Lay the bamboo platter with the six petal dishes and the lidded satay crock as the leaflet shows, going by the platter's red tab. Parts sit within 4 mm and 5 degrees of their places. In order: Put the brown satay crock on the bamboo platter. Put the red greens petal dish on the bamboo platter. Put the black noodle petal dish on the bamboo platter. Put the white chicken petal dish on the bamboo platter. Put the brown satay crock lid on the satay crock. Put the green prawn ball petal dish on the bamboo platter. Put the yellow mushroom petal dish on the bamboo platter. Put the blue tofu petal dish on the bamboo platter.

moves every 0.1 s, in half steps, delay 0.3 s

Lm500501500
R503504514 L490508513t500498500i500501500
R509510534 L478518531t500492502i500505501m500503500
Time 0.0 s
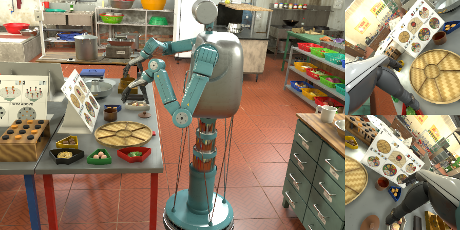C523 R449643725500600500401500511096t515488623i521606624m504606625e498611790 L461650637500600500599500489096t515512623i521394624m504394625e520657604

R516516563 L461532557500504500500t500498501i500502501
R521522587500498500500 L446544578500508500500
R524526602500496500500 L436552594500512500500t500502500m500501500
R527530610500496500500 L432556598501516501500i500501500
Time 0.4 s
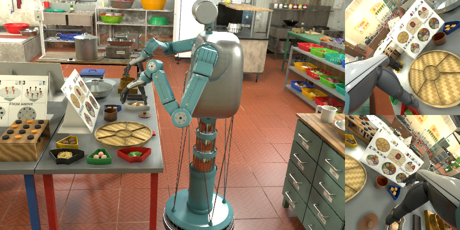C523 R451645732500600500401500511096t515488623i521606624m504606625e503612796 L456654643501600500599499488095t515507624i521398625m504396625e518657607

R530530613500496500500e607476576 L431556600500518503500
R528528614500494500500e608464567 L431556600500518503500e455484537
R527530613e607460554 L431556603501518501500e442470522
R527530613499496499500 L431558600501518501500e434462519
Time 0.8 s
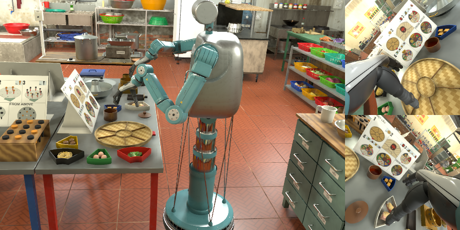C523 R456651754500600500400500508096t515488623i521606624m504606625e523610813 L443665663501600500598499478096t515509624i521398625m504397625e511657618

R527528613500496500500 L435554593503514503500e432456521
R528528611500496500500 L443548581503510503500e444460532
R527526602500496500500 L453536566501506501500
R522524589 L464528551
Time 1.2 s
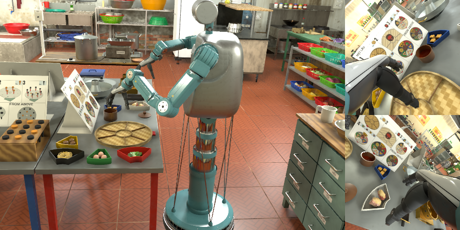C523 R462657778500600500400500504096t515488623i521606624m504606625e544601822 L429677684501600499594499467096t515509624i521398625m504397625e498650624

R516520572 L476518533
R513514555
R507508532
R503504514
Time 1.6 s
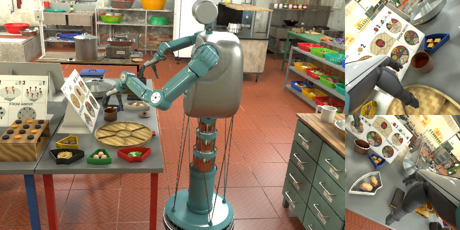C523 R467662797500600500400500502096t515488623i521606624m504606625e556594824 L421683695501600499593499464096t515509624i521398625m504397625e492645632

hold
R500500500
hold
hold
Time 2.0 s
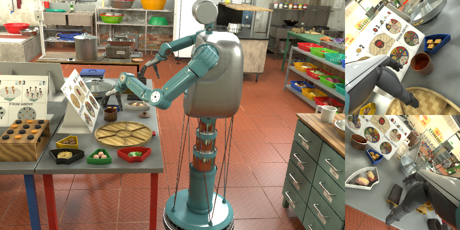C523 R468663801500600500400500503096t515488623i521606624m504606625e558593824 L421683695500600499593500464096t515509624i521398625m504397625e492645633

hold
R500498500
hold
Re503506500 L499498501e494510497
Re504512501 Le493516496
Re504516501 Le493522496
Re506516500 Le491524497
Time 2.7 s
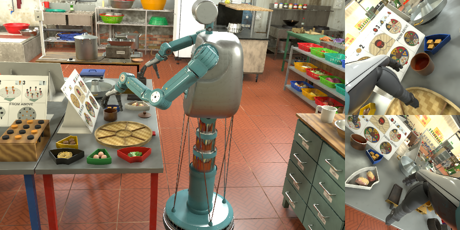C523 R468663801500600500400500503096t515488623i521606624m504606625e558593824 L421683695500600500593500464096t515509624i521398625m504397625e492645632

Re506520500 Le490528496
R500498500e506522500 L500498500e489530497
Re506524500 Le486532497
Re506526500 Le484534499
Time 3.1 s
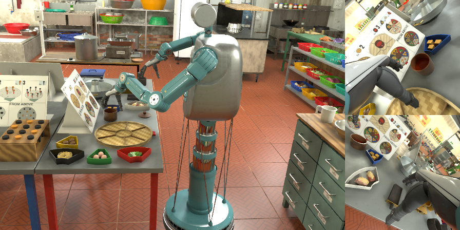C523 R468663801500600500400500503096t515488623i521606624m504606625e559597824 L421683695500600500593500464096t515509624i521398625m504397625e490650632

Re506528500 Le483536500
Re506530500 Le483536500
Re506532500 Le480536500
Re504532499 Le479536502
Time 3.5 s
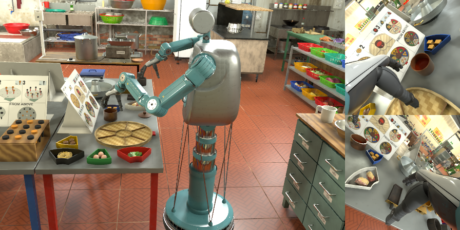C523 R468663801500600500400500503096t515488623i521606624m504606625e560602824 L421683695500600500593500464096t515509624i521398625m504397625e486657632

Re504534499 Le479536502
Re504534499 Le479534505
Re501534499 Le479534505
Re501532499 Le479532507
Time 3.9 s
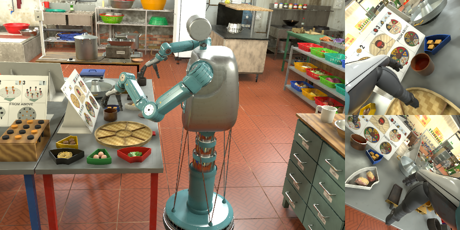C523 R468663801500600500400500503096t515488623i521606624m504606625e561609824 L421683695500600500593500464096t515509624i521398625m504397625e482665632

R500502500e501532499 Le480530506
Re499528499 L500500500e482524504
Re499524499 Le484522504
Re499520499 Le486518503
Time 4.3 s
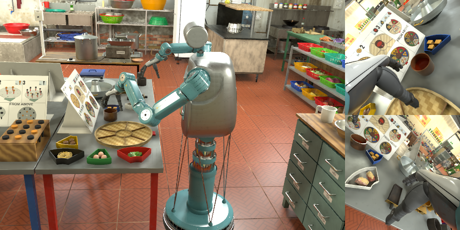C523 R468663801500600500400500503096t515488623i521606624m504606625e561616824 L421683695500600500593500464096t515509624i521398625m504397625e478672634

R500502500 L500502500
Re497512500 L499502501e493510502
R500502500 Le496510501
hold
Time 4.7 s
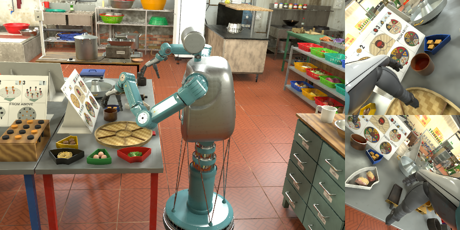C523 R468663801500600500400500503096t515488623i521606624m504606625e561620824 L421683695500600500593500464096t515509624i521398625m504397625e475675634

hold
hold
hold
hold
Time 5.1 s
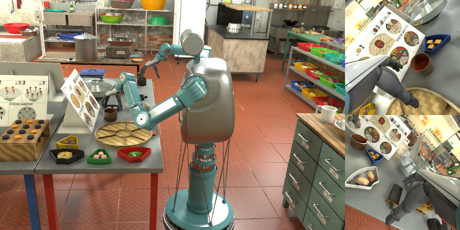C523 R468663801500600500400500503096t515488623i521606624m504606625e561621824 L420683695500600500593500464096t515509624i521398625m504397625e474676635

L500502503
L493502518e492488503
L485504538e482474510
L477508561500502500500e476462522
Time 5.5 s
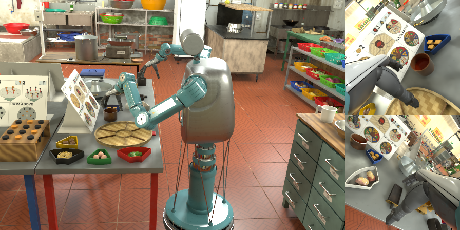C523 R468663801500600500400500503096t515488623i521606624m504606625e561621824 L421683695500600500593500464096t515509624i521398625m504397625e474676635

L473512574e479462538
R500500500 L473516574e488468550
L477520564e493474544
L485526541e495482520
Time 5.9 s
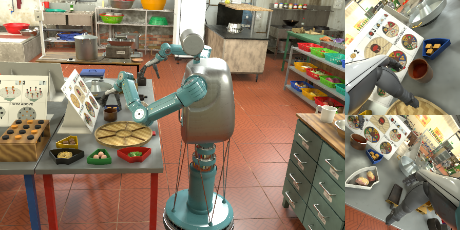C523 R468663801500600500400500503096t515488623i521606624m504606625e561621824 L416685706500600499593499463096t515509624i521398625m504397625e470669640

L493532518e494492497
L497524506e498498490
hold
hold
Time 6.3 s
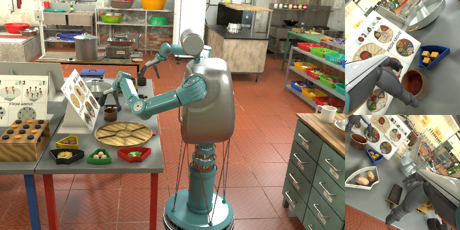C523 R468663801500600500400500503096t515488623i521606624m504606625e561622824 L413690716500600499593499463096t515509624i521398625m504397625e468665645

hold
hold
L500520500
L500540500
L500546500
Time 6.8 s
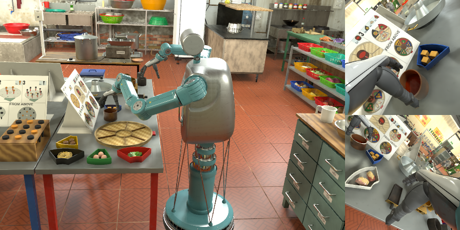C523 R468663801500600500400500503096t515488623i521606624m504606625e561621824 L413691716500600500593500463096t515509624i521398625m504397625e468665645

L500536500
L500522500
hold
hold
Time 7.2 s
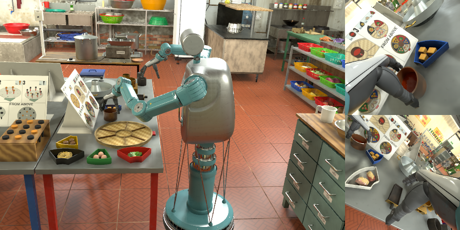C523 R468663801500600500400500503096t515488623i521606624m504606625e561621824 L413698716500600500593500463096t515509624i521398625m504397625e470668645

hold
Lt500494500i500506500m500505500
hold
Lt500494500i500506500m500505500
Lt500495500i500506500m500505500
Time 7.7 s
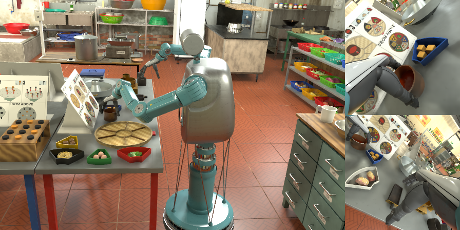C523 R468663801500600500400500503096t515488623i521606624m504606625e561621824 L413700716500600500593500463095t515508624i521399625m504398625e470668645

Lt500494500i500506500m500505500
Lt500494500i500501500m500505500
Lt500499500m500505500
Lt500498500i500502500m500501500
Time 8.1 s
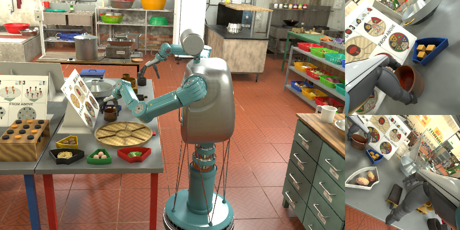C523 R468663801500600500400500503096t515488623i521606624m504606625e561621824 L413700716500600500593500463081t515501624i521406625m504405625e470668645

L500500500t500490501i500509501m500502500
Lt500482501i500513501m500504500
Lt500476500i500516501m500507500
hold
Lt501477500
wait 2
L500478500
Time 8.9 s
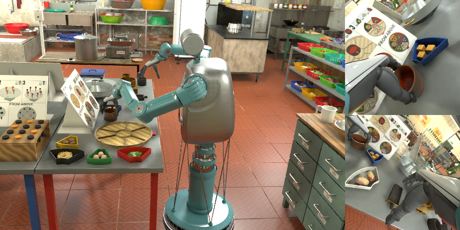C523 R468663801500600500400500503096t515488623i521606624m504606625e561621824 L413700716500600500593500463077t515499624i522407625m504407625e470668645

L503454494
L515440473501504501500
L530446443500508500500
L540462419500522500500
L546480408501534499500t502478500i498517501
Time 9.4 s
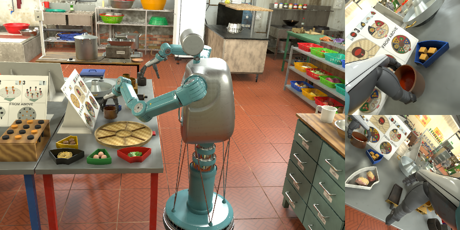C523 R468663801500600500400500503096t515488623i521606624m504606625e561621824 L414693714500600500593500462077t515499624i522406625m504408625e469667642

L550492403500544497500e516516384
L550498406499548499500e523508385
L548498407499550499500
L548500407500550497500
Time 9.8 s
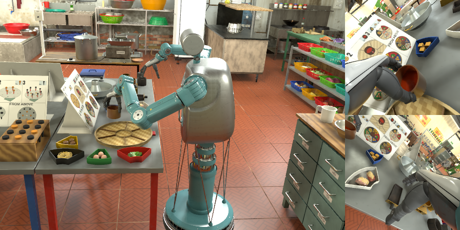C523 R468663801500600500400500503096t515488623i521606624m504606625e561621824 L423688696500600501583501444076t515498625i522406625m504408625e471671622

L548500407500550497500
L547502412501546499500
L543506419500536500500
L536512429499524499500
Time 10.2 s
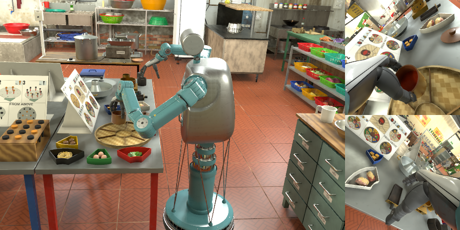C523 R468663801500600500400500503096t515488623i521606624m504606625e561621824 L433688677500600500558500418076t516498625i521406626m504408625e478671600

L526520447500514497500
L518524467
L508518486
hold
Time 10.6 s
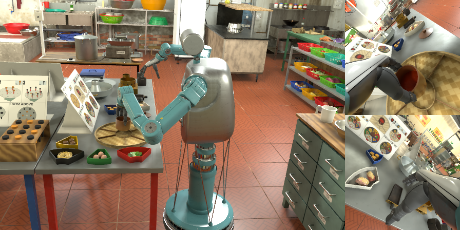C523 R468663801500600500400500503096t515488623i521606624m504606625e561621824 L440690662500600500541500409076t516498625i521406626m504408625e487670586

hold
hold
L500498500
hold
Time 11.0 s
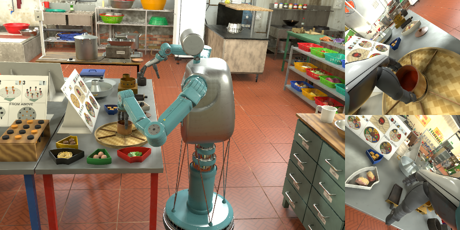C523 R468663801500600500400500503096t515488623i521606624m504606625e561621824 L441693660500600500540500409076t516498625i521406626m504408625e489670584

L500498500500502500500
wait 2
L494500497503500494500
L490502496506500489500
L491510497504500490500
L496516499503500494500
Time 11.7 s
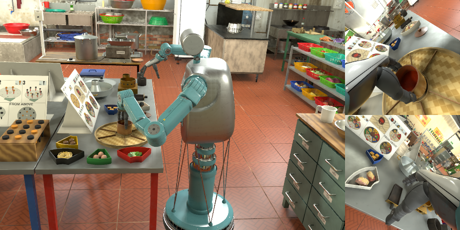C523 R468663801500600500400500503096t515488623i521606624m504606625e561621824 L441693660501600500540500408076t516498625i521406626m504408625e489670584

L499516499
L500510500
L500504500
hold
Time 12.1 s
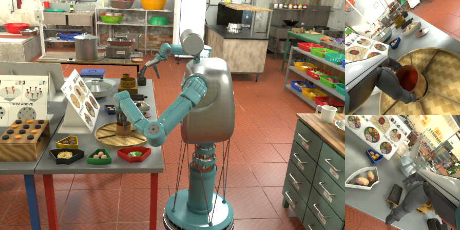C523 R468663801500600500400500503096t515488623i521606624m504606625e561621824 L440695660507600503540500408076t516498625i521406626m504408625e489671585

hold
L501500499t500489501i499509501m501502500
Lt499500500i500501500m500501500
L500500500t500501500i500499500m500499500
Lt500501500i500498500m500498500
Lt500502500i500498500m500497500
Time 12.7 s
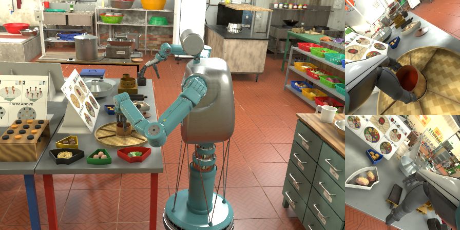C523 R468663801500600500400500503096t515488623i521606624m504606625e561621824 L440696660507600503540501408077t515499625i521406626m504408625e490671585

Lt500502500i500497500m500497500
Lt500508499i500495500m500490500
Lt500508499
Li500496500
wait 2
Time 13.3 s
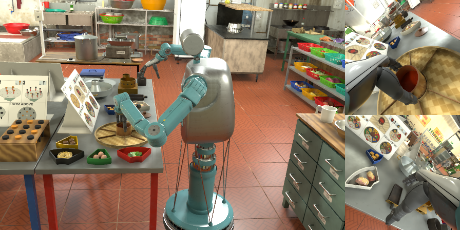C523 R468663801500600500400500503096t515488623i521606624m504606625e561621824 L440696660507600503540500408090t515505624i522400625m503401626e490671585

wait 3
L500490500
L500468500
L500454500
L500452500
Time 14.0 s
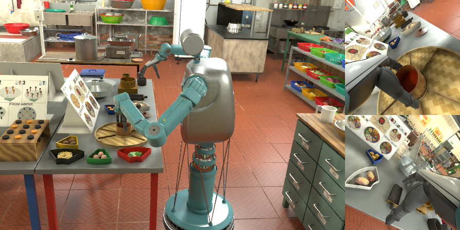C523 R468663801500600500400500503096t515488623i521606624m504606625e561621824 L440696660507600503540500408096t515510623i522397625m504397626e489671585

L500464500
hold
hold
hold
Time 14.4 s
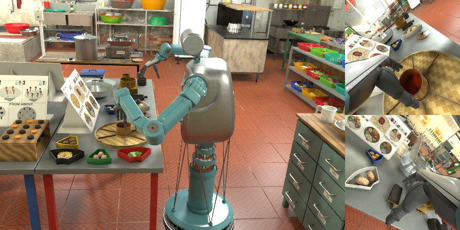C523 R468663801500600500400500503096t515488623i521606624m504606625e561621824 L440688660506600503540500408096t515510623i522397625m504397626e486668585

L510500479t500494501i499502500m501502500
L521498453500502500500t500488501i499508500m501508500
L534496425500506503500t500485501i500512500m500511500
L543496408499510504500t500488500i500511500m500512500
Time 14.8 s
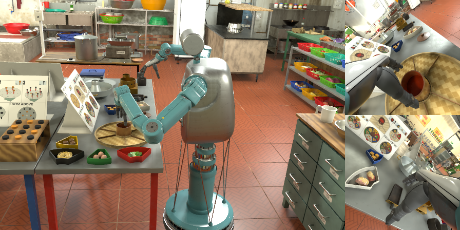C523 R468663801500600500400500503096t515488623i521606624m504606625e561621824 L440686659507600503540500408096t515510623i522397625m504397626e487667584

L550496395497514506500t500489500i500511500m500512500
L550496392496516504500t500488500i500512500m500512500
L541498409497514503500t500487500i500511500m500512500
L532502427499510501500t500489500i500511500m500512500
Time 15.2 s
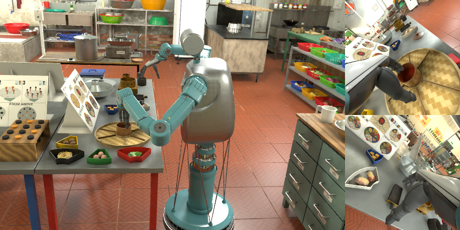C523 R468663801500600500400500503096t515488623i521606624m504606625e561621824 L448686643504600503535501406070t515494625i521410625m504409625e502660569

L529506439499510501500t500491500i500512500m500512500e557384458
L529512442499510501500t500491500i500512500m500513500e542328468
L529526439499508501500t500490500i500512500m500512500e527332493
L522538446499504501500t500491500i500506500m500506500e516398504
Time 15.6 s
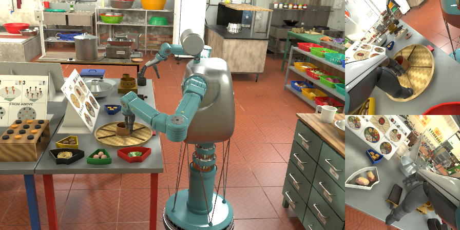C523 R468663801500600500400500503096t515488623i521606624m504606625e561621824 L456686625501600501526501404043t515481625i521423626m504423626e517641557

L511544466t500496500i500505500m500504500
L504538487t500499499i500503499m500502499
L503520497t500495498i500505499m500504499
L501506499499500501500t500499500i500501500m500501500
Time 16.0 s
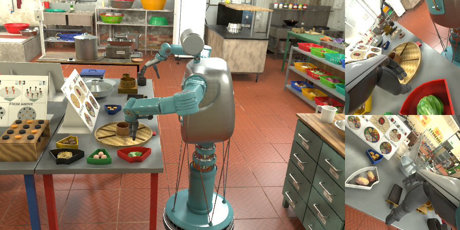C523 R468663801500600500400500503096t515488623i521606624m504606625e561621824 L461692614500600500522500402020t515471625i521436626m504435626e520619556

L500500500i500499500
hold
L500502500
L500516500
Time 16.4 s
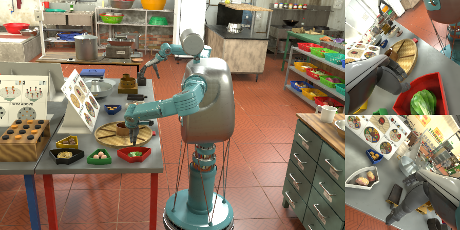C523 R468663801500600500400500503096t515488623i521606624m504606625e561621824 L461696613500600500522500402014t515468624i521439625m504438625e520620556

L500534500
L500540500
L501534501
L501520501
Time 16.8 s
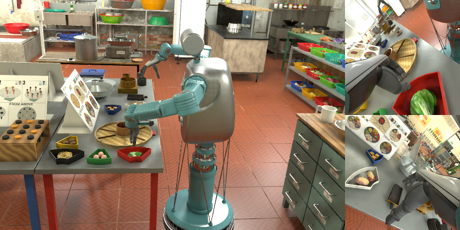C523 R468663801500600500400500503096t515488623i521606624m504606625e561621824 L461698613500600500522500402017t515469625i521438625m504438625e520623556

hold
hold
hold
Lt500494500i500504501m500505500
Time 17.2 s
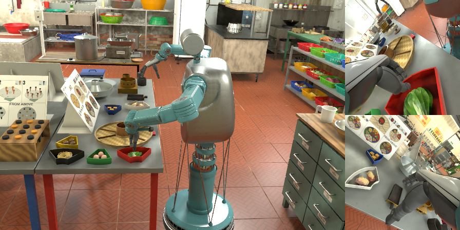C523 R468663801500600500400500503096t515488623i521606624m504606625e561621824 L461704613500600500522500402017t515469625i521438625m504438625e519627556

hold
Lt500494500i500505500m500506500
Lt500495500i500507500m500506500
Lt500499500i500507500m500506500
Li500506500m500506500
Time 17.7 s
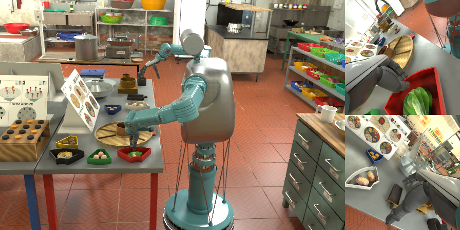C523 R468663801500600500400500503096t515488623i521606624m504606625e561621824 L461704613500600500522500402008t515464625i521441626m504442626e519627556

Lt500495498i500503498m500501499
Lt501484494i499508495m500503497
Lt503472488i499515492m500506495
Lt504469485i498519490m501509494
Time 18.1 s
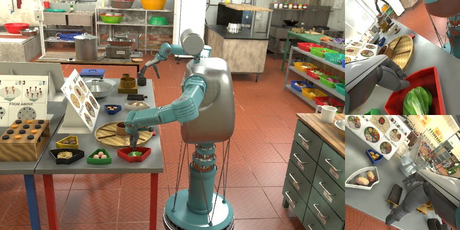C523 R468663801500600500400500503096t515488623i521606624m504606625e561621824 L461704613500600500522500402001t515463625i521447626m504448626e519627556

Lt504471486m501510495
Li495518491
L500488503490500496500
L499474504479502493500
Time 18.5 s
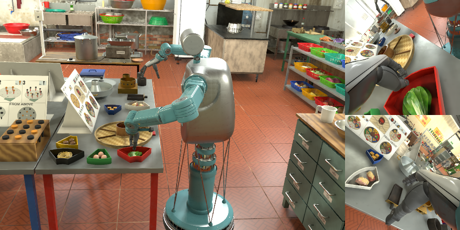C523 R468663801500600500400500503096t515488623i521606624m504606625e561621824 L461704613500600500522500402000t516459624i523448625m505447624e519627556

L496452507470500493500
L492434509469498495500
L475416517477486497500
L455412532490472499500
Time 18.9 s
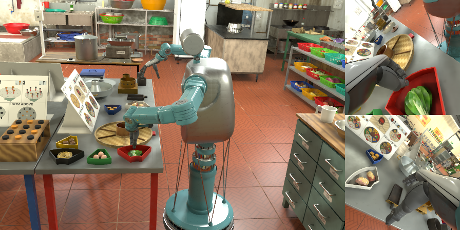C523 R468663801500600500400500503096t515488623i521606624m504606625e561621824 L461699613503599488521487403000t515460624i521448625m504447625e519633556

L440430542496458499500
L431456548499450499500
L427478552500446500500
L426490553500444500500
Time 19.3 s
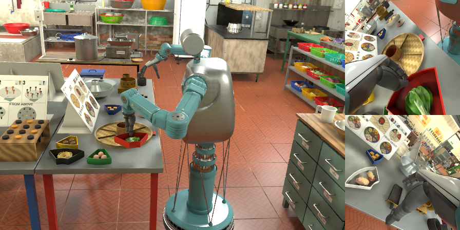C523 R468663801500600500400500503096t515488623i521606624m504606625e561621824 L453682619508597479538477410000t515460624i521448625m504448625e507650562

L426498553500444500500
L426500553499444501500
L426500553499446501500
L427500552500448503500
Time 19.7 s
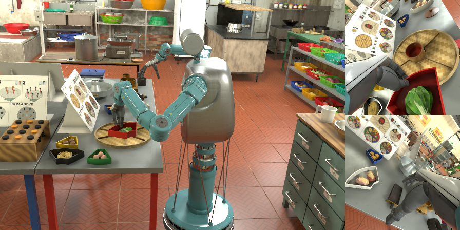C523 R468663801500600500400500503096t515488623i521606624m504606625e561621824 L438680630517597484569477432000t515460624i521448625m504448625e491658574

L430500549501456501500
L434502545500468500500
L444502540500480500500t505470485
L458502532499490501500
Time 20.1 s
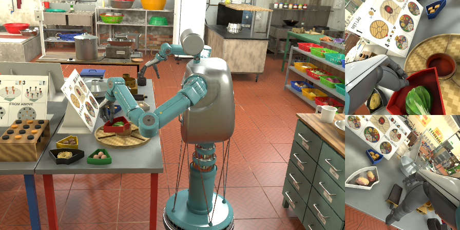C523 R468663801500600500400500503096t515488623i521606624m504606625e561621824 L423679641521597491589477461000t515460624i521448625m504448625e478659588

L475502517
hold
hold
hold
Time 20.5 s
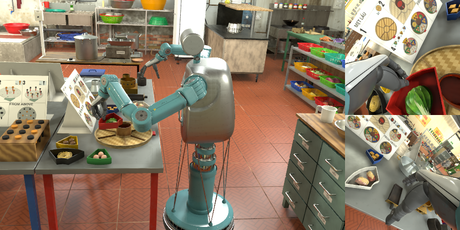C523 R468663801500600500400500503096t515488623i521606624m504606625e561621824 L414680647522597492593477470000t515460624i521448625m504448625e472658597

B499501498
B498505489
B495512476
B492519463
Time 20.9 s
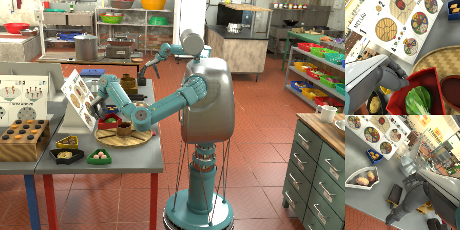C523 R468663801500600500400500503096t515488623i521606624m504606625e561621824 L414680647522597492592477470000t515460624i521448625m504448625e472658597

L501498499 B490525452
B488529443
B487533435
B486536429
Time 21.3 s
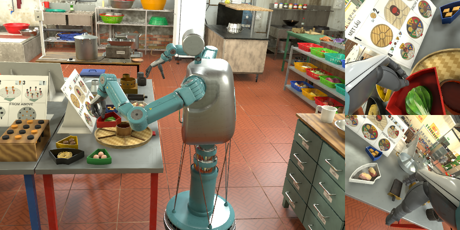C523 R483663802500600500401500513096t515488623i521606624m504606625e578621815 L412680655521597490589477460000t515460624i521448625m504448625e465658599

B486538426
B485538426
B486537427
B487535431
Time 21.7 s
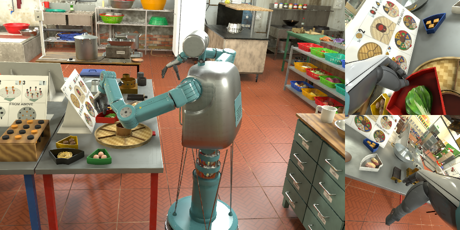C523 R512663800500600500406500534096t515488623i521606624m504606625e608621792 L413680671518597486578477442000t515460624i521448625m504448625e452658605

B488532437
B489528446
B491522456
B493516467
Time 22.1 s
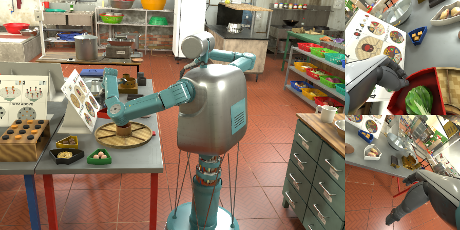C523 R540663791500600500415500553096t515488623i521606624m504606625e632621764 L416680686515597482565477427000t515460624i521448625m504448625e441658614

B496510480
hold
hold
hold
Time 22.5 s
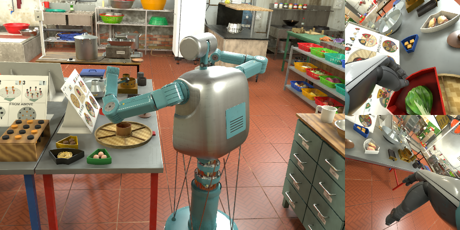C523 R554663785500600500421500562096t515488623i521606624m504606625e642621748 L419680694513597481556477421000t515460624i521448625m504448625e436658619

hold
hold
hold
hold
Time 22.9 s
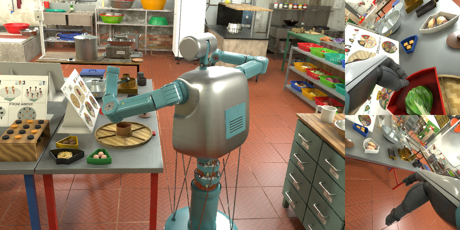C523 R554663785500600500421500562096t515488623i521606624m504606625e642621748 L419680694513597481556477421000t515460624i521448625m504448625e436658619

L500516494
L498536490501498499500
L498552493
L500556497
L501550499
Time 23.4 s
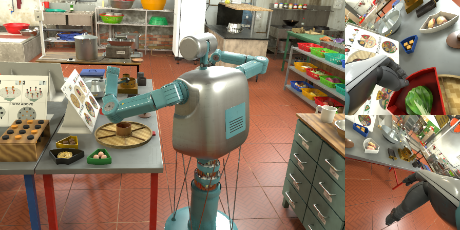C523 R554663785500600500421500562096t515488623i521606624m504606625e642621748 L419682693513597481557477421000t515460624i521448625m504448625e436660617

L500538500
L500520500
hold
L500500500
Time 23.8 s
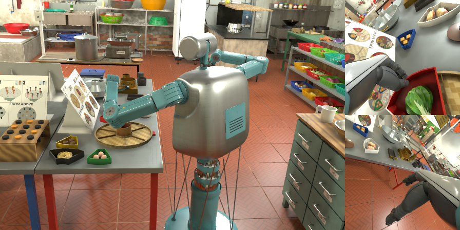C523 R554663785500600500421500562096t515488623i521606624m504606625e642621748 L418693692513597482557478421000t515460624i521448625m504448625e438665614

hold
hold
hold
hold
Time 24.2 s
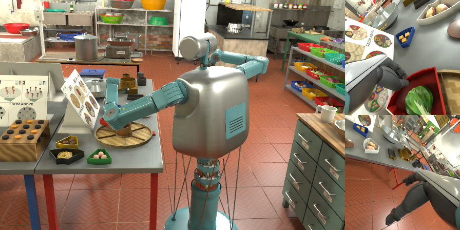C523 R554663785500600500421500562096t515488623i521606624m504606625e642621748 L418695692513597482557478421000t515460624i521448625m504448625e439665614

L507508493499502499500
L511518489
L510526490500502500500
L504526496
L500522500t505469484i498517492
L500516500
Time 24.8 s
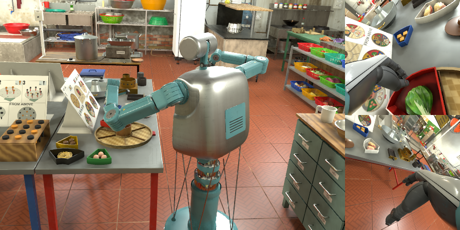C523 R554663785500600500421500562096t515488623i521606624m504606625e642621748 L420698691513597482556477420000t515460624i521448625m504448625e439667612

hold
L501502501
hold
hold
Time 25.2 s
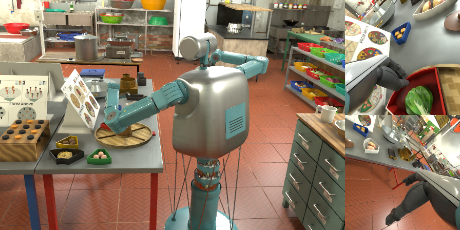C523 R554663785500600500421500562096t515488623i521606624m504606625e642621748 L420702691513597482556477420000t516460624i523448625m504448625e440668611

hold
L500500500t502484494i498509497m500505498
Lt500501500i500501500m500501500
Li500499500m500499500
Lt500501500i500498500m500498500
Lt500501500i500497500m500497500
Lt500502500i500497500m500497500
Lt500507500i500492500m500493500
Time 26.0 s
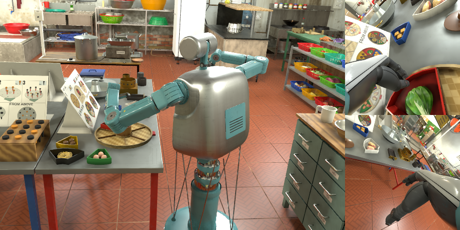C523 R554663785500600500421500562096t515488623i521606624m504606625e642621748 L420702691513597482556477420001t515463624i523447625m504447625e440668611

Lt500506500i499493500m500493500
hold
hold
hold
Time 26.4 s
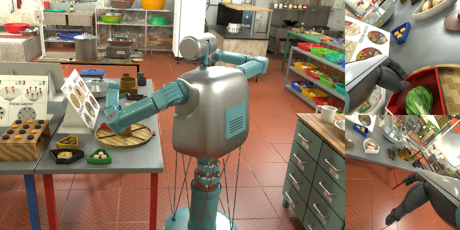C523 R554663785500600500421500562096t515488623i521606624m504606625e642621748 L420702691513597482556477420012t515468624i522440625m504440625e440668611

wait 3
L499474499
L498448490
L492442453
L486456414500502500500
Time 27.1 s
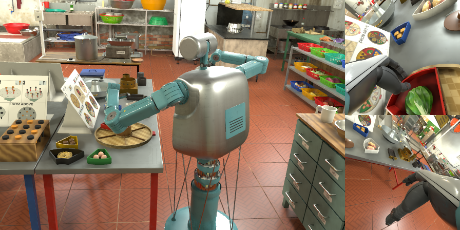C523 R554663785500600500421500562096t515488623i521606624m504606625e642621748 L420702691513597481556477420016t515469624i522438625m504438625e440668611

L480476383503506503500
L479490373504508504500
L473498370506510503500
L464500370507512504500
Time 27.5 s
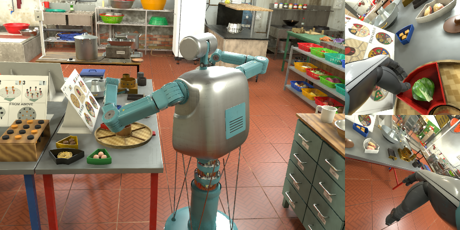C523 R554663785500600500421500562096t515488623i521606624m504606625e642621748 L418691679512598482555478419016t515469624i522438625m504438625e438663597

L455500375509512503500e538406367
L445500379510512504500
L435500386510514504500
L425498393509514506500
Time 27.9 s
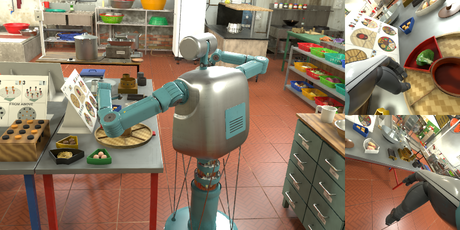C523 R554663785500600500421500562096t515488623i521606624m504606625e642621748 L411691652507599486549485414016t515469624i522438625m504438625e445650568

L415496398509512506500
L410496398511510506500
L408500402510512504500
L411502405507512504500
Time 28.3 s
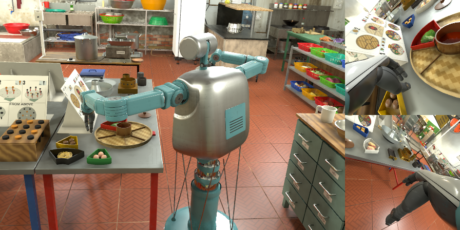C523 R554663785500600500421500562096t515488623i521606624m504606625e642621748 L397691629503600492541492409016t515469624i522438625m504438625e450623558

L421506415506508503500
L435512429
L458524454500502500500
L477530478
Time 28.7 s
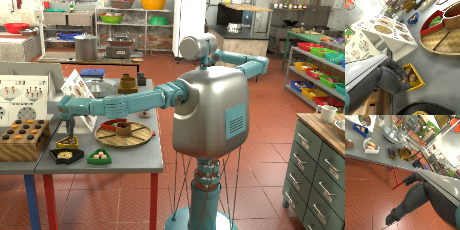C523 R554663785500600500421500562096t515488623i521606624m504606625e642621748 L378690609500600499535500406016t515469624i522438625m504438625e448635559

L491524492
hold
hold
hold
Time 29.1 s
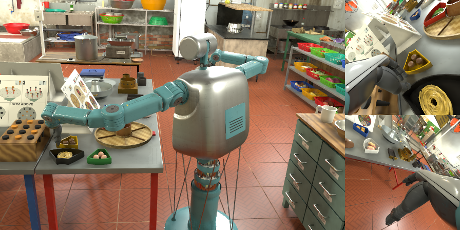C523 R554663785500600500421500562096t515488623i521606624m504606625e642621748 L370695600500600501533501406016t515469624i522438625m504438625e445644565

L500518500
L500536500
L501542501
L501534501
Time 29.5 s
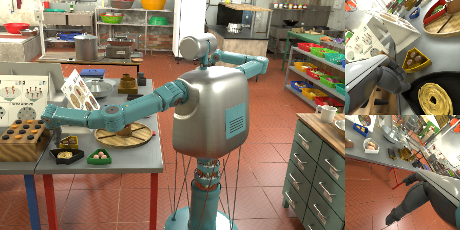C523 R554663785500600500421500562096t515488623i521606624m504606625e642621748 L370696600499600500533500406016t515469624i522438625m504438625e445645566

L500518500
hold
hold
hold
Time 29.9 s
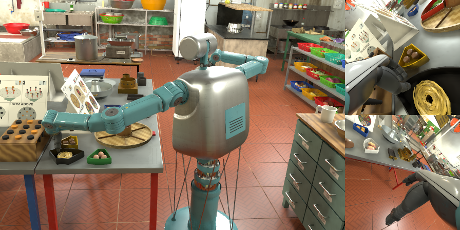C523 R554663785500600500421500562096t515488623i521606624m504606625e642621748 L370703600500600500533500406016t515469624i522438625m504438625e445648567

L500500500t500494500i500505500m500504500
hold
Lm500504500
Lt500495500i499505500m500504500
Lt500501500i499505500m500504500
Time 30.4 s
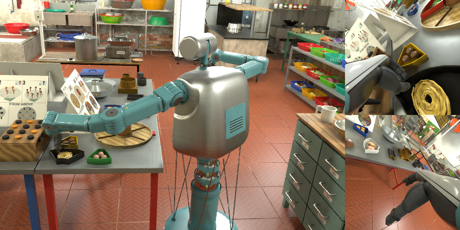C523 R554663785500600500421500562096t515488623i521606624m504606625e642621748 L370704600500600500533500406010t515466625i522441625m504440625e445648567

Lt500501500i500505500m500504500
Li500505500m500505500
Lm500504500
Lt500493498i500504498m500501499
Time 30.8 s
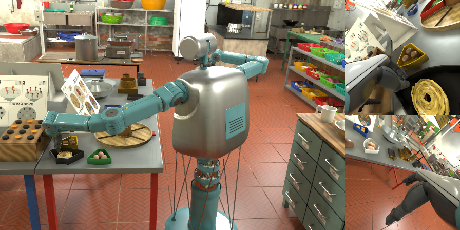C523 R554663785500600500421500562096t515488623i521606624m504606625e642621748 L370704600500600500533500406004t515464625i521446626m504445625e445648567

Lt502481493i499511494m500503497
Lt503470487i498517491m500506496
L500500500t504470485i498520489m500508495
Lt503471486
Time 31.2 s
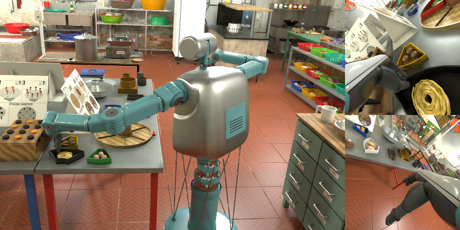C523 R554663785500600500421500562096t515488623i521606624m504606625e642621748 L370704600500600500533500406000t515463624i521449625m504447624e445648567

Lm501509495
Lm501509496
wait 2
L499490501491500497500
L499482504483500495500
L500472506474502492500
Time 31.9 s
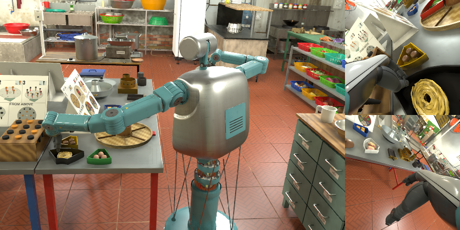C523 R554663785500600500421500562096t515488623i521606624m504606625e642621748 L370704600500600500533500406000t515461624i520449625m503448624e445648567

L499468504469500489500
L497460503473498490500
L499456501482500493500
L501458501490500496500
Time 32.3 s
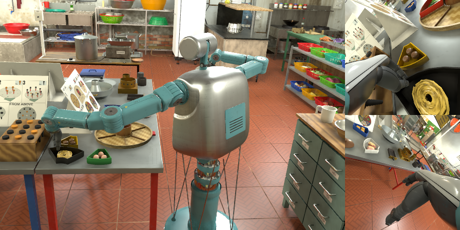C523 R554663785500600500421500562096t515488623i521606624m504606625e642621748 L370700600504599487532486406000t515461624i520449625m503449624e442646571

L501464501
L500478500
hold
hold
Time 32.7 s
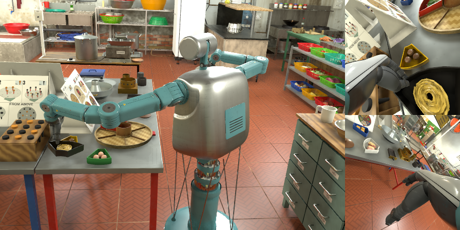C523 R554663785500600500421500562096t515488623i521606624m504606625e642621748 L370691600508597476532474409000t515462624i520449625m503449624e439644574

hold
B500500501
B500499506
B500497515
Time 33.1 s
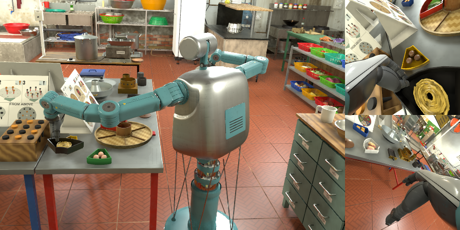C523 R553663785500600500421500562096t515488623i521606624m504606625e642621748 L370690600508597476532474409000t515462624i520449625m503449624e439643574

B500495526
B499494537
B499492546
B499491555
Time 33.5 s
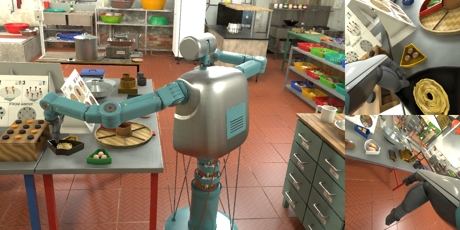C523 R548663786500600500419500558096t515488623i521606624m504606625e638621752 L372690593509597476536474410000t515462624i520449625m503449624e443643570

B500490562
B500488568
B500487573
B499487576
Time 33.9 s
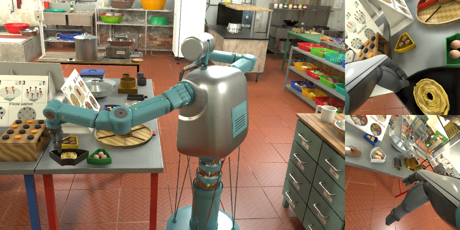C523 R527663784500600500410500544096t515488623i521606624m504606625e621621766 L385690565513597478550474418000t515462624i520449625m503449624e458643554

B499487578
B499487578
B500487577
B500488574
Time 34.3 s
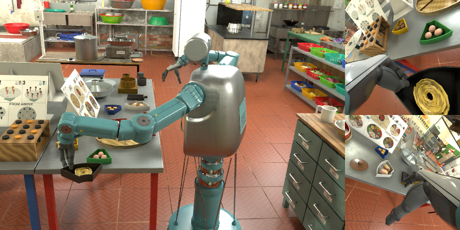C523 R499663777500600500403500522096t515488623i521606624m504606625e594621781 L411690531518597481568474431000t515462624i520449625m503449624e485643537

B500489569
B499489563
B499490556
B499492548
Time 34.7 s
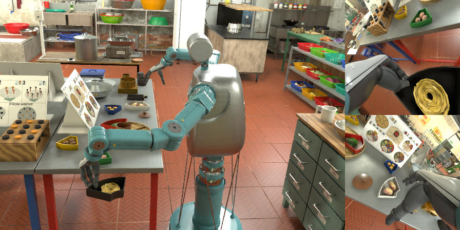C523 R473663763500600500400500500096t515488623i521606624m504606625e565621788 L442690504521597486582474448000t515462624i520449625m503449624e513643526

Lt502470485i499519490m501507496 B500494538
B500495528
B500497517
B500499507
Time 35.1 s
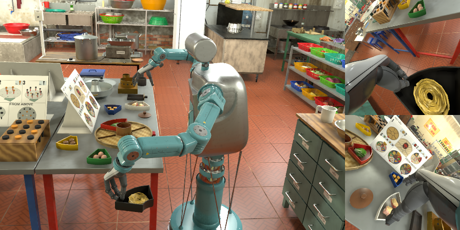C523 R458663751500600500401500485096t515488623i521606624m504606625e545621790 L467690490523597489589475461000t515462624i520449625m503449624e533643523

hold
hold
hold
hold
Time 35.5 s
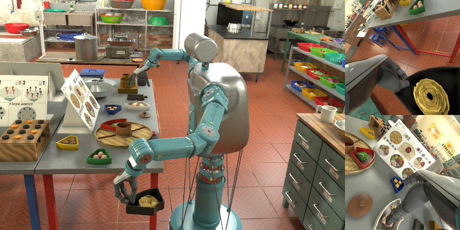C523 R455663748500600500402500482096t515488623i521606624m504606625e541621790 L472690488524597490590474464000t515461624i520449625m504449623e537643522

L493498524
L486498551501496499500
L480498578501490499500
L476500594501484499500
L473500605500476500500
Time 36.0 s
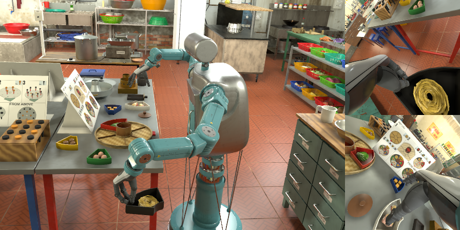C523 R455663748500600500402500482096t515488623i521606624m504606625e541621790 L471690491524597490590474464000t515461624i520449625m504449623e540644522

L470500608500466500500
L472498606501456499500
L473498602503452500500
L473498599501450501500
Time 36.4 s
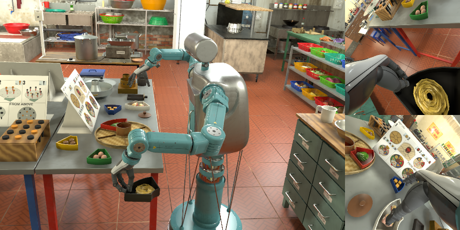C523 R455663748500600500402500482096t515488623i521606624m504606625e541621790 L466690511525596493594474477000t515461624i520449625m504449623e545643521

L473498597501448501500
L473498597503446500500
L473500597501448499500
L473500597501448499500
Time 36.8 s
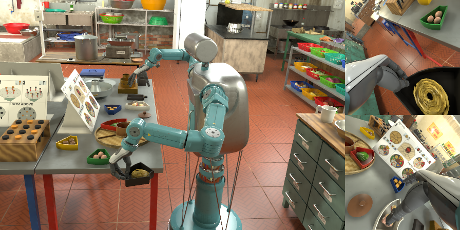C523 R455663748500600500402500482096t515488623i521606624m504606625e541621790 L460690532526597502596474510000t515461624i520449625m504449623e541647523

L473498597500448500500
L474498598500448500500
L474498598501448499500e419520552
L474500598501448499500e419498549
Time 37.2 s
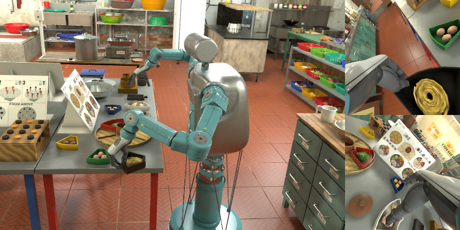C523 R455663748500600500402500482096t515488623i521606624m504606625e541621790 L454690553523597512586474545000t515461624i520449625m504449623e527656530

L476500596500448500500e419484552
L476500596500448500500e420478556
L474498598501448501500e422464560
L474498601501450501500e423452565
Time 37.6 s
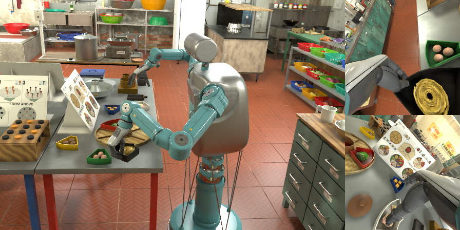C523 R455663748500600500402500482096t515488623i521606624m504606625e541621790 L449690573518597519563474573000t515461624i520449625m504449623e510658541

L474498601500452500500e426448573
L473500605501460499500e432452581
L473502605503468500500e442454586
L474506595501478501500e456460583
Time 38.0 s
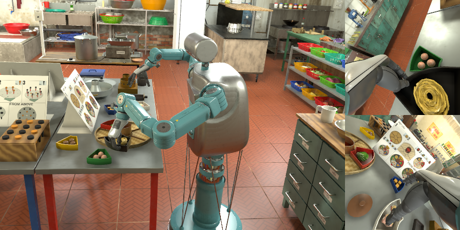C523 R455663748500600500402500482096t515488623i521606624m504606625e541621790 L443690594509597524533475591000t515461624i520449625m504449623e494649555

L478510579501486501500e468466570
L487518557501492501500e479476550
L491524535e488486533
L496516516e496494513
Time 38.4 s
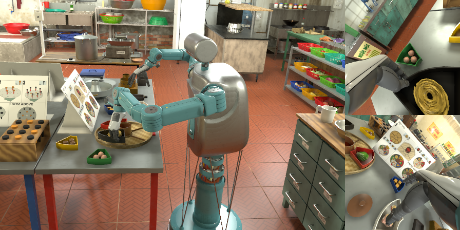C523 R455663748500600500402500482096t515488623i521606624m504606625e541621790 L438691615504597525514475596000t515461624i520449625m504449623e483640572

hold
hold
hold
hold
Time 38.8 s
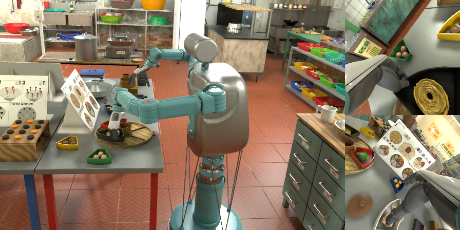C523 R455663748500600500402500482096t515488623i521606624m504606625e541621790 L436695622503597525511474596000t515461624i520449625m504449623e482639577

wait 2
L503504506500502506500
L504510510497504511500
L504516510494504511500t501470485i499519491m501506497
L504520507497504509500
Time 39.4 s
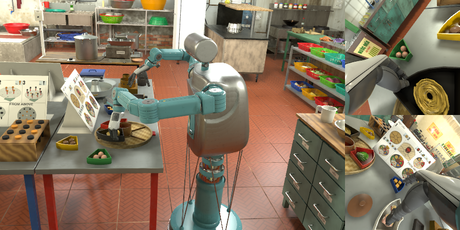C523 R455663748500600500402500482096t515488623i521606624m504606625e541621790 L436695622503597526512474596000t515461624i520449625m504449623e482639576

L504522504499502504500
L501520501
L500516500
L500512500
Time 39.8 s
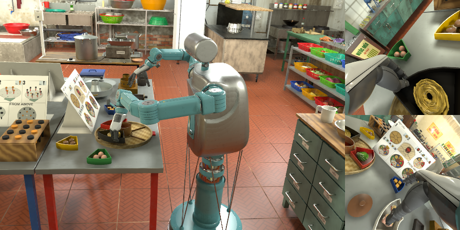C523 R455663748500600500402500482096t515488623i521606624m504606625e541621790 L437699623497597523516478596000t515461624i520449625m504448624e482641577

hold
hold
hold
L500500500t500484494i500510496m500504499
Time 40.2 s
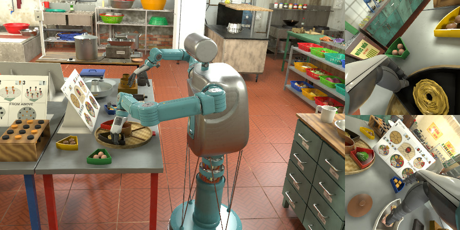C523 R455663748500600500402500482096t515488623i521606624m504606625e541621790 L437702623497597523516478596000t515461624i520449625m504448623e482642577

Lt500501500i500501500m500501500
Li500499500m500499500
Lt500501500i499498500m500498500
Lt500501500i499498500m500497500
Lt500502500i500497500m500497500
Lt500506500i500490500m500492501
Lt500505500i501491500
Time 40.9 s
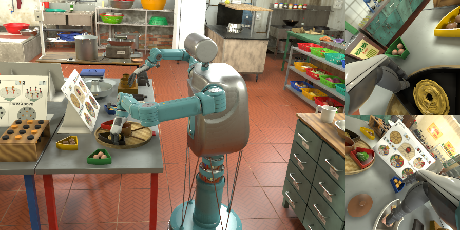C523 R455663748500600500402500482096t515488623i521606624m504606625e541621790 L437702623497597523516478596003t515464624i520446625m504446624e482642577

Li501494500
hold
Lm500499500
hold
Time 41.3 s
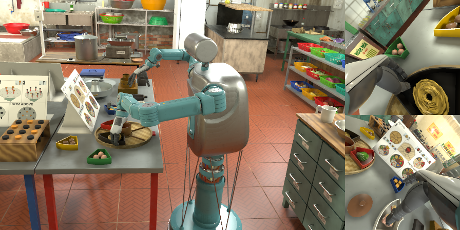C523 R455663748500600500402500482096t515488623i521606624m504606625e541621790 L437702623497597523516478596016t515469624i521437625m504438625e482642577

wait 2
R496518504500490500500t500505501i500495501m500494500 L500476500
R492538511500476500500t500511501i500489501m500489500 L500448500e496466496
R492546514500458500500i500488501m500488500 L501416499499502501500e496430490
R492544514500444500500t500512500i500488500m500488500 L506396491497508500500e498400487
R492542511500434500500t500512500i500489500m500488500 L511386480496518499500e510378479
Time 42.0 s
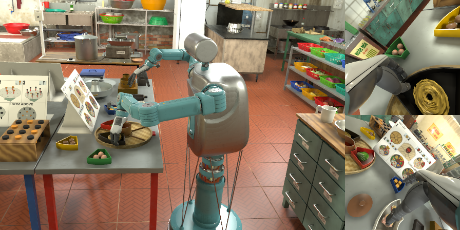C523 R454666749500600500403500477096t515490624i521603625m504603625e541622790 L437699623497597523516478596017t515469624i521438625m504438625e482640576

R490542510500430500500t500513500i500489500m500488500 L519388466496528499500e525384460
R490542510500428500500t500514500i500489500m500488500 L532402447493540499500e540412433
R492542511501428501500t500512500i500488500m500488500 L544424429493550499500e551444413
R493542510501428501500t500510500i500488500m500488500 L553454414492556500500e565470393
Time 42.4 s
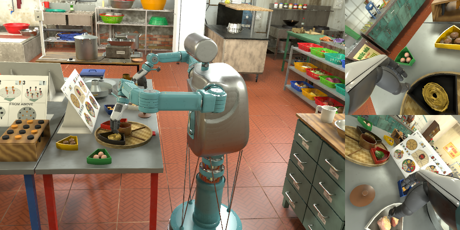C523 R452675751501600500420500440067t515505624i521587626m504588625e537625790 L439677621498598521525480595017t515469624i521438625m504438625e484617571

R493542510501432501500t500509500i500488500m500488500 L558478406490558502500
R492544509500438500500t500509500i500488500m500488500 L561494400490558502500
R492544509500448500500t500509500i500494500m500495500 L561498400492556503500
R496546507500468500500t500508500i500495500m500495500 L564500400493556504500
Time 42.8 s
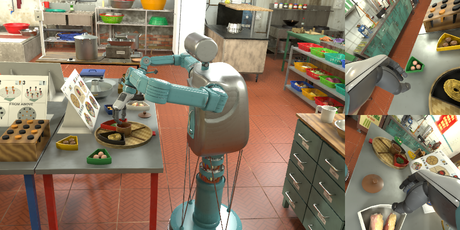C523 R451684754500600500460500408039t515519624i521573626m504573625e525632788 L449664605504599515557486581017t515469624i521438625m504438625e497609550

R497544506503486500500t500506499i500494499m500497499 L565500402493558504500
R500528503503496500500t500501500i500498500m500497500 L564500400492558506500
R500510500t500502499i500497499 L562500399493556507500
Rt501510497i500494498m500497499 L564500397494552506500
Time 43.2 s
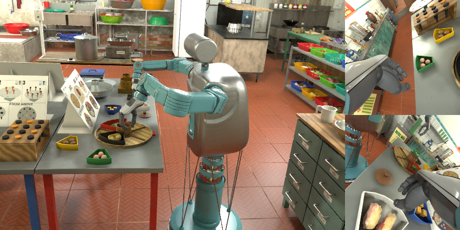C523 R449693755500600499490499401021t515529624i521564626m504565626e517638786 L461663584505600507585492551017t515469624i521438625m504438625e523616528

Rt500501500i500500499m500499500 L565502399496544504500
Ri500503501m500501500 L558502409497532503500
L550500420499520501500
Rm500501500 L539500437499512501500
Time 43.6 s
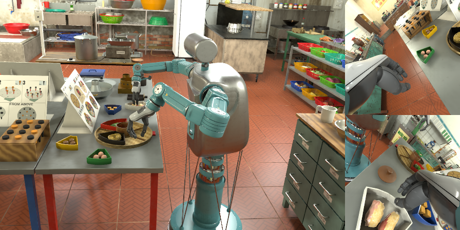C523 R449696755500600500491500400010t516535623i521558624m504562625e517638785 L474663563501600501599499515017t515469624i521438625m504438625e558629519

L528502454
L515500476
L504500490
hold
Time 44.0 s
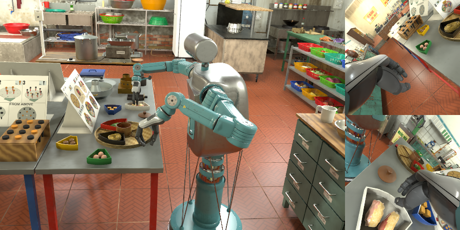C523 R449695755500600500490500400016t515532624i521563626m504563625e517638785 L484663547499600500600501502017t515469624i521438625m504438625e575635522

hold
hold
R500518500
R499538499
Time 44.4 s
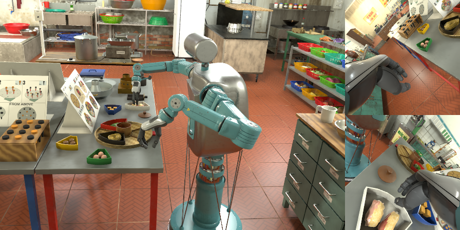C523 R449696755500600500490500400016t515531624i521563626m504563625e517638785 L485663545499600500600501502017t515469624i521438625m504438625e576635522

R499542499
R500534500
R500520500
hold
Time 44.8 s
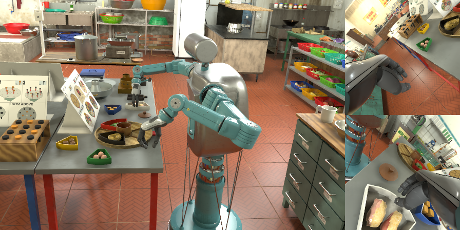C523 R449701755500600500490500400016t515531624i521563626m504563625e516640785 L485663545500600500600500502017t515469624i521438625m504438625e576635522

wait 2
Rt500504500i500494500m500495500
hold
Ri500494499
Rt500504500i500493499m500495500
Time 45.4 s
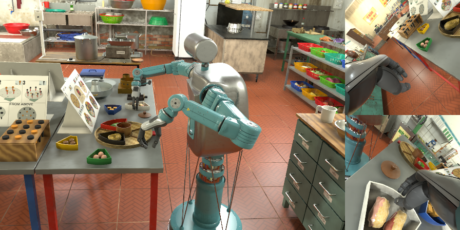C523 R449704755500600500490500400016t515531624i521563626m504563625e516641785 L485663545500600500600500502017t515469624i521438625m504438625e576635522

Ri500494500m500495500
Rt500503500m500495500
Rt500499500i500497500m500495500
Rt501510497i499493497m500498499
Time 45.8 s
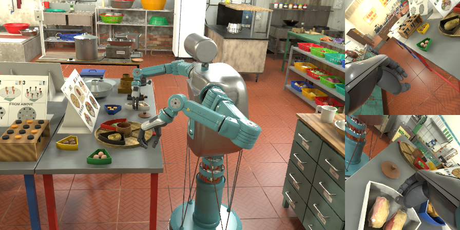C523 R449704755500600500490500400004t515536624i521555625m504557625e516641785 L485663545500600500600500502017t515469624i521438625m504438625e576635522

Rt502522491i499486493m500495496
Rt504531485i498481489m501492494
hold
Ri497481490
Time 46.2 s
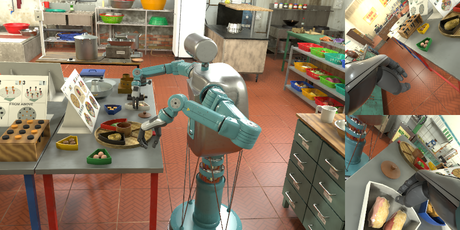C523 R449704755500600500490500400000t515537624i521551625m504552625e516641785 L485663545500600500600500502017t515469624i521438625m504438625e576635522

Ri497480490m500491496
hold
hold
R500486497511500500500
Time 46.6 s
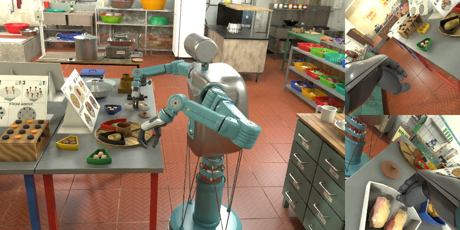C523 R449704755500600500490500400000t515540623i521552625m505552624e516641785 L485663545500600500600500502017t515469624i521438625m504438625e576635522

R501472496521500498500
R504454490531500497500
R512446479533498498500
R532446453521492498500
R553458431508484500500
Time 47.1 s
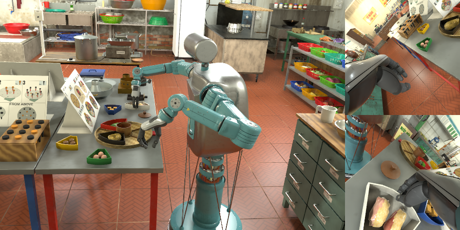C523 R449700755501600510490510401000t515539623i522551625m505552624e516639785 L485663545500600500600500502017t515469624i521438625m504438625e576635522

R566474421501472499500
R567488417499462499500
R563496421499454499500 L500500500
R560498427499448499500e480502492
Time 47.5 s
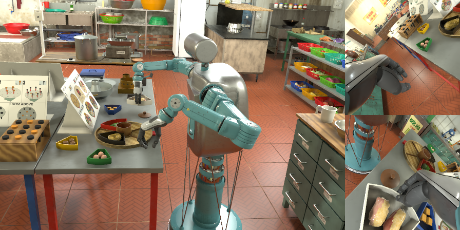C523 R457691745499597523498523403000t515539623i522551625m505552624e519636786 L485663545500600500600500502017t515469624i521438625m504438625e575635522

R557500433500446497500 Le499504501
R556500434500446500500
R554500433500448500500
R554498433500448500500
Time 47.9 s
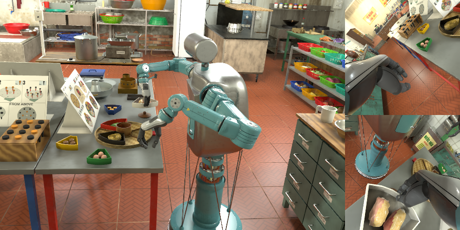C523 R470690729492597522531523408000t515539623i522551625m505552624e516636785 L485663545500600500600500502017t515469624i521438625m504438625e575635522

R550498431500446500500
R549500430500446497500
R544500429500448497500
R542500426500448500500
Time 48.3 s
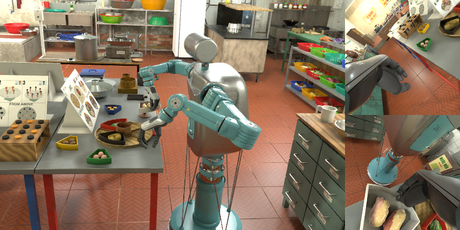C523 R481690715484597518563523426000t515539623i522551625m505552624e507641780 L485663545500600500600500502017t515469624i521438625m504438625e575636522

R534498425500448500500
R526498422500448500500
R513500418500448500500
R499500415500448500500e429512392
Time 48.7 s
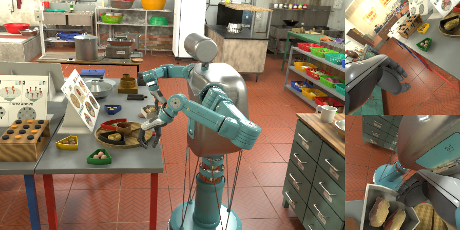C523 R489690700480597511586523455000t515539623i522551625m505552624e491648767 L485663545500600500600500502017t515469624i521438625m504438625e575636522

R478500414500452500500e439502390
R462500416499460501500e452496395
R458504423499472501500e462482413
R461510434499482501500e472478431
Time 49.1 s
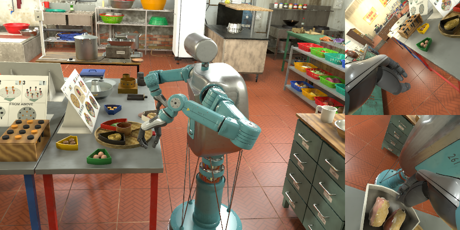C523 R491690682478597503597523491000t515539623i522551625m505552624e477651745 L485663545500600500600500502017t515469624i521438625m504438625e575636522

R470520454499490501500e487490453
R483524472
R493518487
hold
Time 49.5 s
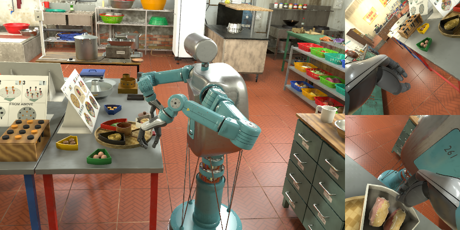C523 R482692667478597498597522509000t515539623i522551625m505552624e471648730 L485663545500600500600500502017t515469624i521438625m504438625e575636522

hold
hold
hold
hold
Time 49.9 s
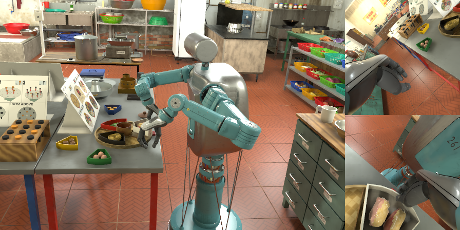C523 R481695664477597498597523510000t515539623i522551625m505552624e471649729 L485663545500600500600500502017t515469624i521438625m504438625e575636522

hold
R492508500500506497500
R486518497497510494500t505529486m500492496
R489526497
R494528497
R497522500
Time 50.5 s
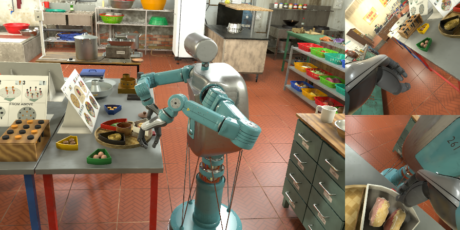C523 R480696664479598498597521507000t515539623i522551625m505552624e471651729 L485663545500600500600500502017t515469624i521438625m504438625e575636522

R500516500
R501508501
hold
R500500500500502500500
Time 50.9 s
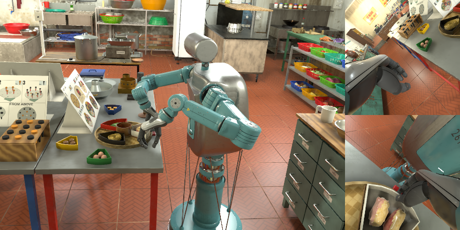C523 R479701664480598497598520505000t515539624i522551625m504552624e472653730 L485663545500600500600500502017t515469624i521438625m504438625e575636522

hold
R500498500500500500500
R500500500t503516494i499490496m500496498
Rt501500500i500499500m500499500
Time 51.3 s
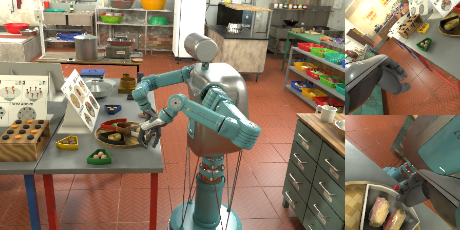C523 R479702664480598497598520504000t515539624i522551625m504552624e472653730 L485663545500600500600500502017t515469624i521438625m504438625e575636522

Rt500499500i500501500m500501500
Rt500499500i500502500m500502500
Rt500499500i500502500m500503500
Rt500498500i500503500m500503500
Rt500493499i500511500m500508500
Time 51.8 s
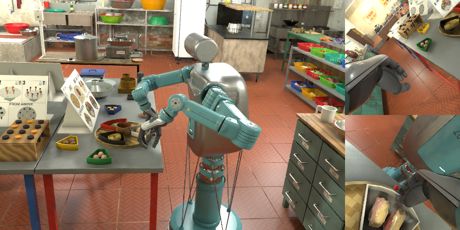C523 R479702664480598497598520505001t515536624i522552625m504553624e472653730 L485663545500600500600500502017t515469624i521438625m504438625e575636522

Rt500494500i499509500
Rt500497500m500506501
Rm500503501
hold
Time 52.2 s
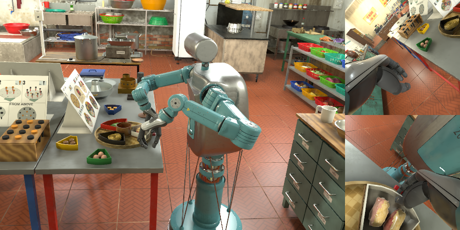C523 R479702664480598497598520505013t515531624i522560625m504560624e472653730 L485663545500600500600500502017t515469624i521438625m504438625e575636522

hold
R500474500t500494500i500508500m500506500
R499450507500502500500t500493500i500511500m500508500
R491446544501508499500i500507500
R481460582500518497500
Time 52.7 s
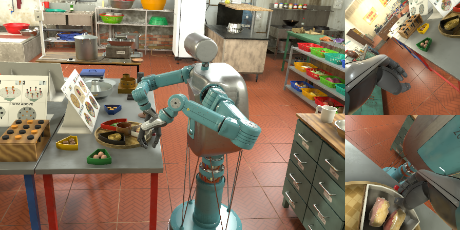C523 R479700664480598497598520505018t515530624i521563625m504563625e472653730 L485663545500600500600500502017t515469624i521438625m504438625e575636522

R479476602500538494500m500501500
R479490602500556492500i500499500e548486614
R480498595500568489500e559486611
R480498589498572490500
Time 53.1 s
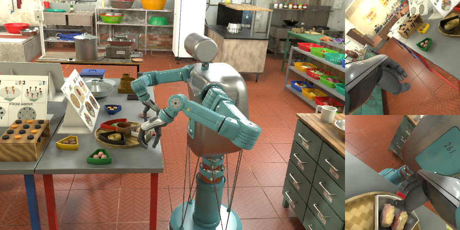C523 R476691678481598500598518491031t515524624i521571625m504570625e476648744 L485663545499600500600501502017t515469624i521438625m504438625e575636522

R480500587496572490500
R480500589494572492500
R480500589494572492500
R480500589494570492500
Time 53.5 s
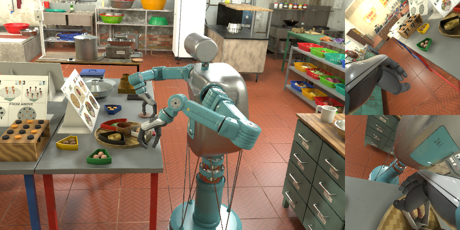C523 R472691697490599505582511444031t515524624i521570625m504570625e489646766 L485663545499600500600501502017t515469624i521438625m504438625e575636522

R481502591493570493500
R480504592493568496500
R481506594494554497500
R483512586496536499500
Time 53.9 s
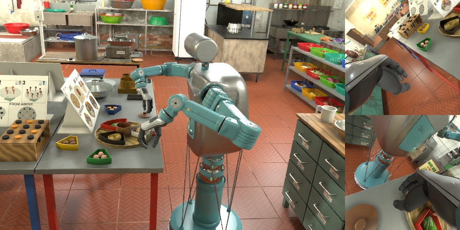C523 R468691716499600503544503410031t515524624i521570625m504570625e508641781 L485663545499600500600501502017t515469624i521438625m504438625e575636522

R487524560497520500500
R493532533
R497524511
hold
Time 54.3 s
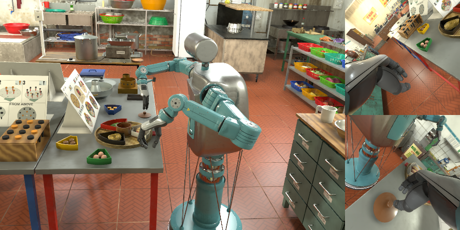C523 R465694733501600499515499401031t515524624i521570625m504570625e520636787 L485663545499600500600501502017t515469624i521438625m504438625e575636522

hold
hold
R500516500
R500532500
R500536500
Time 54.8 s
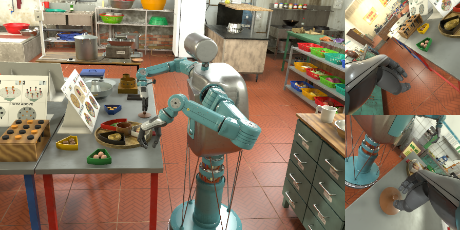C523 R465697735501600500515499401031t515524624i521570625m504570625e520636787 L485663545500600500600500502017t515469624i521438625m504438625e575636522

R500528500
R500516500
hold
hold
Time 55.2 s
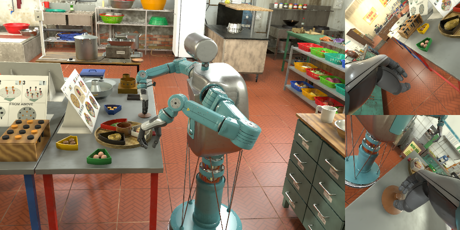C523 R465703734501600500515499401031t515524624i521570625m504570625e519638786 L485663545500600500600500502017t515469624i521438625m504438625e575636522

hold
Rt500504500i500496500m500495500
hold
Ri500496500m500495500
Rt500503500i500496500m500495500
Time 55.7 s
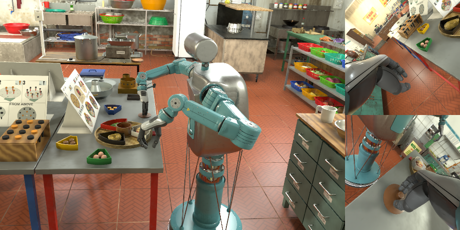C523 R465704734501600500515500401030t515525624i521569625m504569625e519638786 L485663545500600500600500502017t515469624i521438625m504438625e575636522

Rt500503500i500496500m500495500
Rt500503500i500496500m500495500
Rt500503500i500496500m500495500
Rt500503500i500496500m500495500
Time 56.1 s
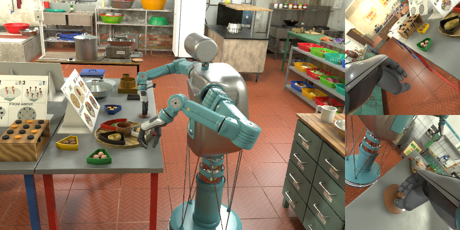C523 R465704734500600500515500401019t515529624i521564625m504563625e519638786 L485663545500600500600500502017t515469624i521438625m504438625e575636522

Rt500499500i500495500m500495500
Rt500502499i500498499m500499499
Rt500509497i500496498m500498498
Rt501516495i499494497m500498498
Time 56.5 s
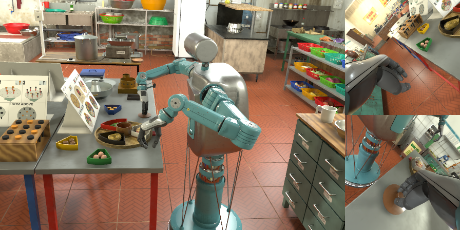C523 R465704734500600500515499401014t515530624i521560626m504558626e519638786 L485663545500600500600500502017t515469624i521438625m504438625e575636522

Rt501517495i499492497m500496498
Rt501515496
hold
Rt501511497i500493498
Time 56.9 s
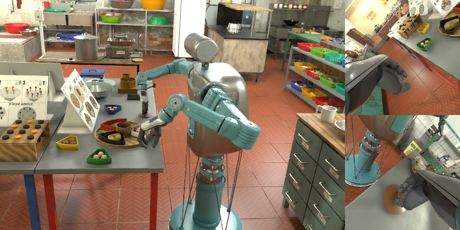C523 R465704735501600500515500401012t515532624i521560625m504558625e519638786 L485663545500600500600500502017t515469624i521438625m504438625e575636522

Rt501509497i500494498m501497499
R500496500
R500480500t501509498
R500460500
R497438503
R496424507t501510497
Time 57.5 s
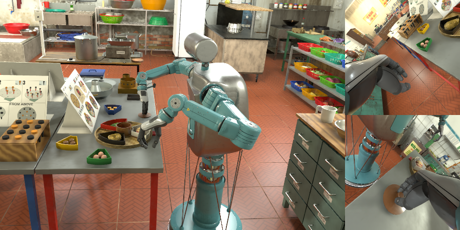C523 R465702735501600500515500401012t515532624i521560625m504559625e520638786 L485663545500600500600500502017t515469624i521438625m504438625e575636522

R489418517500502500500t501512496i500493498m500496498
R482422530t501514495i499492497
R475442540500502500500i499491497m500495498
R472462543t501514496i499490497m500494498
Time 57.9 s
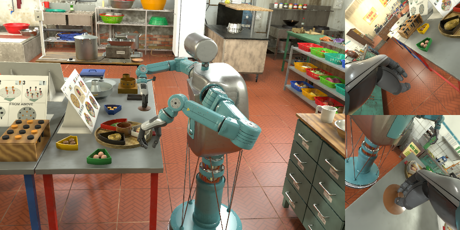C523 R464688736500600500515500401012t515532624i521560625m504559625e521635787 L485663545500600500600500502017t515469624i521438625m504438625e575636522

R474482541t502514496
R479492533
R489498520
R496498507
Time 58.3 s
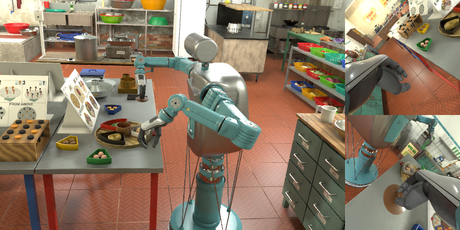C523 R458679745500600499514499401012t515532624i521560625m504558625e519634786 L485663545500600500600500502017t515469624i521438625m504438625e575636522

hold
hold
hold
B501503502
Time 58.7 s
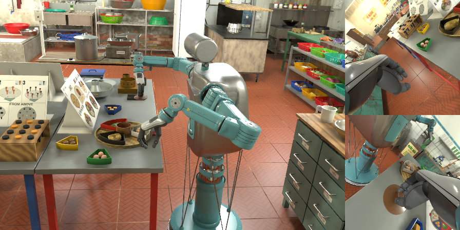C523 R457678747500600500514500401012t515532624i521560625m504558625e518635786 L485663545500600500600500502017t515469624i521438625m504438625e575636522

B502513509
B503527520
B504540530
B505550537
B506557541
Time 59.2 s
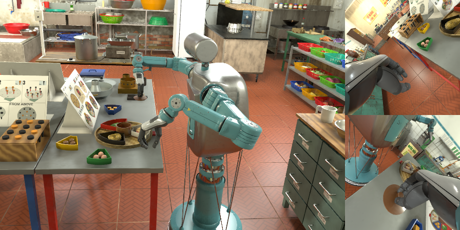C523 R455679742500600499516499401012t515532624i521560625m504558625e514635779 L487663541500600500600500503017t515469624i521438625m504438625e579636517

B506560544
B506559543
B505554540
B505546534
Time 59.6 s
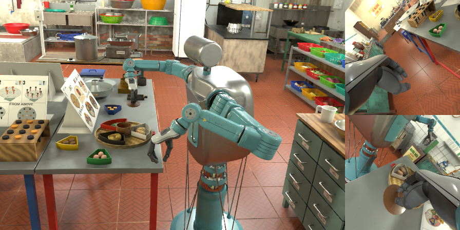C523 R446679705500600500527499404012t515532624i521560625m504558625e500635747 L501663509500600500599500515017t515469624i521438625m504438625e597636495

B504535527
B503522517
B501509507
hold
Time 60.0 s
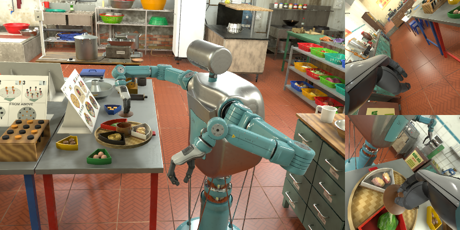C523 R442678667500600500538500408012t515532624i521560625m504558625e491635718 L520663479499600500596501526017t515469624i521438625m504438625e614636478

hold
hold
hold
hold
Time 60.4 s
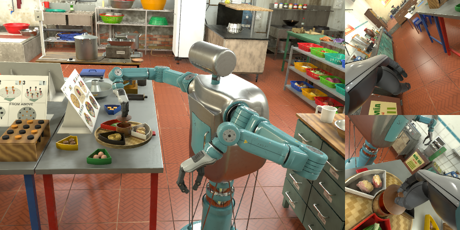C523 R442678661500600500540500408012t515532624i521560625m503558625e490635715 L523663474499600500596501528017t515469624i521438625m504438625e616636476

hold
R500510494499500499500
R498522490496500499500
R498532493
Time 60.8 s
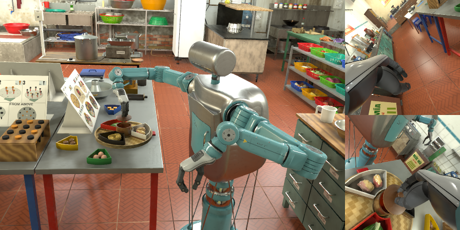C523 R442678661500600500540500408012t515532624i521560625m504558625e490635715 L523663474500600500596500528017t515469624i521438625m504438625e616636476

R500534497499500499500
R500530500
R500526500
R501520501
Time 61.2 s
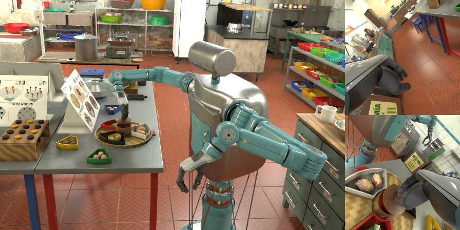C523 R442683660501600498540498408012t515532624i521560625m504558625e490636714 L523663474500600500596500528017t515469624i521438625m504438625e616636476

R501514501
R500508500
hold
hold
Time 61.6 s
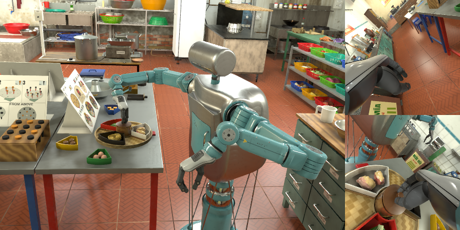C523 R442688660502600498540497408012t516532624i521559625m504557625e490637714 L523663474500600500596500528017t515469624i521438625m504438625e616636476

Rt500511497i500493498m501497499
Rt500504499i500498499m500499499
Rt500499500i500501500m500501500
Rt500499500
Rt500498500i500502500m500502500
Rt500498500i500502500m500502500
Rt500494500i500506500m500508500
Rt500492500i500508500m500510500
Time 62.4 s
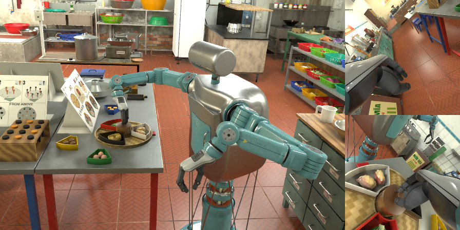C523 R442689660502600498540497408016t516530624i521562625m504560625e490637714 L523663474500600500596500528017t515469624i521438625m504438625e616636476

Rt500495500
Rt500498500
hold
hold
hold
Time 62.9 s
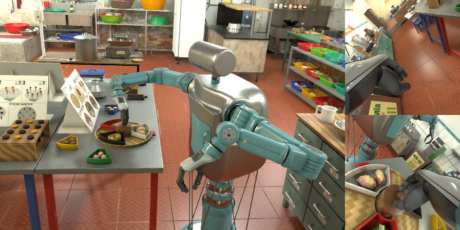C523 R442689660502600498540497408031t515523624i521569625m504569625e490637714 L523663474500600500596500528017t515469624i521438625m504438625e616636476

R501476499t500506500i500495500m501495500
R498452490
R490448456i500495500m500495500
R481460414500504500500t499500500i500499500m500499500
R475478386500508500500t500506498i500496499m500498499
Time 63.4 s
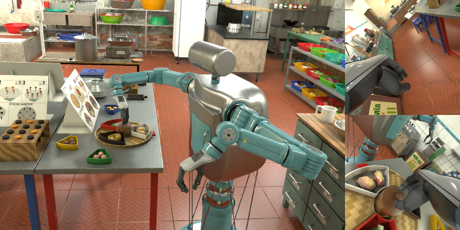C523 R442684659502600498540497408025t515527624i521567625m504567625e490636714 L523663474500600500596500528017t515469624i521438625m504438625e616636476

R472490377500512500500t500501500i500498500m500498500
R473496376501516501500t500503499i500497499e443518433
R473498376501518501500t501509498i499494498m500497499e445510430
R473500373500518503500t500499501i500500501m500499500e448508424
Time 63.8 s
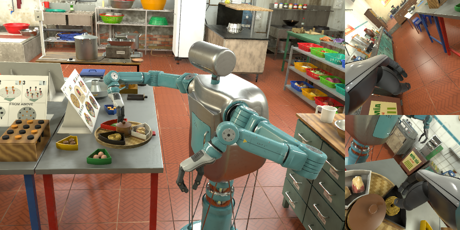C523 R437679638502600498535498406017t515531623i521563625m504564625e479641704 L523663474500600500596500528017t515469624i521438625m504438625e616636476

R473502373500518503500t500502500i500499500m500499500e451508419
R472502374500520503500t500506498i500496499m500497499
R473504376499520501500t500498500i500501500m500501500
R473516379500518500500t500496501i500503501
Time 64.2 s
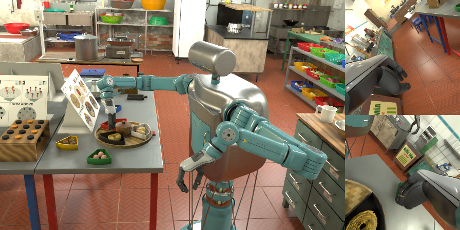C523 R431679612501600500523499403013t515533624i521561625m504562625e468643688 L523663474500600500596500528017t515469624i521438625m504438625e616636476

R475532386501516501500m500502501
R481552411500512503500
R487566442
R491568472499504501500
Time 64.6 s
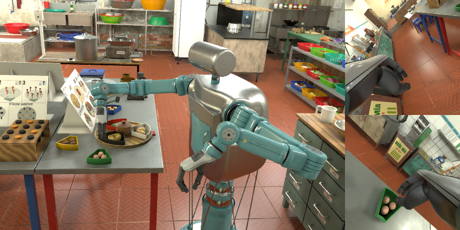C523 R426682587501600500511500401015t515532624i521562625m504563625e460645668 L523663474500600500596500528017t515469624i521438625m504438625e616636476

R496556490
R499532501e504508501
R500512503e501498504
hold
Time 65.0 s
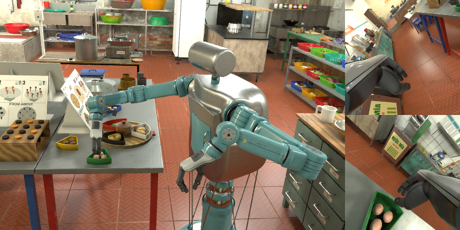C523 R424694579501600500507500400017t515531624i521562625m504563625e461650660 L523663474500600500596500528017t515469624i521438625m504438625e616636476

hold
hold
hold
hold
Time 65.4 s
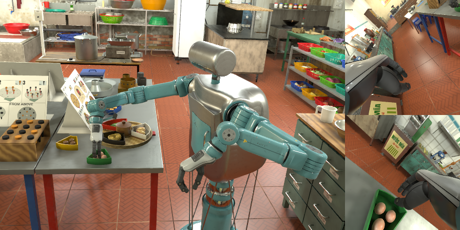C523 R424696579500600500507500400017t515531624i521562625m504563625e461650660 L523663474500600500596500528017t515469624i521438625m504438625e616636476

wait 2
R500518503
R501536501
R500542500
R500534500
R500520500
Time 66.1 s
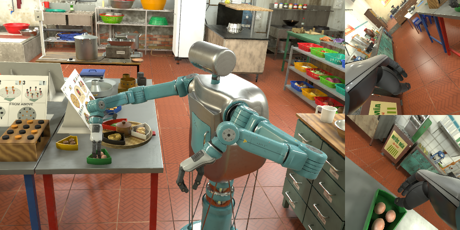C523 R424698579500600500507500400017t515531624i521562625m504563625e461652660 L523663474499600500596500528017t515469624i521438625m504438625e616636476

hold
hold
hold
Rt500505500i500495500m500495500
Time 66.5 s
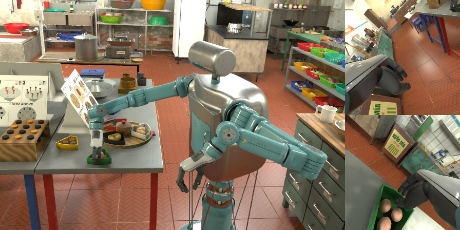C523 R424704579500600500507500400017t515531624i521562625m504563625e462654660 L523663474500600500596500528017t515469624i521438625m504438625e616636476

hold
Ri500495500m500495500
Rt500504500i500494500m500495500
Rt500504500i500495500m500495500
Ri500494500m500495500
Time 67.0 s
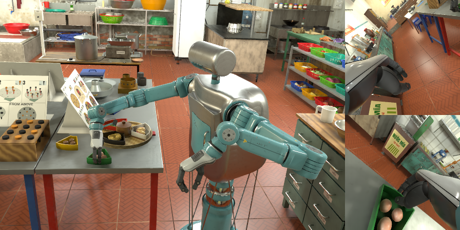C523 R424704579500600500507500400008t516535624i521558625m504558625e462654660 L523663474500600500596500528017t515469624i521438625m504438625e616636476

Rt499504500i500495500m500495500
Rt500504498i500496498m500498499
Rt501517494i499489495m500495497
Rt503528487i498482491m501492495
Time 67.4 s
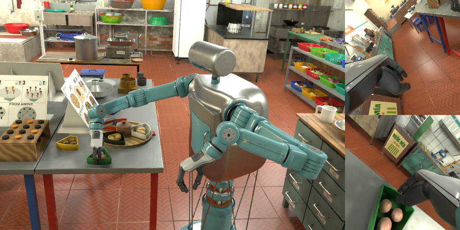C523 R424704579500600500507500400001t515538625i521553626m504553626e462654660 L523663474500600500596500528017t515469624i521438625m504438625e616636476

Rt504531485i498480490m501491495
Ri498479490m501490495
hold
hold
R501478499510500501500
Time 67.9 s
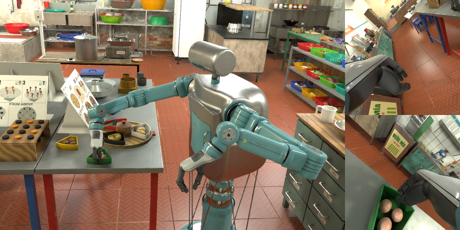C523 R424704579500600500507500400000t515540624i520552625m505552625e462654660 L523663474500600500596500528017t515469624i521438625m504438625e616636476

R503452500518500501500
R513428510517498503500
R527420529510494501500
R545434557506486500500
R560456578503476500500e511480583
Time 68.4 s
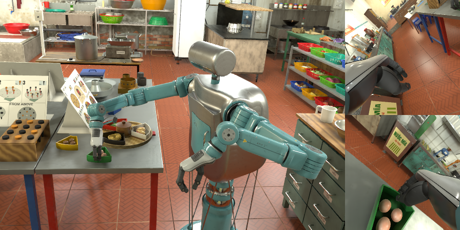C523 R424698580499600507507507401000t515540624i520552625m505552625e460648659 L523663474500600500596500528017t515469624i521438625m504438625e616636476

R570478588501470499500e521490593
R575492592500466497500e528496592
R576498591500464497500e532498584
R576500591501462499500
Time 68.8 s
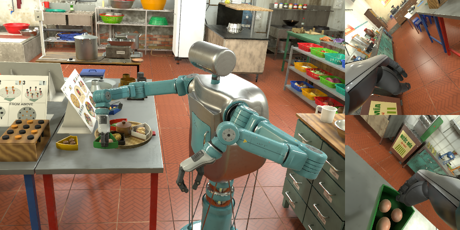C523 R434686592497599511519511402000t515540624i520552625m505552625e462644675 L523663474499600500596500528017t515469624i521438625m504438625e616636476

R575502590501464499500
R570504588500466497500
R563508578500474497500
R555512567501482499500
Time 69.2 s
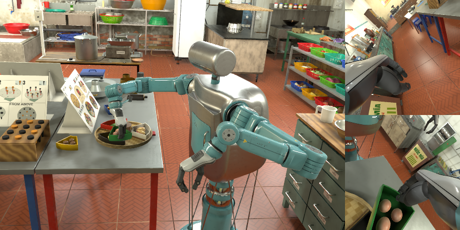C523 R450685611494599510543511410000t515540624i520552625m505552625e470643692 L523663474499600500596500528017t515469624i521438625m504438625e616636476

R540520548501490499500
R524526529
R511518514
hold
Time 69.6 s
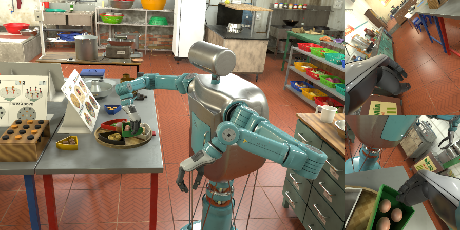C523 R462687626493599509557511419000t515540624i520552625m505552625e479642704 L523663474499600500596501528017t515469624i521438625m504438625e616636476

R500500500
hold
hold
R500500500
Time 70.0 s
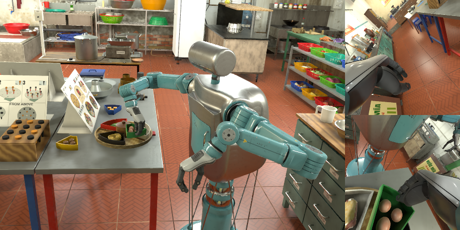C523 R464690629494599509558511419000t515540624i520552625m505552625e481642706 L523663474500600500596500528017t515469624i521438625m504438625e616636476

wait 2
R496510504499498496500
R492522509496496490500
R493534507
R496538504
R500536500
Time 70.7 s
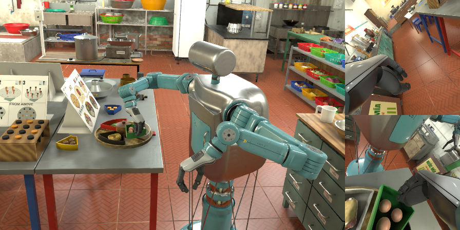C523 R464692630497600507559508420000t515540624i520552625m505552625e481643706 L523663474500600500596500528017t515469624i521438625m504438625e616636476

R500528500
R500522500
R500516500
hold
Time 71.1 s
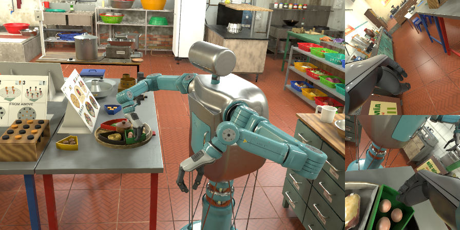C523 R463700630498600507560506420000t515540624i520552625m505552625e481645706 L523663474500600500596500528017t515469624i521438625m504438625e616636476

R500502500
hold
hold
Rt502516494i500489496m500495498
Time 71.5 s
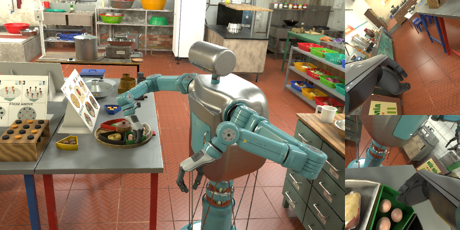C523 R463702630498600507560507420000t515539624i521552626m505552625e481646705 L523663474500600500596500528017t515469624i521438625m504438625e616636476

Rt500499500i500499500m500499500
Ri500501500m500501500
Rt500499500i499502500m500502500
Rt500499499i499502499m500503499
Rt500498500i499503500m500503500
Rt500492500i500510499m500508500
hold
Rt500496500i501506500m500506500
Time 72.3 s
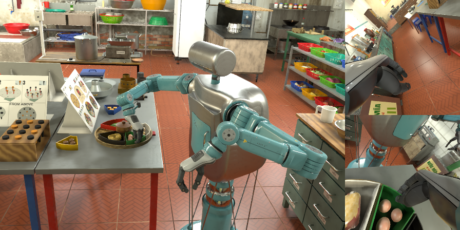C523 R463702630498600507560507420003t515537624i520554626m505554625e481646705 L523663474500600500596500528017t515469624i521438625m504438625e616636476

hold
hold
hold
R500474500
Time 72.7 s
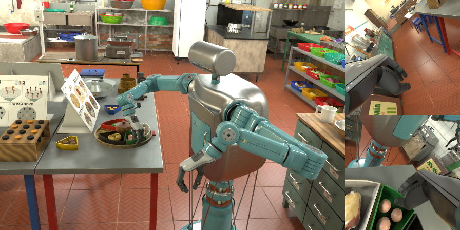C523 R463702630498600507560507420017t515531624i520563625m505562625e481646705 L523663474500600500596500528017t515469624i521438625m504438625e616636476

R500448500499500499500e497480503
R499442501491500497500e503476508
R500454503487500496500e510480515
R500476503490500496500
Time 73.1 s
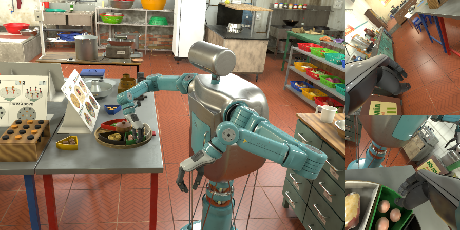C523 R463697630498600506560506420017t515531624i521563626m505563625e481644706 L523663474500600500596500528017t515469624i521438625m504438625e616636476

R500492500
hold
hold
hold
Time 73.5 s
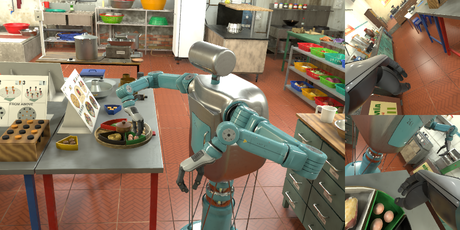C523 R463691630500600500560500420017t515531624i521563626m505563625e483641708 L523663474500600500596500528017t515469624i521438625m504438625e616636476

hold
hold
hold
R500502500
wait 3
B501499504
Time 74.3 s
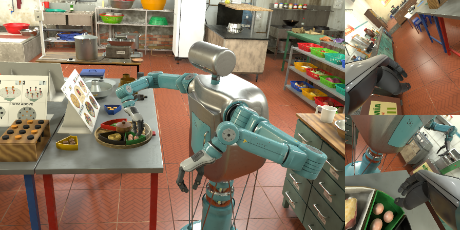C523 R463691630500600500560500420017t515531624i521563626m505563625e482641708 L523663474500600500596500528017t515469624i521438625m504438625e616636476

B504498517
B508496535
B511495550
B513495559
B513495561
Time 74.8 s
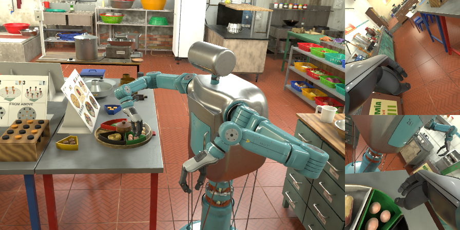C523 R460691625500600500564500423017t515531624i521563626m505563625e475641703 L528663472499600500594501533017t515469624i521438625m504438625e621636479

B512495557
B510496546
B507497531
B503499513
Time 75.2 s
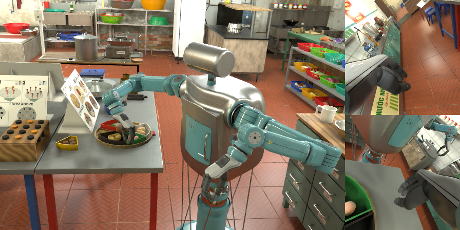C523 R452691604500600500577500436017t515531624i521563626m505563625e453641683 L547663466499600500587501550017t515469624i521438625m504438625e637636489

hold
hold
hold
hold
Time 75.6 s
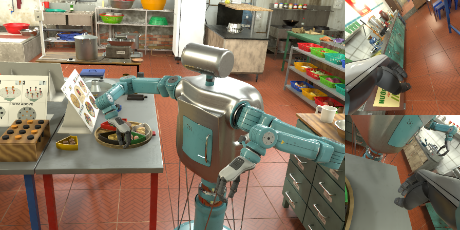C523 R451691597500600500580500440017t515531624i521563626m505563625e447641676 L553663464499600500584501554017t515469624i521438625m504438625e641636493

R477498503500502500500
R451498508500506500500
R421498512500518500500
R403500517500530500500
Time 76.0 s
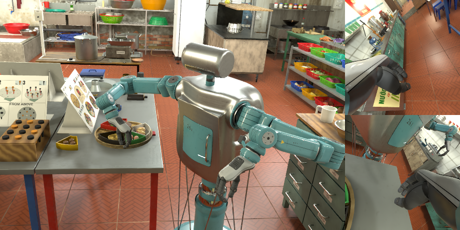C523 R449691597500600500580500440017t515531624i521563626m505563625e447641677 L553663464500600500584500554017t515469624i521438625m504438625e641636493

R391500520501544501500
R389500520500554503500
R386500520500558503500
R386500520500560500500
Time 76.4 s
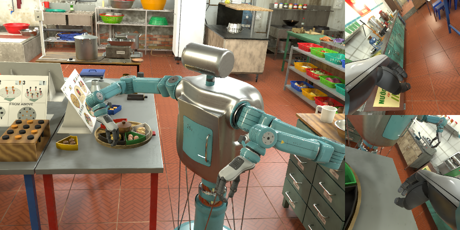C523 R430691600501600500566500425017t515531624i521563626m505563625e447641677 L552663464500600500584500554017t515469624i521438625m504438625e641636493

R387500518500560500500
R387500518500560503500
R386500520500556503500
R389502520501552501500e483498466
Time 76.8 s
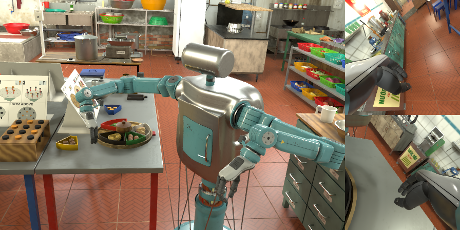C523 R407691604501600500530499404017t515531624i521563626m505563625e447641676 L552663464500600500584500554017t515469624i521438625m504438625e641636493

R397506517501538501500
R414510514500524503500
R442520508500512503500
R468528505
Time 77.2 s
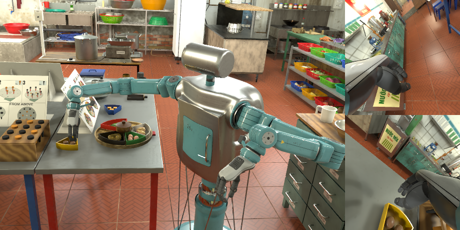C523 R384691609501600500495500400017t515531624i521563626m505563625e443641668 L552663464500600500584500554017t515469624i521438625m504438625e641636493

R487520502
hold
hold
R500520500
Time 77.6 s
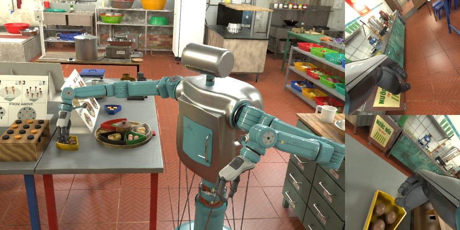C523 R376695610500600500489500401017t515531624i521563626m505563625e440643661 L552663464500600500584500554017t515469624i521438625m504438625e641636493

R500538500
R501542499
R500532500
R500520500
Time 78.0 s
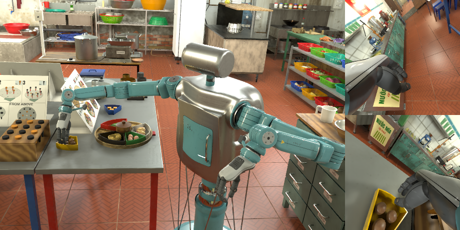C523 R376699610500600500490500401017t515531624i521563626m505563625e441645660 L552663464500600500584500554017t515469624i521438625m504438625e641636493

hold
hold
hold
Rt500505500i501494500m500495500
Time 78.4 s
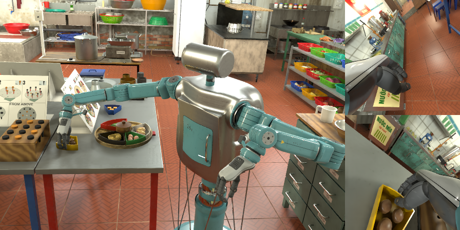C523 R376704610500600500490500401017t515531624i521563626m505563625e441647659 L552663464500600500584500554017t515469624i521438625m504438625e641636493

hold
Ri500494500
Rt500504500i500494500m500495500
Rt500504500i500494500m500495500
Rt500499500i500494499
Ri500496499m500495500
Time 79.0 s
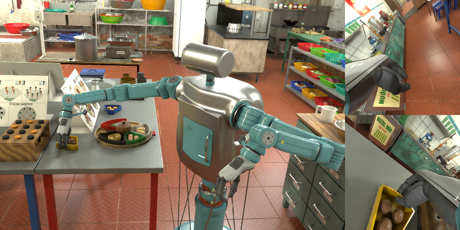C523 R376704610500600500489500401007t515535624i521557626m505558625e441647659 L552663464500600500584500554017t515469624i521438625m504438625e641636493

Rt501511496i499492496m500498498
Rt502523491i498485493m500495496
Rt504532485i498480490m500492495
Rt504529486
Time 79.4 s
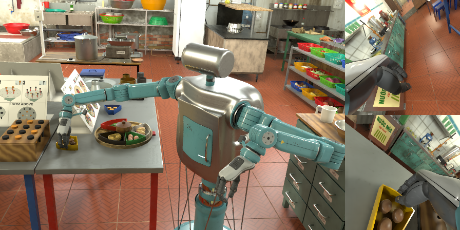C523 R376704610500600500489500401002t515535624i521552625m505552625e441647659 L552663464500600500584500554017t515469624i521438625m504438625e641636493

Ri500479490
hold
hold
R500478497510500498500
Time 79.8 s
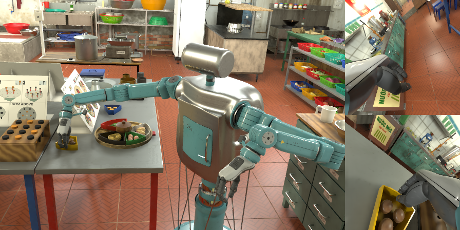C523 R376704610500600500489500401000t515539623i520551625m504552624e441647659 L552663464500600500584500554017t515469624i521438625m504438625e641636493

R501452499518500498500
R506424506516504498500
R510412521510514498500
R519420538506530500500e522460572
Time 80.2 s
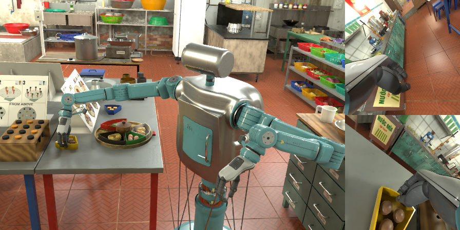C523 R376699610501600506490506401000t515539623i521550625m504552624e440644658 L552663464500600500584500554017t515469624i521438625m504438625e641636493

R528438552503544500500e532462590
R535462559501552499500
R535478559499556499500
R533488558499556499500
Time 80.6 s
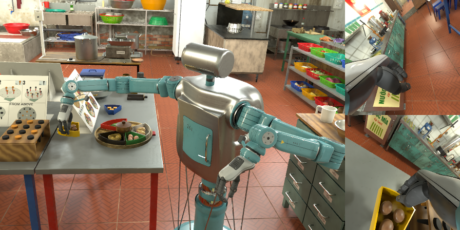C523 R380684617502599511471511405000t515539623i521550625m504552624e444636672 L552663464500600500584500554017t515469624i521438625m504438625e641636493

R535492559499556499500
R533498560499556499500
R533500560499556499500
R533500560500556497500
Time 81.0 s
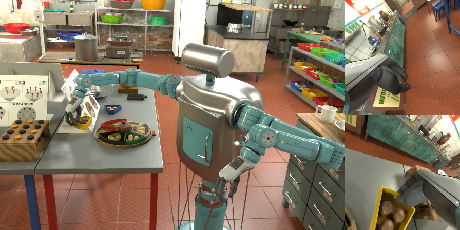C523 R387680629507599509436511424000t515539623i521550625m504552624e455632688 L552663464500600500584500554017t515469624i521438625m504438625e641636493

R532502559501556499500
R533506560501554499500
R533512560500552500500
R533522558500544500500
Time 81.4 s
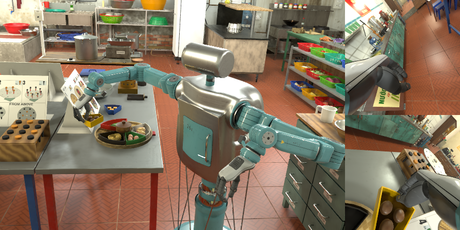C523 R394681642510599505411511456000t515539623i521550625m504552624e465627698 L552663464500600500584500554017t515469624i521438625m504438625e641636493

R530532552500534497500
R520538537500520497500
R512538520500510500500e509504506
R504524507
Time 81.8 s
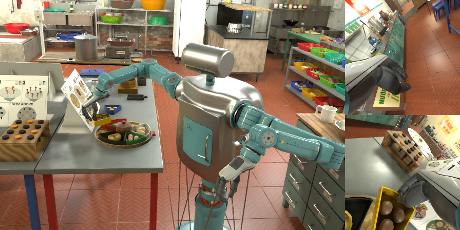C523 R401685654511599502402511486000t515539623i521550625m504552624e474623704 L553663464500600500584501554017t515469624i521438625m504438625e641636493

hold
hold
hold
hold
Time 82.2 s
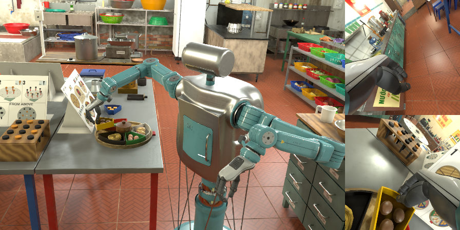C523 R403690656511599501401511490000t515539623i521550625m504552624e476623705 L553663464500600500584500554017t515469624i521438625m504438625e641635493

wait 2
R506506500500506503500
R510512501499510504500
R511522503499510504500
R507528501499508504500
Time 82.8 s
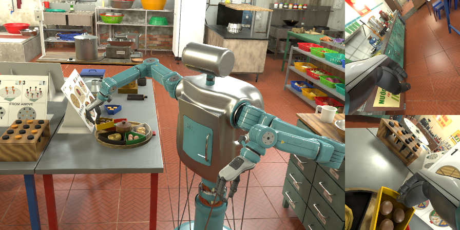C523 R403691656510600501401510491000t515539623i521550625m504552624e476623705 L552663464500600500584500554017t515469624i521438625m504438625e641635493

R503532500500506503500
R501530499
R501528499
R501522501
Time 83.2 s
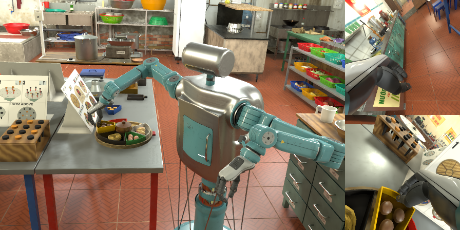C523 R404696656507600500400507497000t515539623i521550625m504552624e476623705 L552663464500600500584500554017t515469624i521438625m504438625e641635493

R501518501
R500512500
hold
hold
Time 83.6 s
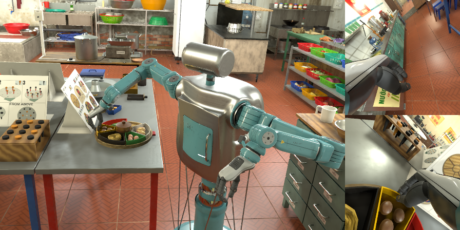C523 R404701656507600500400507498000t515539623i521550625m504552624e475624704 L552663464500600500584500554017t515469624i521438625m504438625e641635493

hold
R500502500t502515494i499489495m500496498
Rt499500500i500499500m500499500
Rt500499500i500501500m500501500
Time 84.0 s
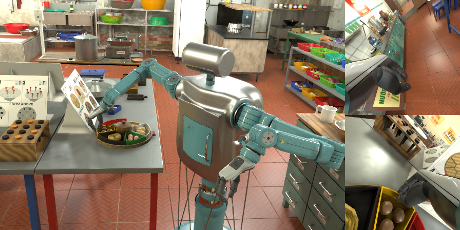C523 R404702656507600500400507498000t515539623i521550625m504552624e474624704 L552663464500600500584500554017t515469624i521438625m504438625e641635493

Rt500499500i500502500m500502500
Rt500499500i500502500m500503500
Rt500498500i500503500m500503500
Rt501493500i500513501m500508501
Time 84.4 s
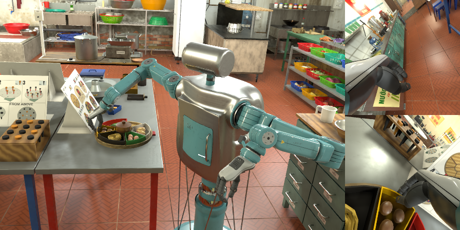C523 R404702656507600500400507498001t514536624i521552625m504553624e474624704 L552663464500600500584500554017t515469624i521438625m504438625e641635493

Ri500510500
Rt501497501i500507500
Rm500503500
Rt500501500
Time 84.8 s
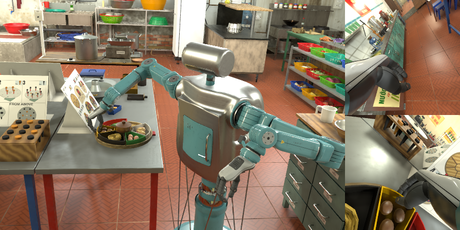C523 R404702656507600500400507498014t515531624i521561626m504560625e474624704 L552663464500600500584500554017t515469624i521438625m504438625e641635493

hold
hold
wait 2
R499472501
R499446510
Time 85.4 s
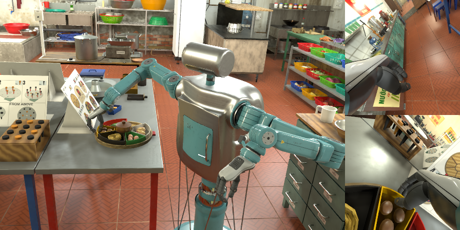C523 R404702656507600500400507498017t515531624i521563626m504563625e474624704 L552663464500600500584500554017t515469624i521438625m504438625e641635493

R503442548499504501500
R507456590499512501500
R506474620500530500500
R506488629501546501500e551486516
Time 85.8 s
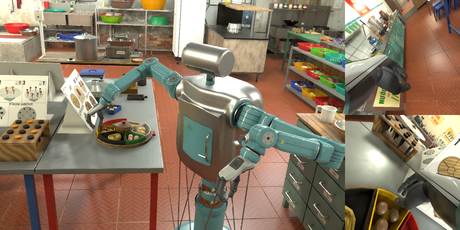C523 R404694660507600499400507499017t515531624i521563626m504563625e479621706 L552663464500600500584500554017t515469624i521438625m504438625e641635493

R506498626501558501500
R506500623501566504500
R506500620503570503500
R507500619503570503500
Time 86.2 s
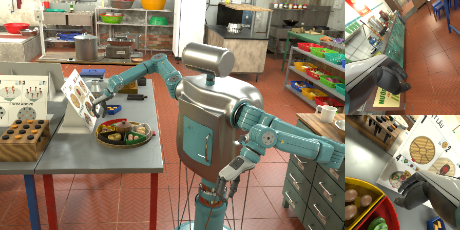C523 R406690686505600498404506528017t515531624i521563626m504563625e490617710 L552663464500600500584500554017t515469624i521438625m504438625e641636493

R507500619503570503500
R506500620504570501500
R506500617504570501500e479514496
R506500617504568501500e470520493
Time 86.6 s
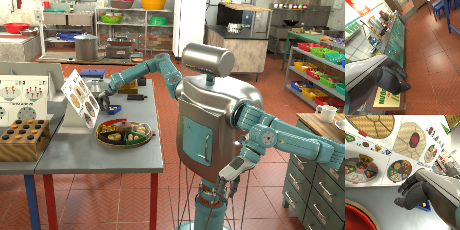C523 R407690711502600497430503571017t515531624i521563626m504563625e491616710 L552663464499600500584501554017t515469624i521438625m504438625e641636493

R504502622504564501500
R504502622506558500500
R504504613503544500500
R504510599503528500500
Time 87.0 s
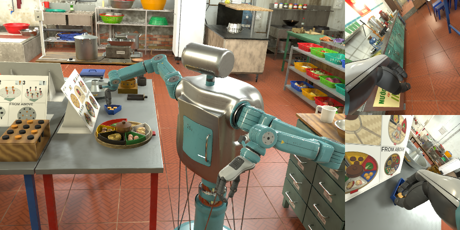C523 R408691736500600498471501596017t515531624i521563626m504563625e486620709 L552663464499600500584501554017t515469624i521438625m504438625e641636493

R502522569503512500500
R499530538
R497522514
hold
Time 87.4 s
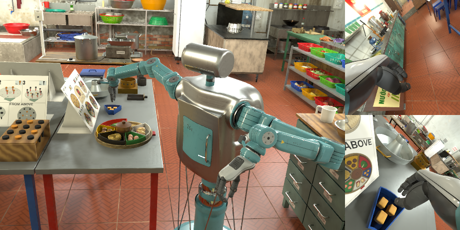C523 R410693756500600500495500600017t515531624i521563626m504563625e477624706 L552663464499600500584501554017t515469624i521438625m504438625e641636493

hold
R500500500
hold
R500510500
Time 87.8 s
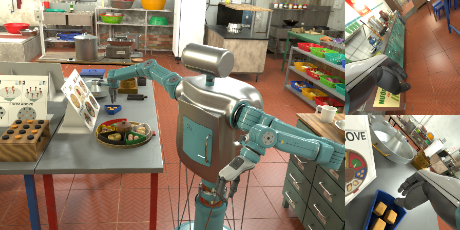C523 R409695758500600500494500600017t515531624i521563626m504563625e476626705 L553663464500600500584500554017t515469624i521438625m504438625e641636493

R500528500
R499538499
R499538499
R500526500
R500512500
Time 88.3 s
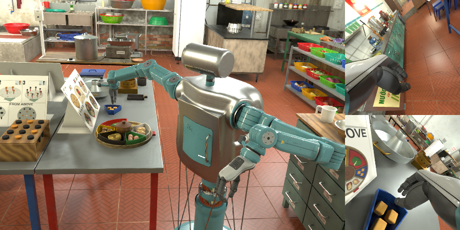C523 R409699758500600500494500600017t515531624i521563626m504563625e474627704 L553663464500600500584500554017t515469624i521438625m504438625e641636493

hold
hold
hold
Rt500504500i500494500m500495500
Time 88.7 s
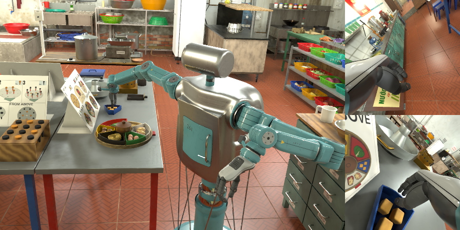C523 R409704758500600500494500600017t515531624i521563626m504563625e472628703 L552663464500600500584500554017t515469624i521438625m504438625e641636493

hold
Rt500504500i500494500
Rt500504500i500494500m500495500
Rt500504500i500494500m500495500
Ri500494499m500495500
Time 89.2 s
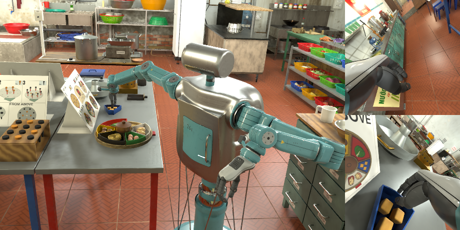C523 R409704758500600500494500600008t515534624i521557626m504558625e472628703 L552663464500600500584500554017t515469624i521438625m504438625e641636493

Rt500499500i500496499m500495500
Rt501510496i499492496m501497498
Rt503522490i499485493m501495496
Rt504531485i498480490m501493495
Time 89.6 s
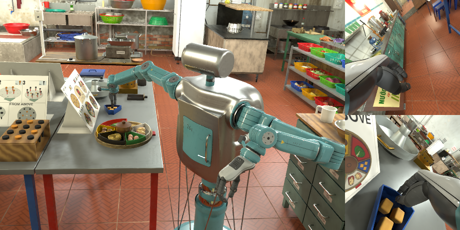C523 R409704758500600500494500600001t515536624i521552626m504553625e472628703 L552663464500600500584500554017t515469624i521438625m504438625e641636493

hold
Rt503528487m500491496
hold
hold
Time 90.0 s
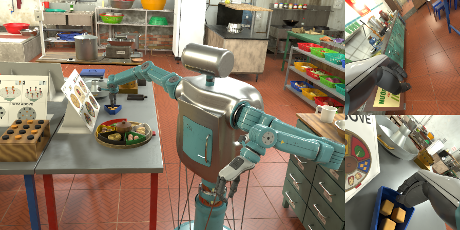C523 R409704758500600500494500600000t515539623i522550625m504553624e472628703 L552663464500600500584500554017t515469624i521438625m504438625e641636493

Rt505528486
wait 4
R501476501490502499500
R503452500482502499500
R514430486483502500500
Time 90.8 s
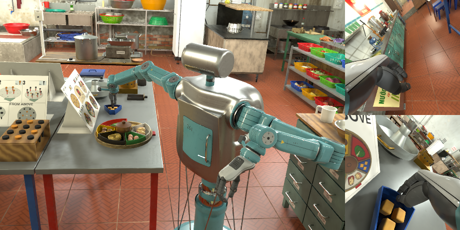C523 R409704758500600501494499600000t515539623i521551625m503552625e472628703 L552663464500600500584500554017t515469624i521438625m504438625e641636493

R528422466489502500500
R549432441494508500500
R564456420499514499500e585458527
R572478409499522499500
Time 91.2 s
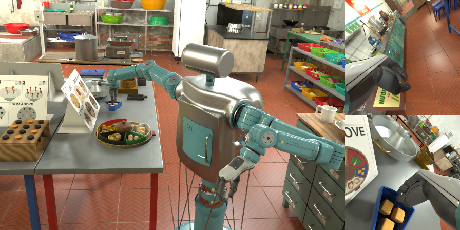C523 R411693756500600491495509599000t515539623i521551625m503552624e479623707 L552663464500600500584500554017t515469624i521438625m504438625e641636493

R574492404499526499500
R575500403499526499500
R577502404499526499500
R577502404497528500500
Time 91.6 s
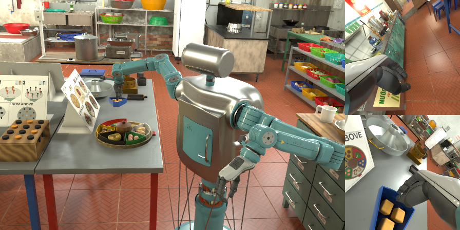C523 R424685740499600490507510599000t515539623i521551625m503552624e495615711 L552663464500600500584500554017t515469624i521438625m504438625e641636493

R577502404496528499500e534490502
R574502404497526497500e525498503
R571504407499524499500e518500501
R564508417499518499500e513500501
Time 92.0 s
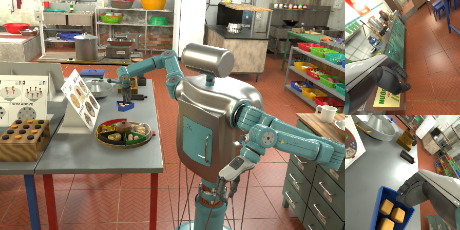C523 R439685720496599491525510596000t515539623i521551625m503552624e504611711 L552663464500600500584500554017t515469624i521438625m504438625e641636493

R556514429497512497500e507502501
R542522449
R526528467
R513520484
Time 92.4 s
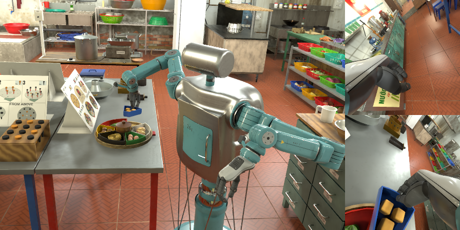C523 R453686702495599491539510592000t515539623i521551625m503552624e507611712 L552663464500600500584500554017t515469624i521438625m504438625e641636493

hold
hold
hold
hold
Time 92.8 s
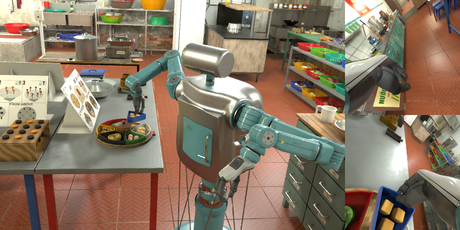C523 R458690696496599491540510591000t515539623i521551625m503552624e506612712 L552663464500600500584500554017t515469624i521438625m504438625e641636493

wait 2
R497506494503506500500
R494512489507510498500
R494522489506510497500
R497530492504506499500
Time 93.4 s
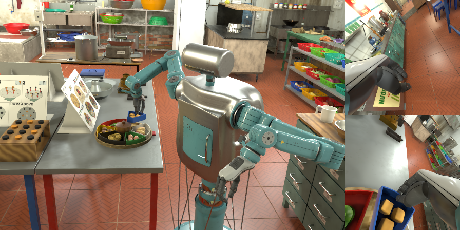C523 R458690696496600491542510590000t515539623i521551625m503552624e505612712 L553663464500600500584501554017t515469624i521438625m504438625e641636493

R500532497
R500530500500502500500
R500526500
R500522500
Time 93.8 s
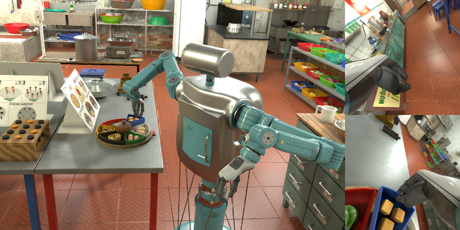C523 R457696694497600495546506589000t515539623i521551625m503552624e498614711 L552663464500600500584500554017t515469624i521438625m504438625e641636493

R500516500
R500512500
hold
hold
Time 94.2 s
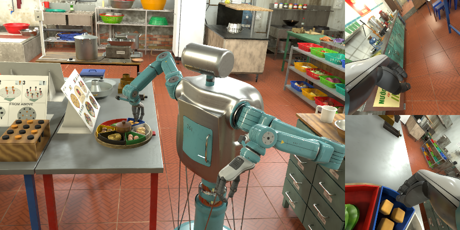C523 R457701694497600495547506588000t515539623i521551625m503552624e495615711 L552663464500600500584500554017t515469624i521438625m504438625e641636493

hold
Rt504521491i498485493m501494497
Rt501508498i499495498m500498499
Rt500499500i500501500m500501500
Rt500499500i500501500
Rt500499500i500502500m500502500
Rt500498500i500502500m500502500
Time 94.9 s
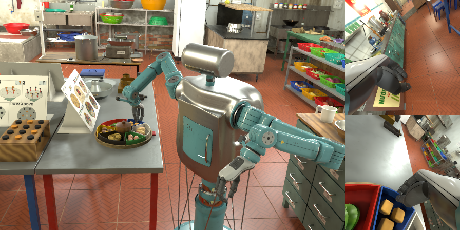C523 R457702694497600495547506588000t515538624i521552625m503553625e495615711 L552663464500600500584500554017t515469624i521438625m504438625e641636493

Rt500495500i500508500m500507500
Rt500492500i500510500m500508500
Rt500495500i500508500
Rt500498501
Rm501501501
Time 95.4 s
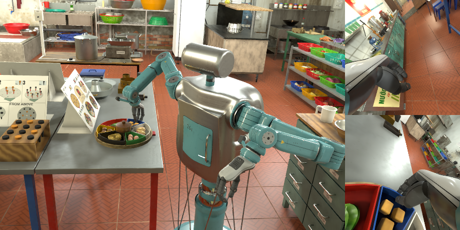C523 R457702694497600495547506588008t515534624i521557625m503557625e495615711 L552663464500600500584500554017t515469624i521438625m504438625e641636493

hold
hold
hold
R500478500t500498500i500502500m500502500e516500504
R500452500t500493500i500507500m500508500
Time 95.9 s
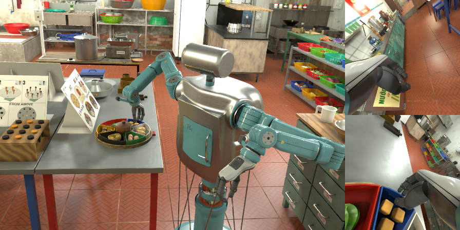C523 R457702694497600495547506588017t515531625i521563625m504563626e495615711 L552663464500600500584500554017t515469624i521438625m504438625e641636493

R500422500t500487500i500513500m500513500
R500402500501500499500t501483500i500516500m500515500
R500392500506500497500t501482500i500518500m500517500e522444488
R500390500507500496500t500483500i500516500m500517500e511420477
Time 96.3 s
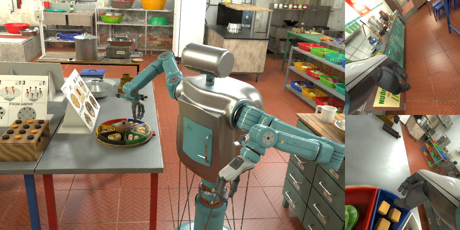C523 R457693694496600495547506588029t515525625i522569625m504569626e500614711 L552663464500600500584500554017t515469624i521438625m504438625e641636493

R500398497507500496500e510416470
R500412497504500496500e511426469
R499432499503500497500e511438469
R497450500501500499500e510450473
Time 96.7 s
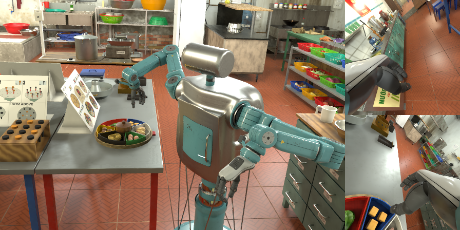C523 R457670694498600499547502588069t515505625i522589626m504589626e504600708 L552663464500600500584500554017t515469624i521438625m504438625e641636493

R499474501e507470484
R500490500
R500500500
hold
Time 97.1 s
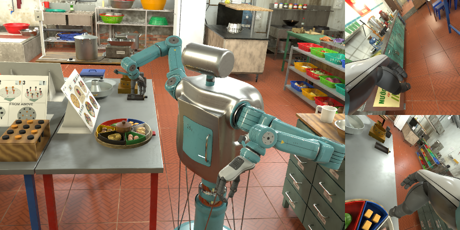C523 R457659694500600500547500588073t515503625i522590626m504591626e506590702 L552663464500600500584500554017t515469624i521438625m504438625e641636493

hold
hold
hold
hold
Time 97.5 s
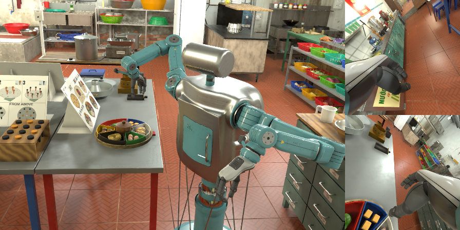C523 R457659694500600500547500588073t515503625i522590626m504591626e506589702 L552663464500600500584500554017t515469624i521438625m504438625e641636493

hold
hold
hold
hold
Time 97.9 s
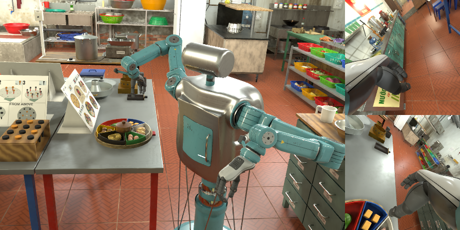C523 R457659694500600500547500588073t515503625i522590626m504591626e506589702 L552663464500600500584500554017t515469624i521438625m504438625e641636493

done
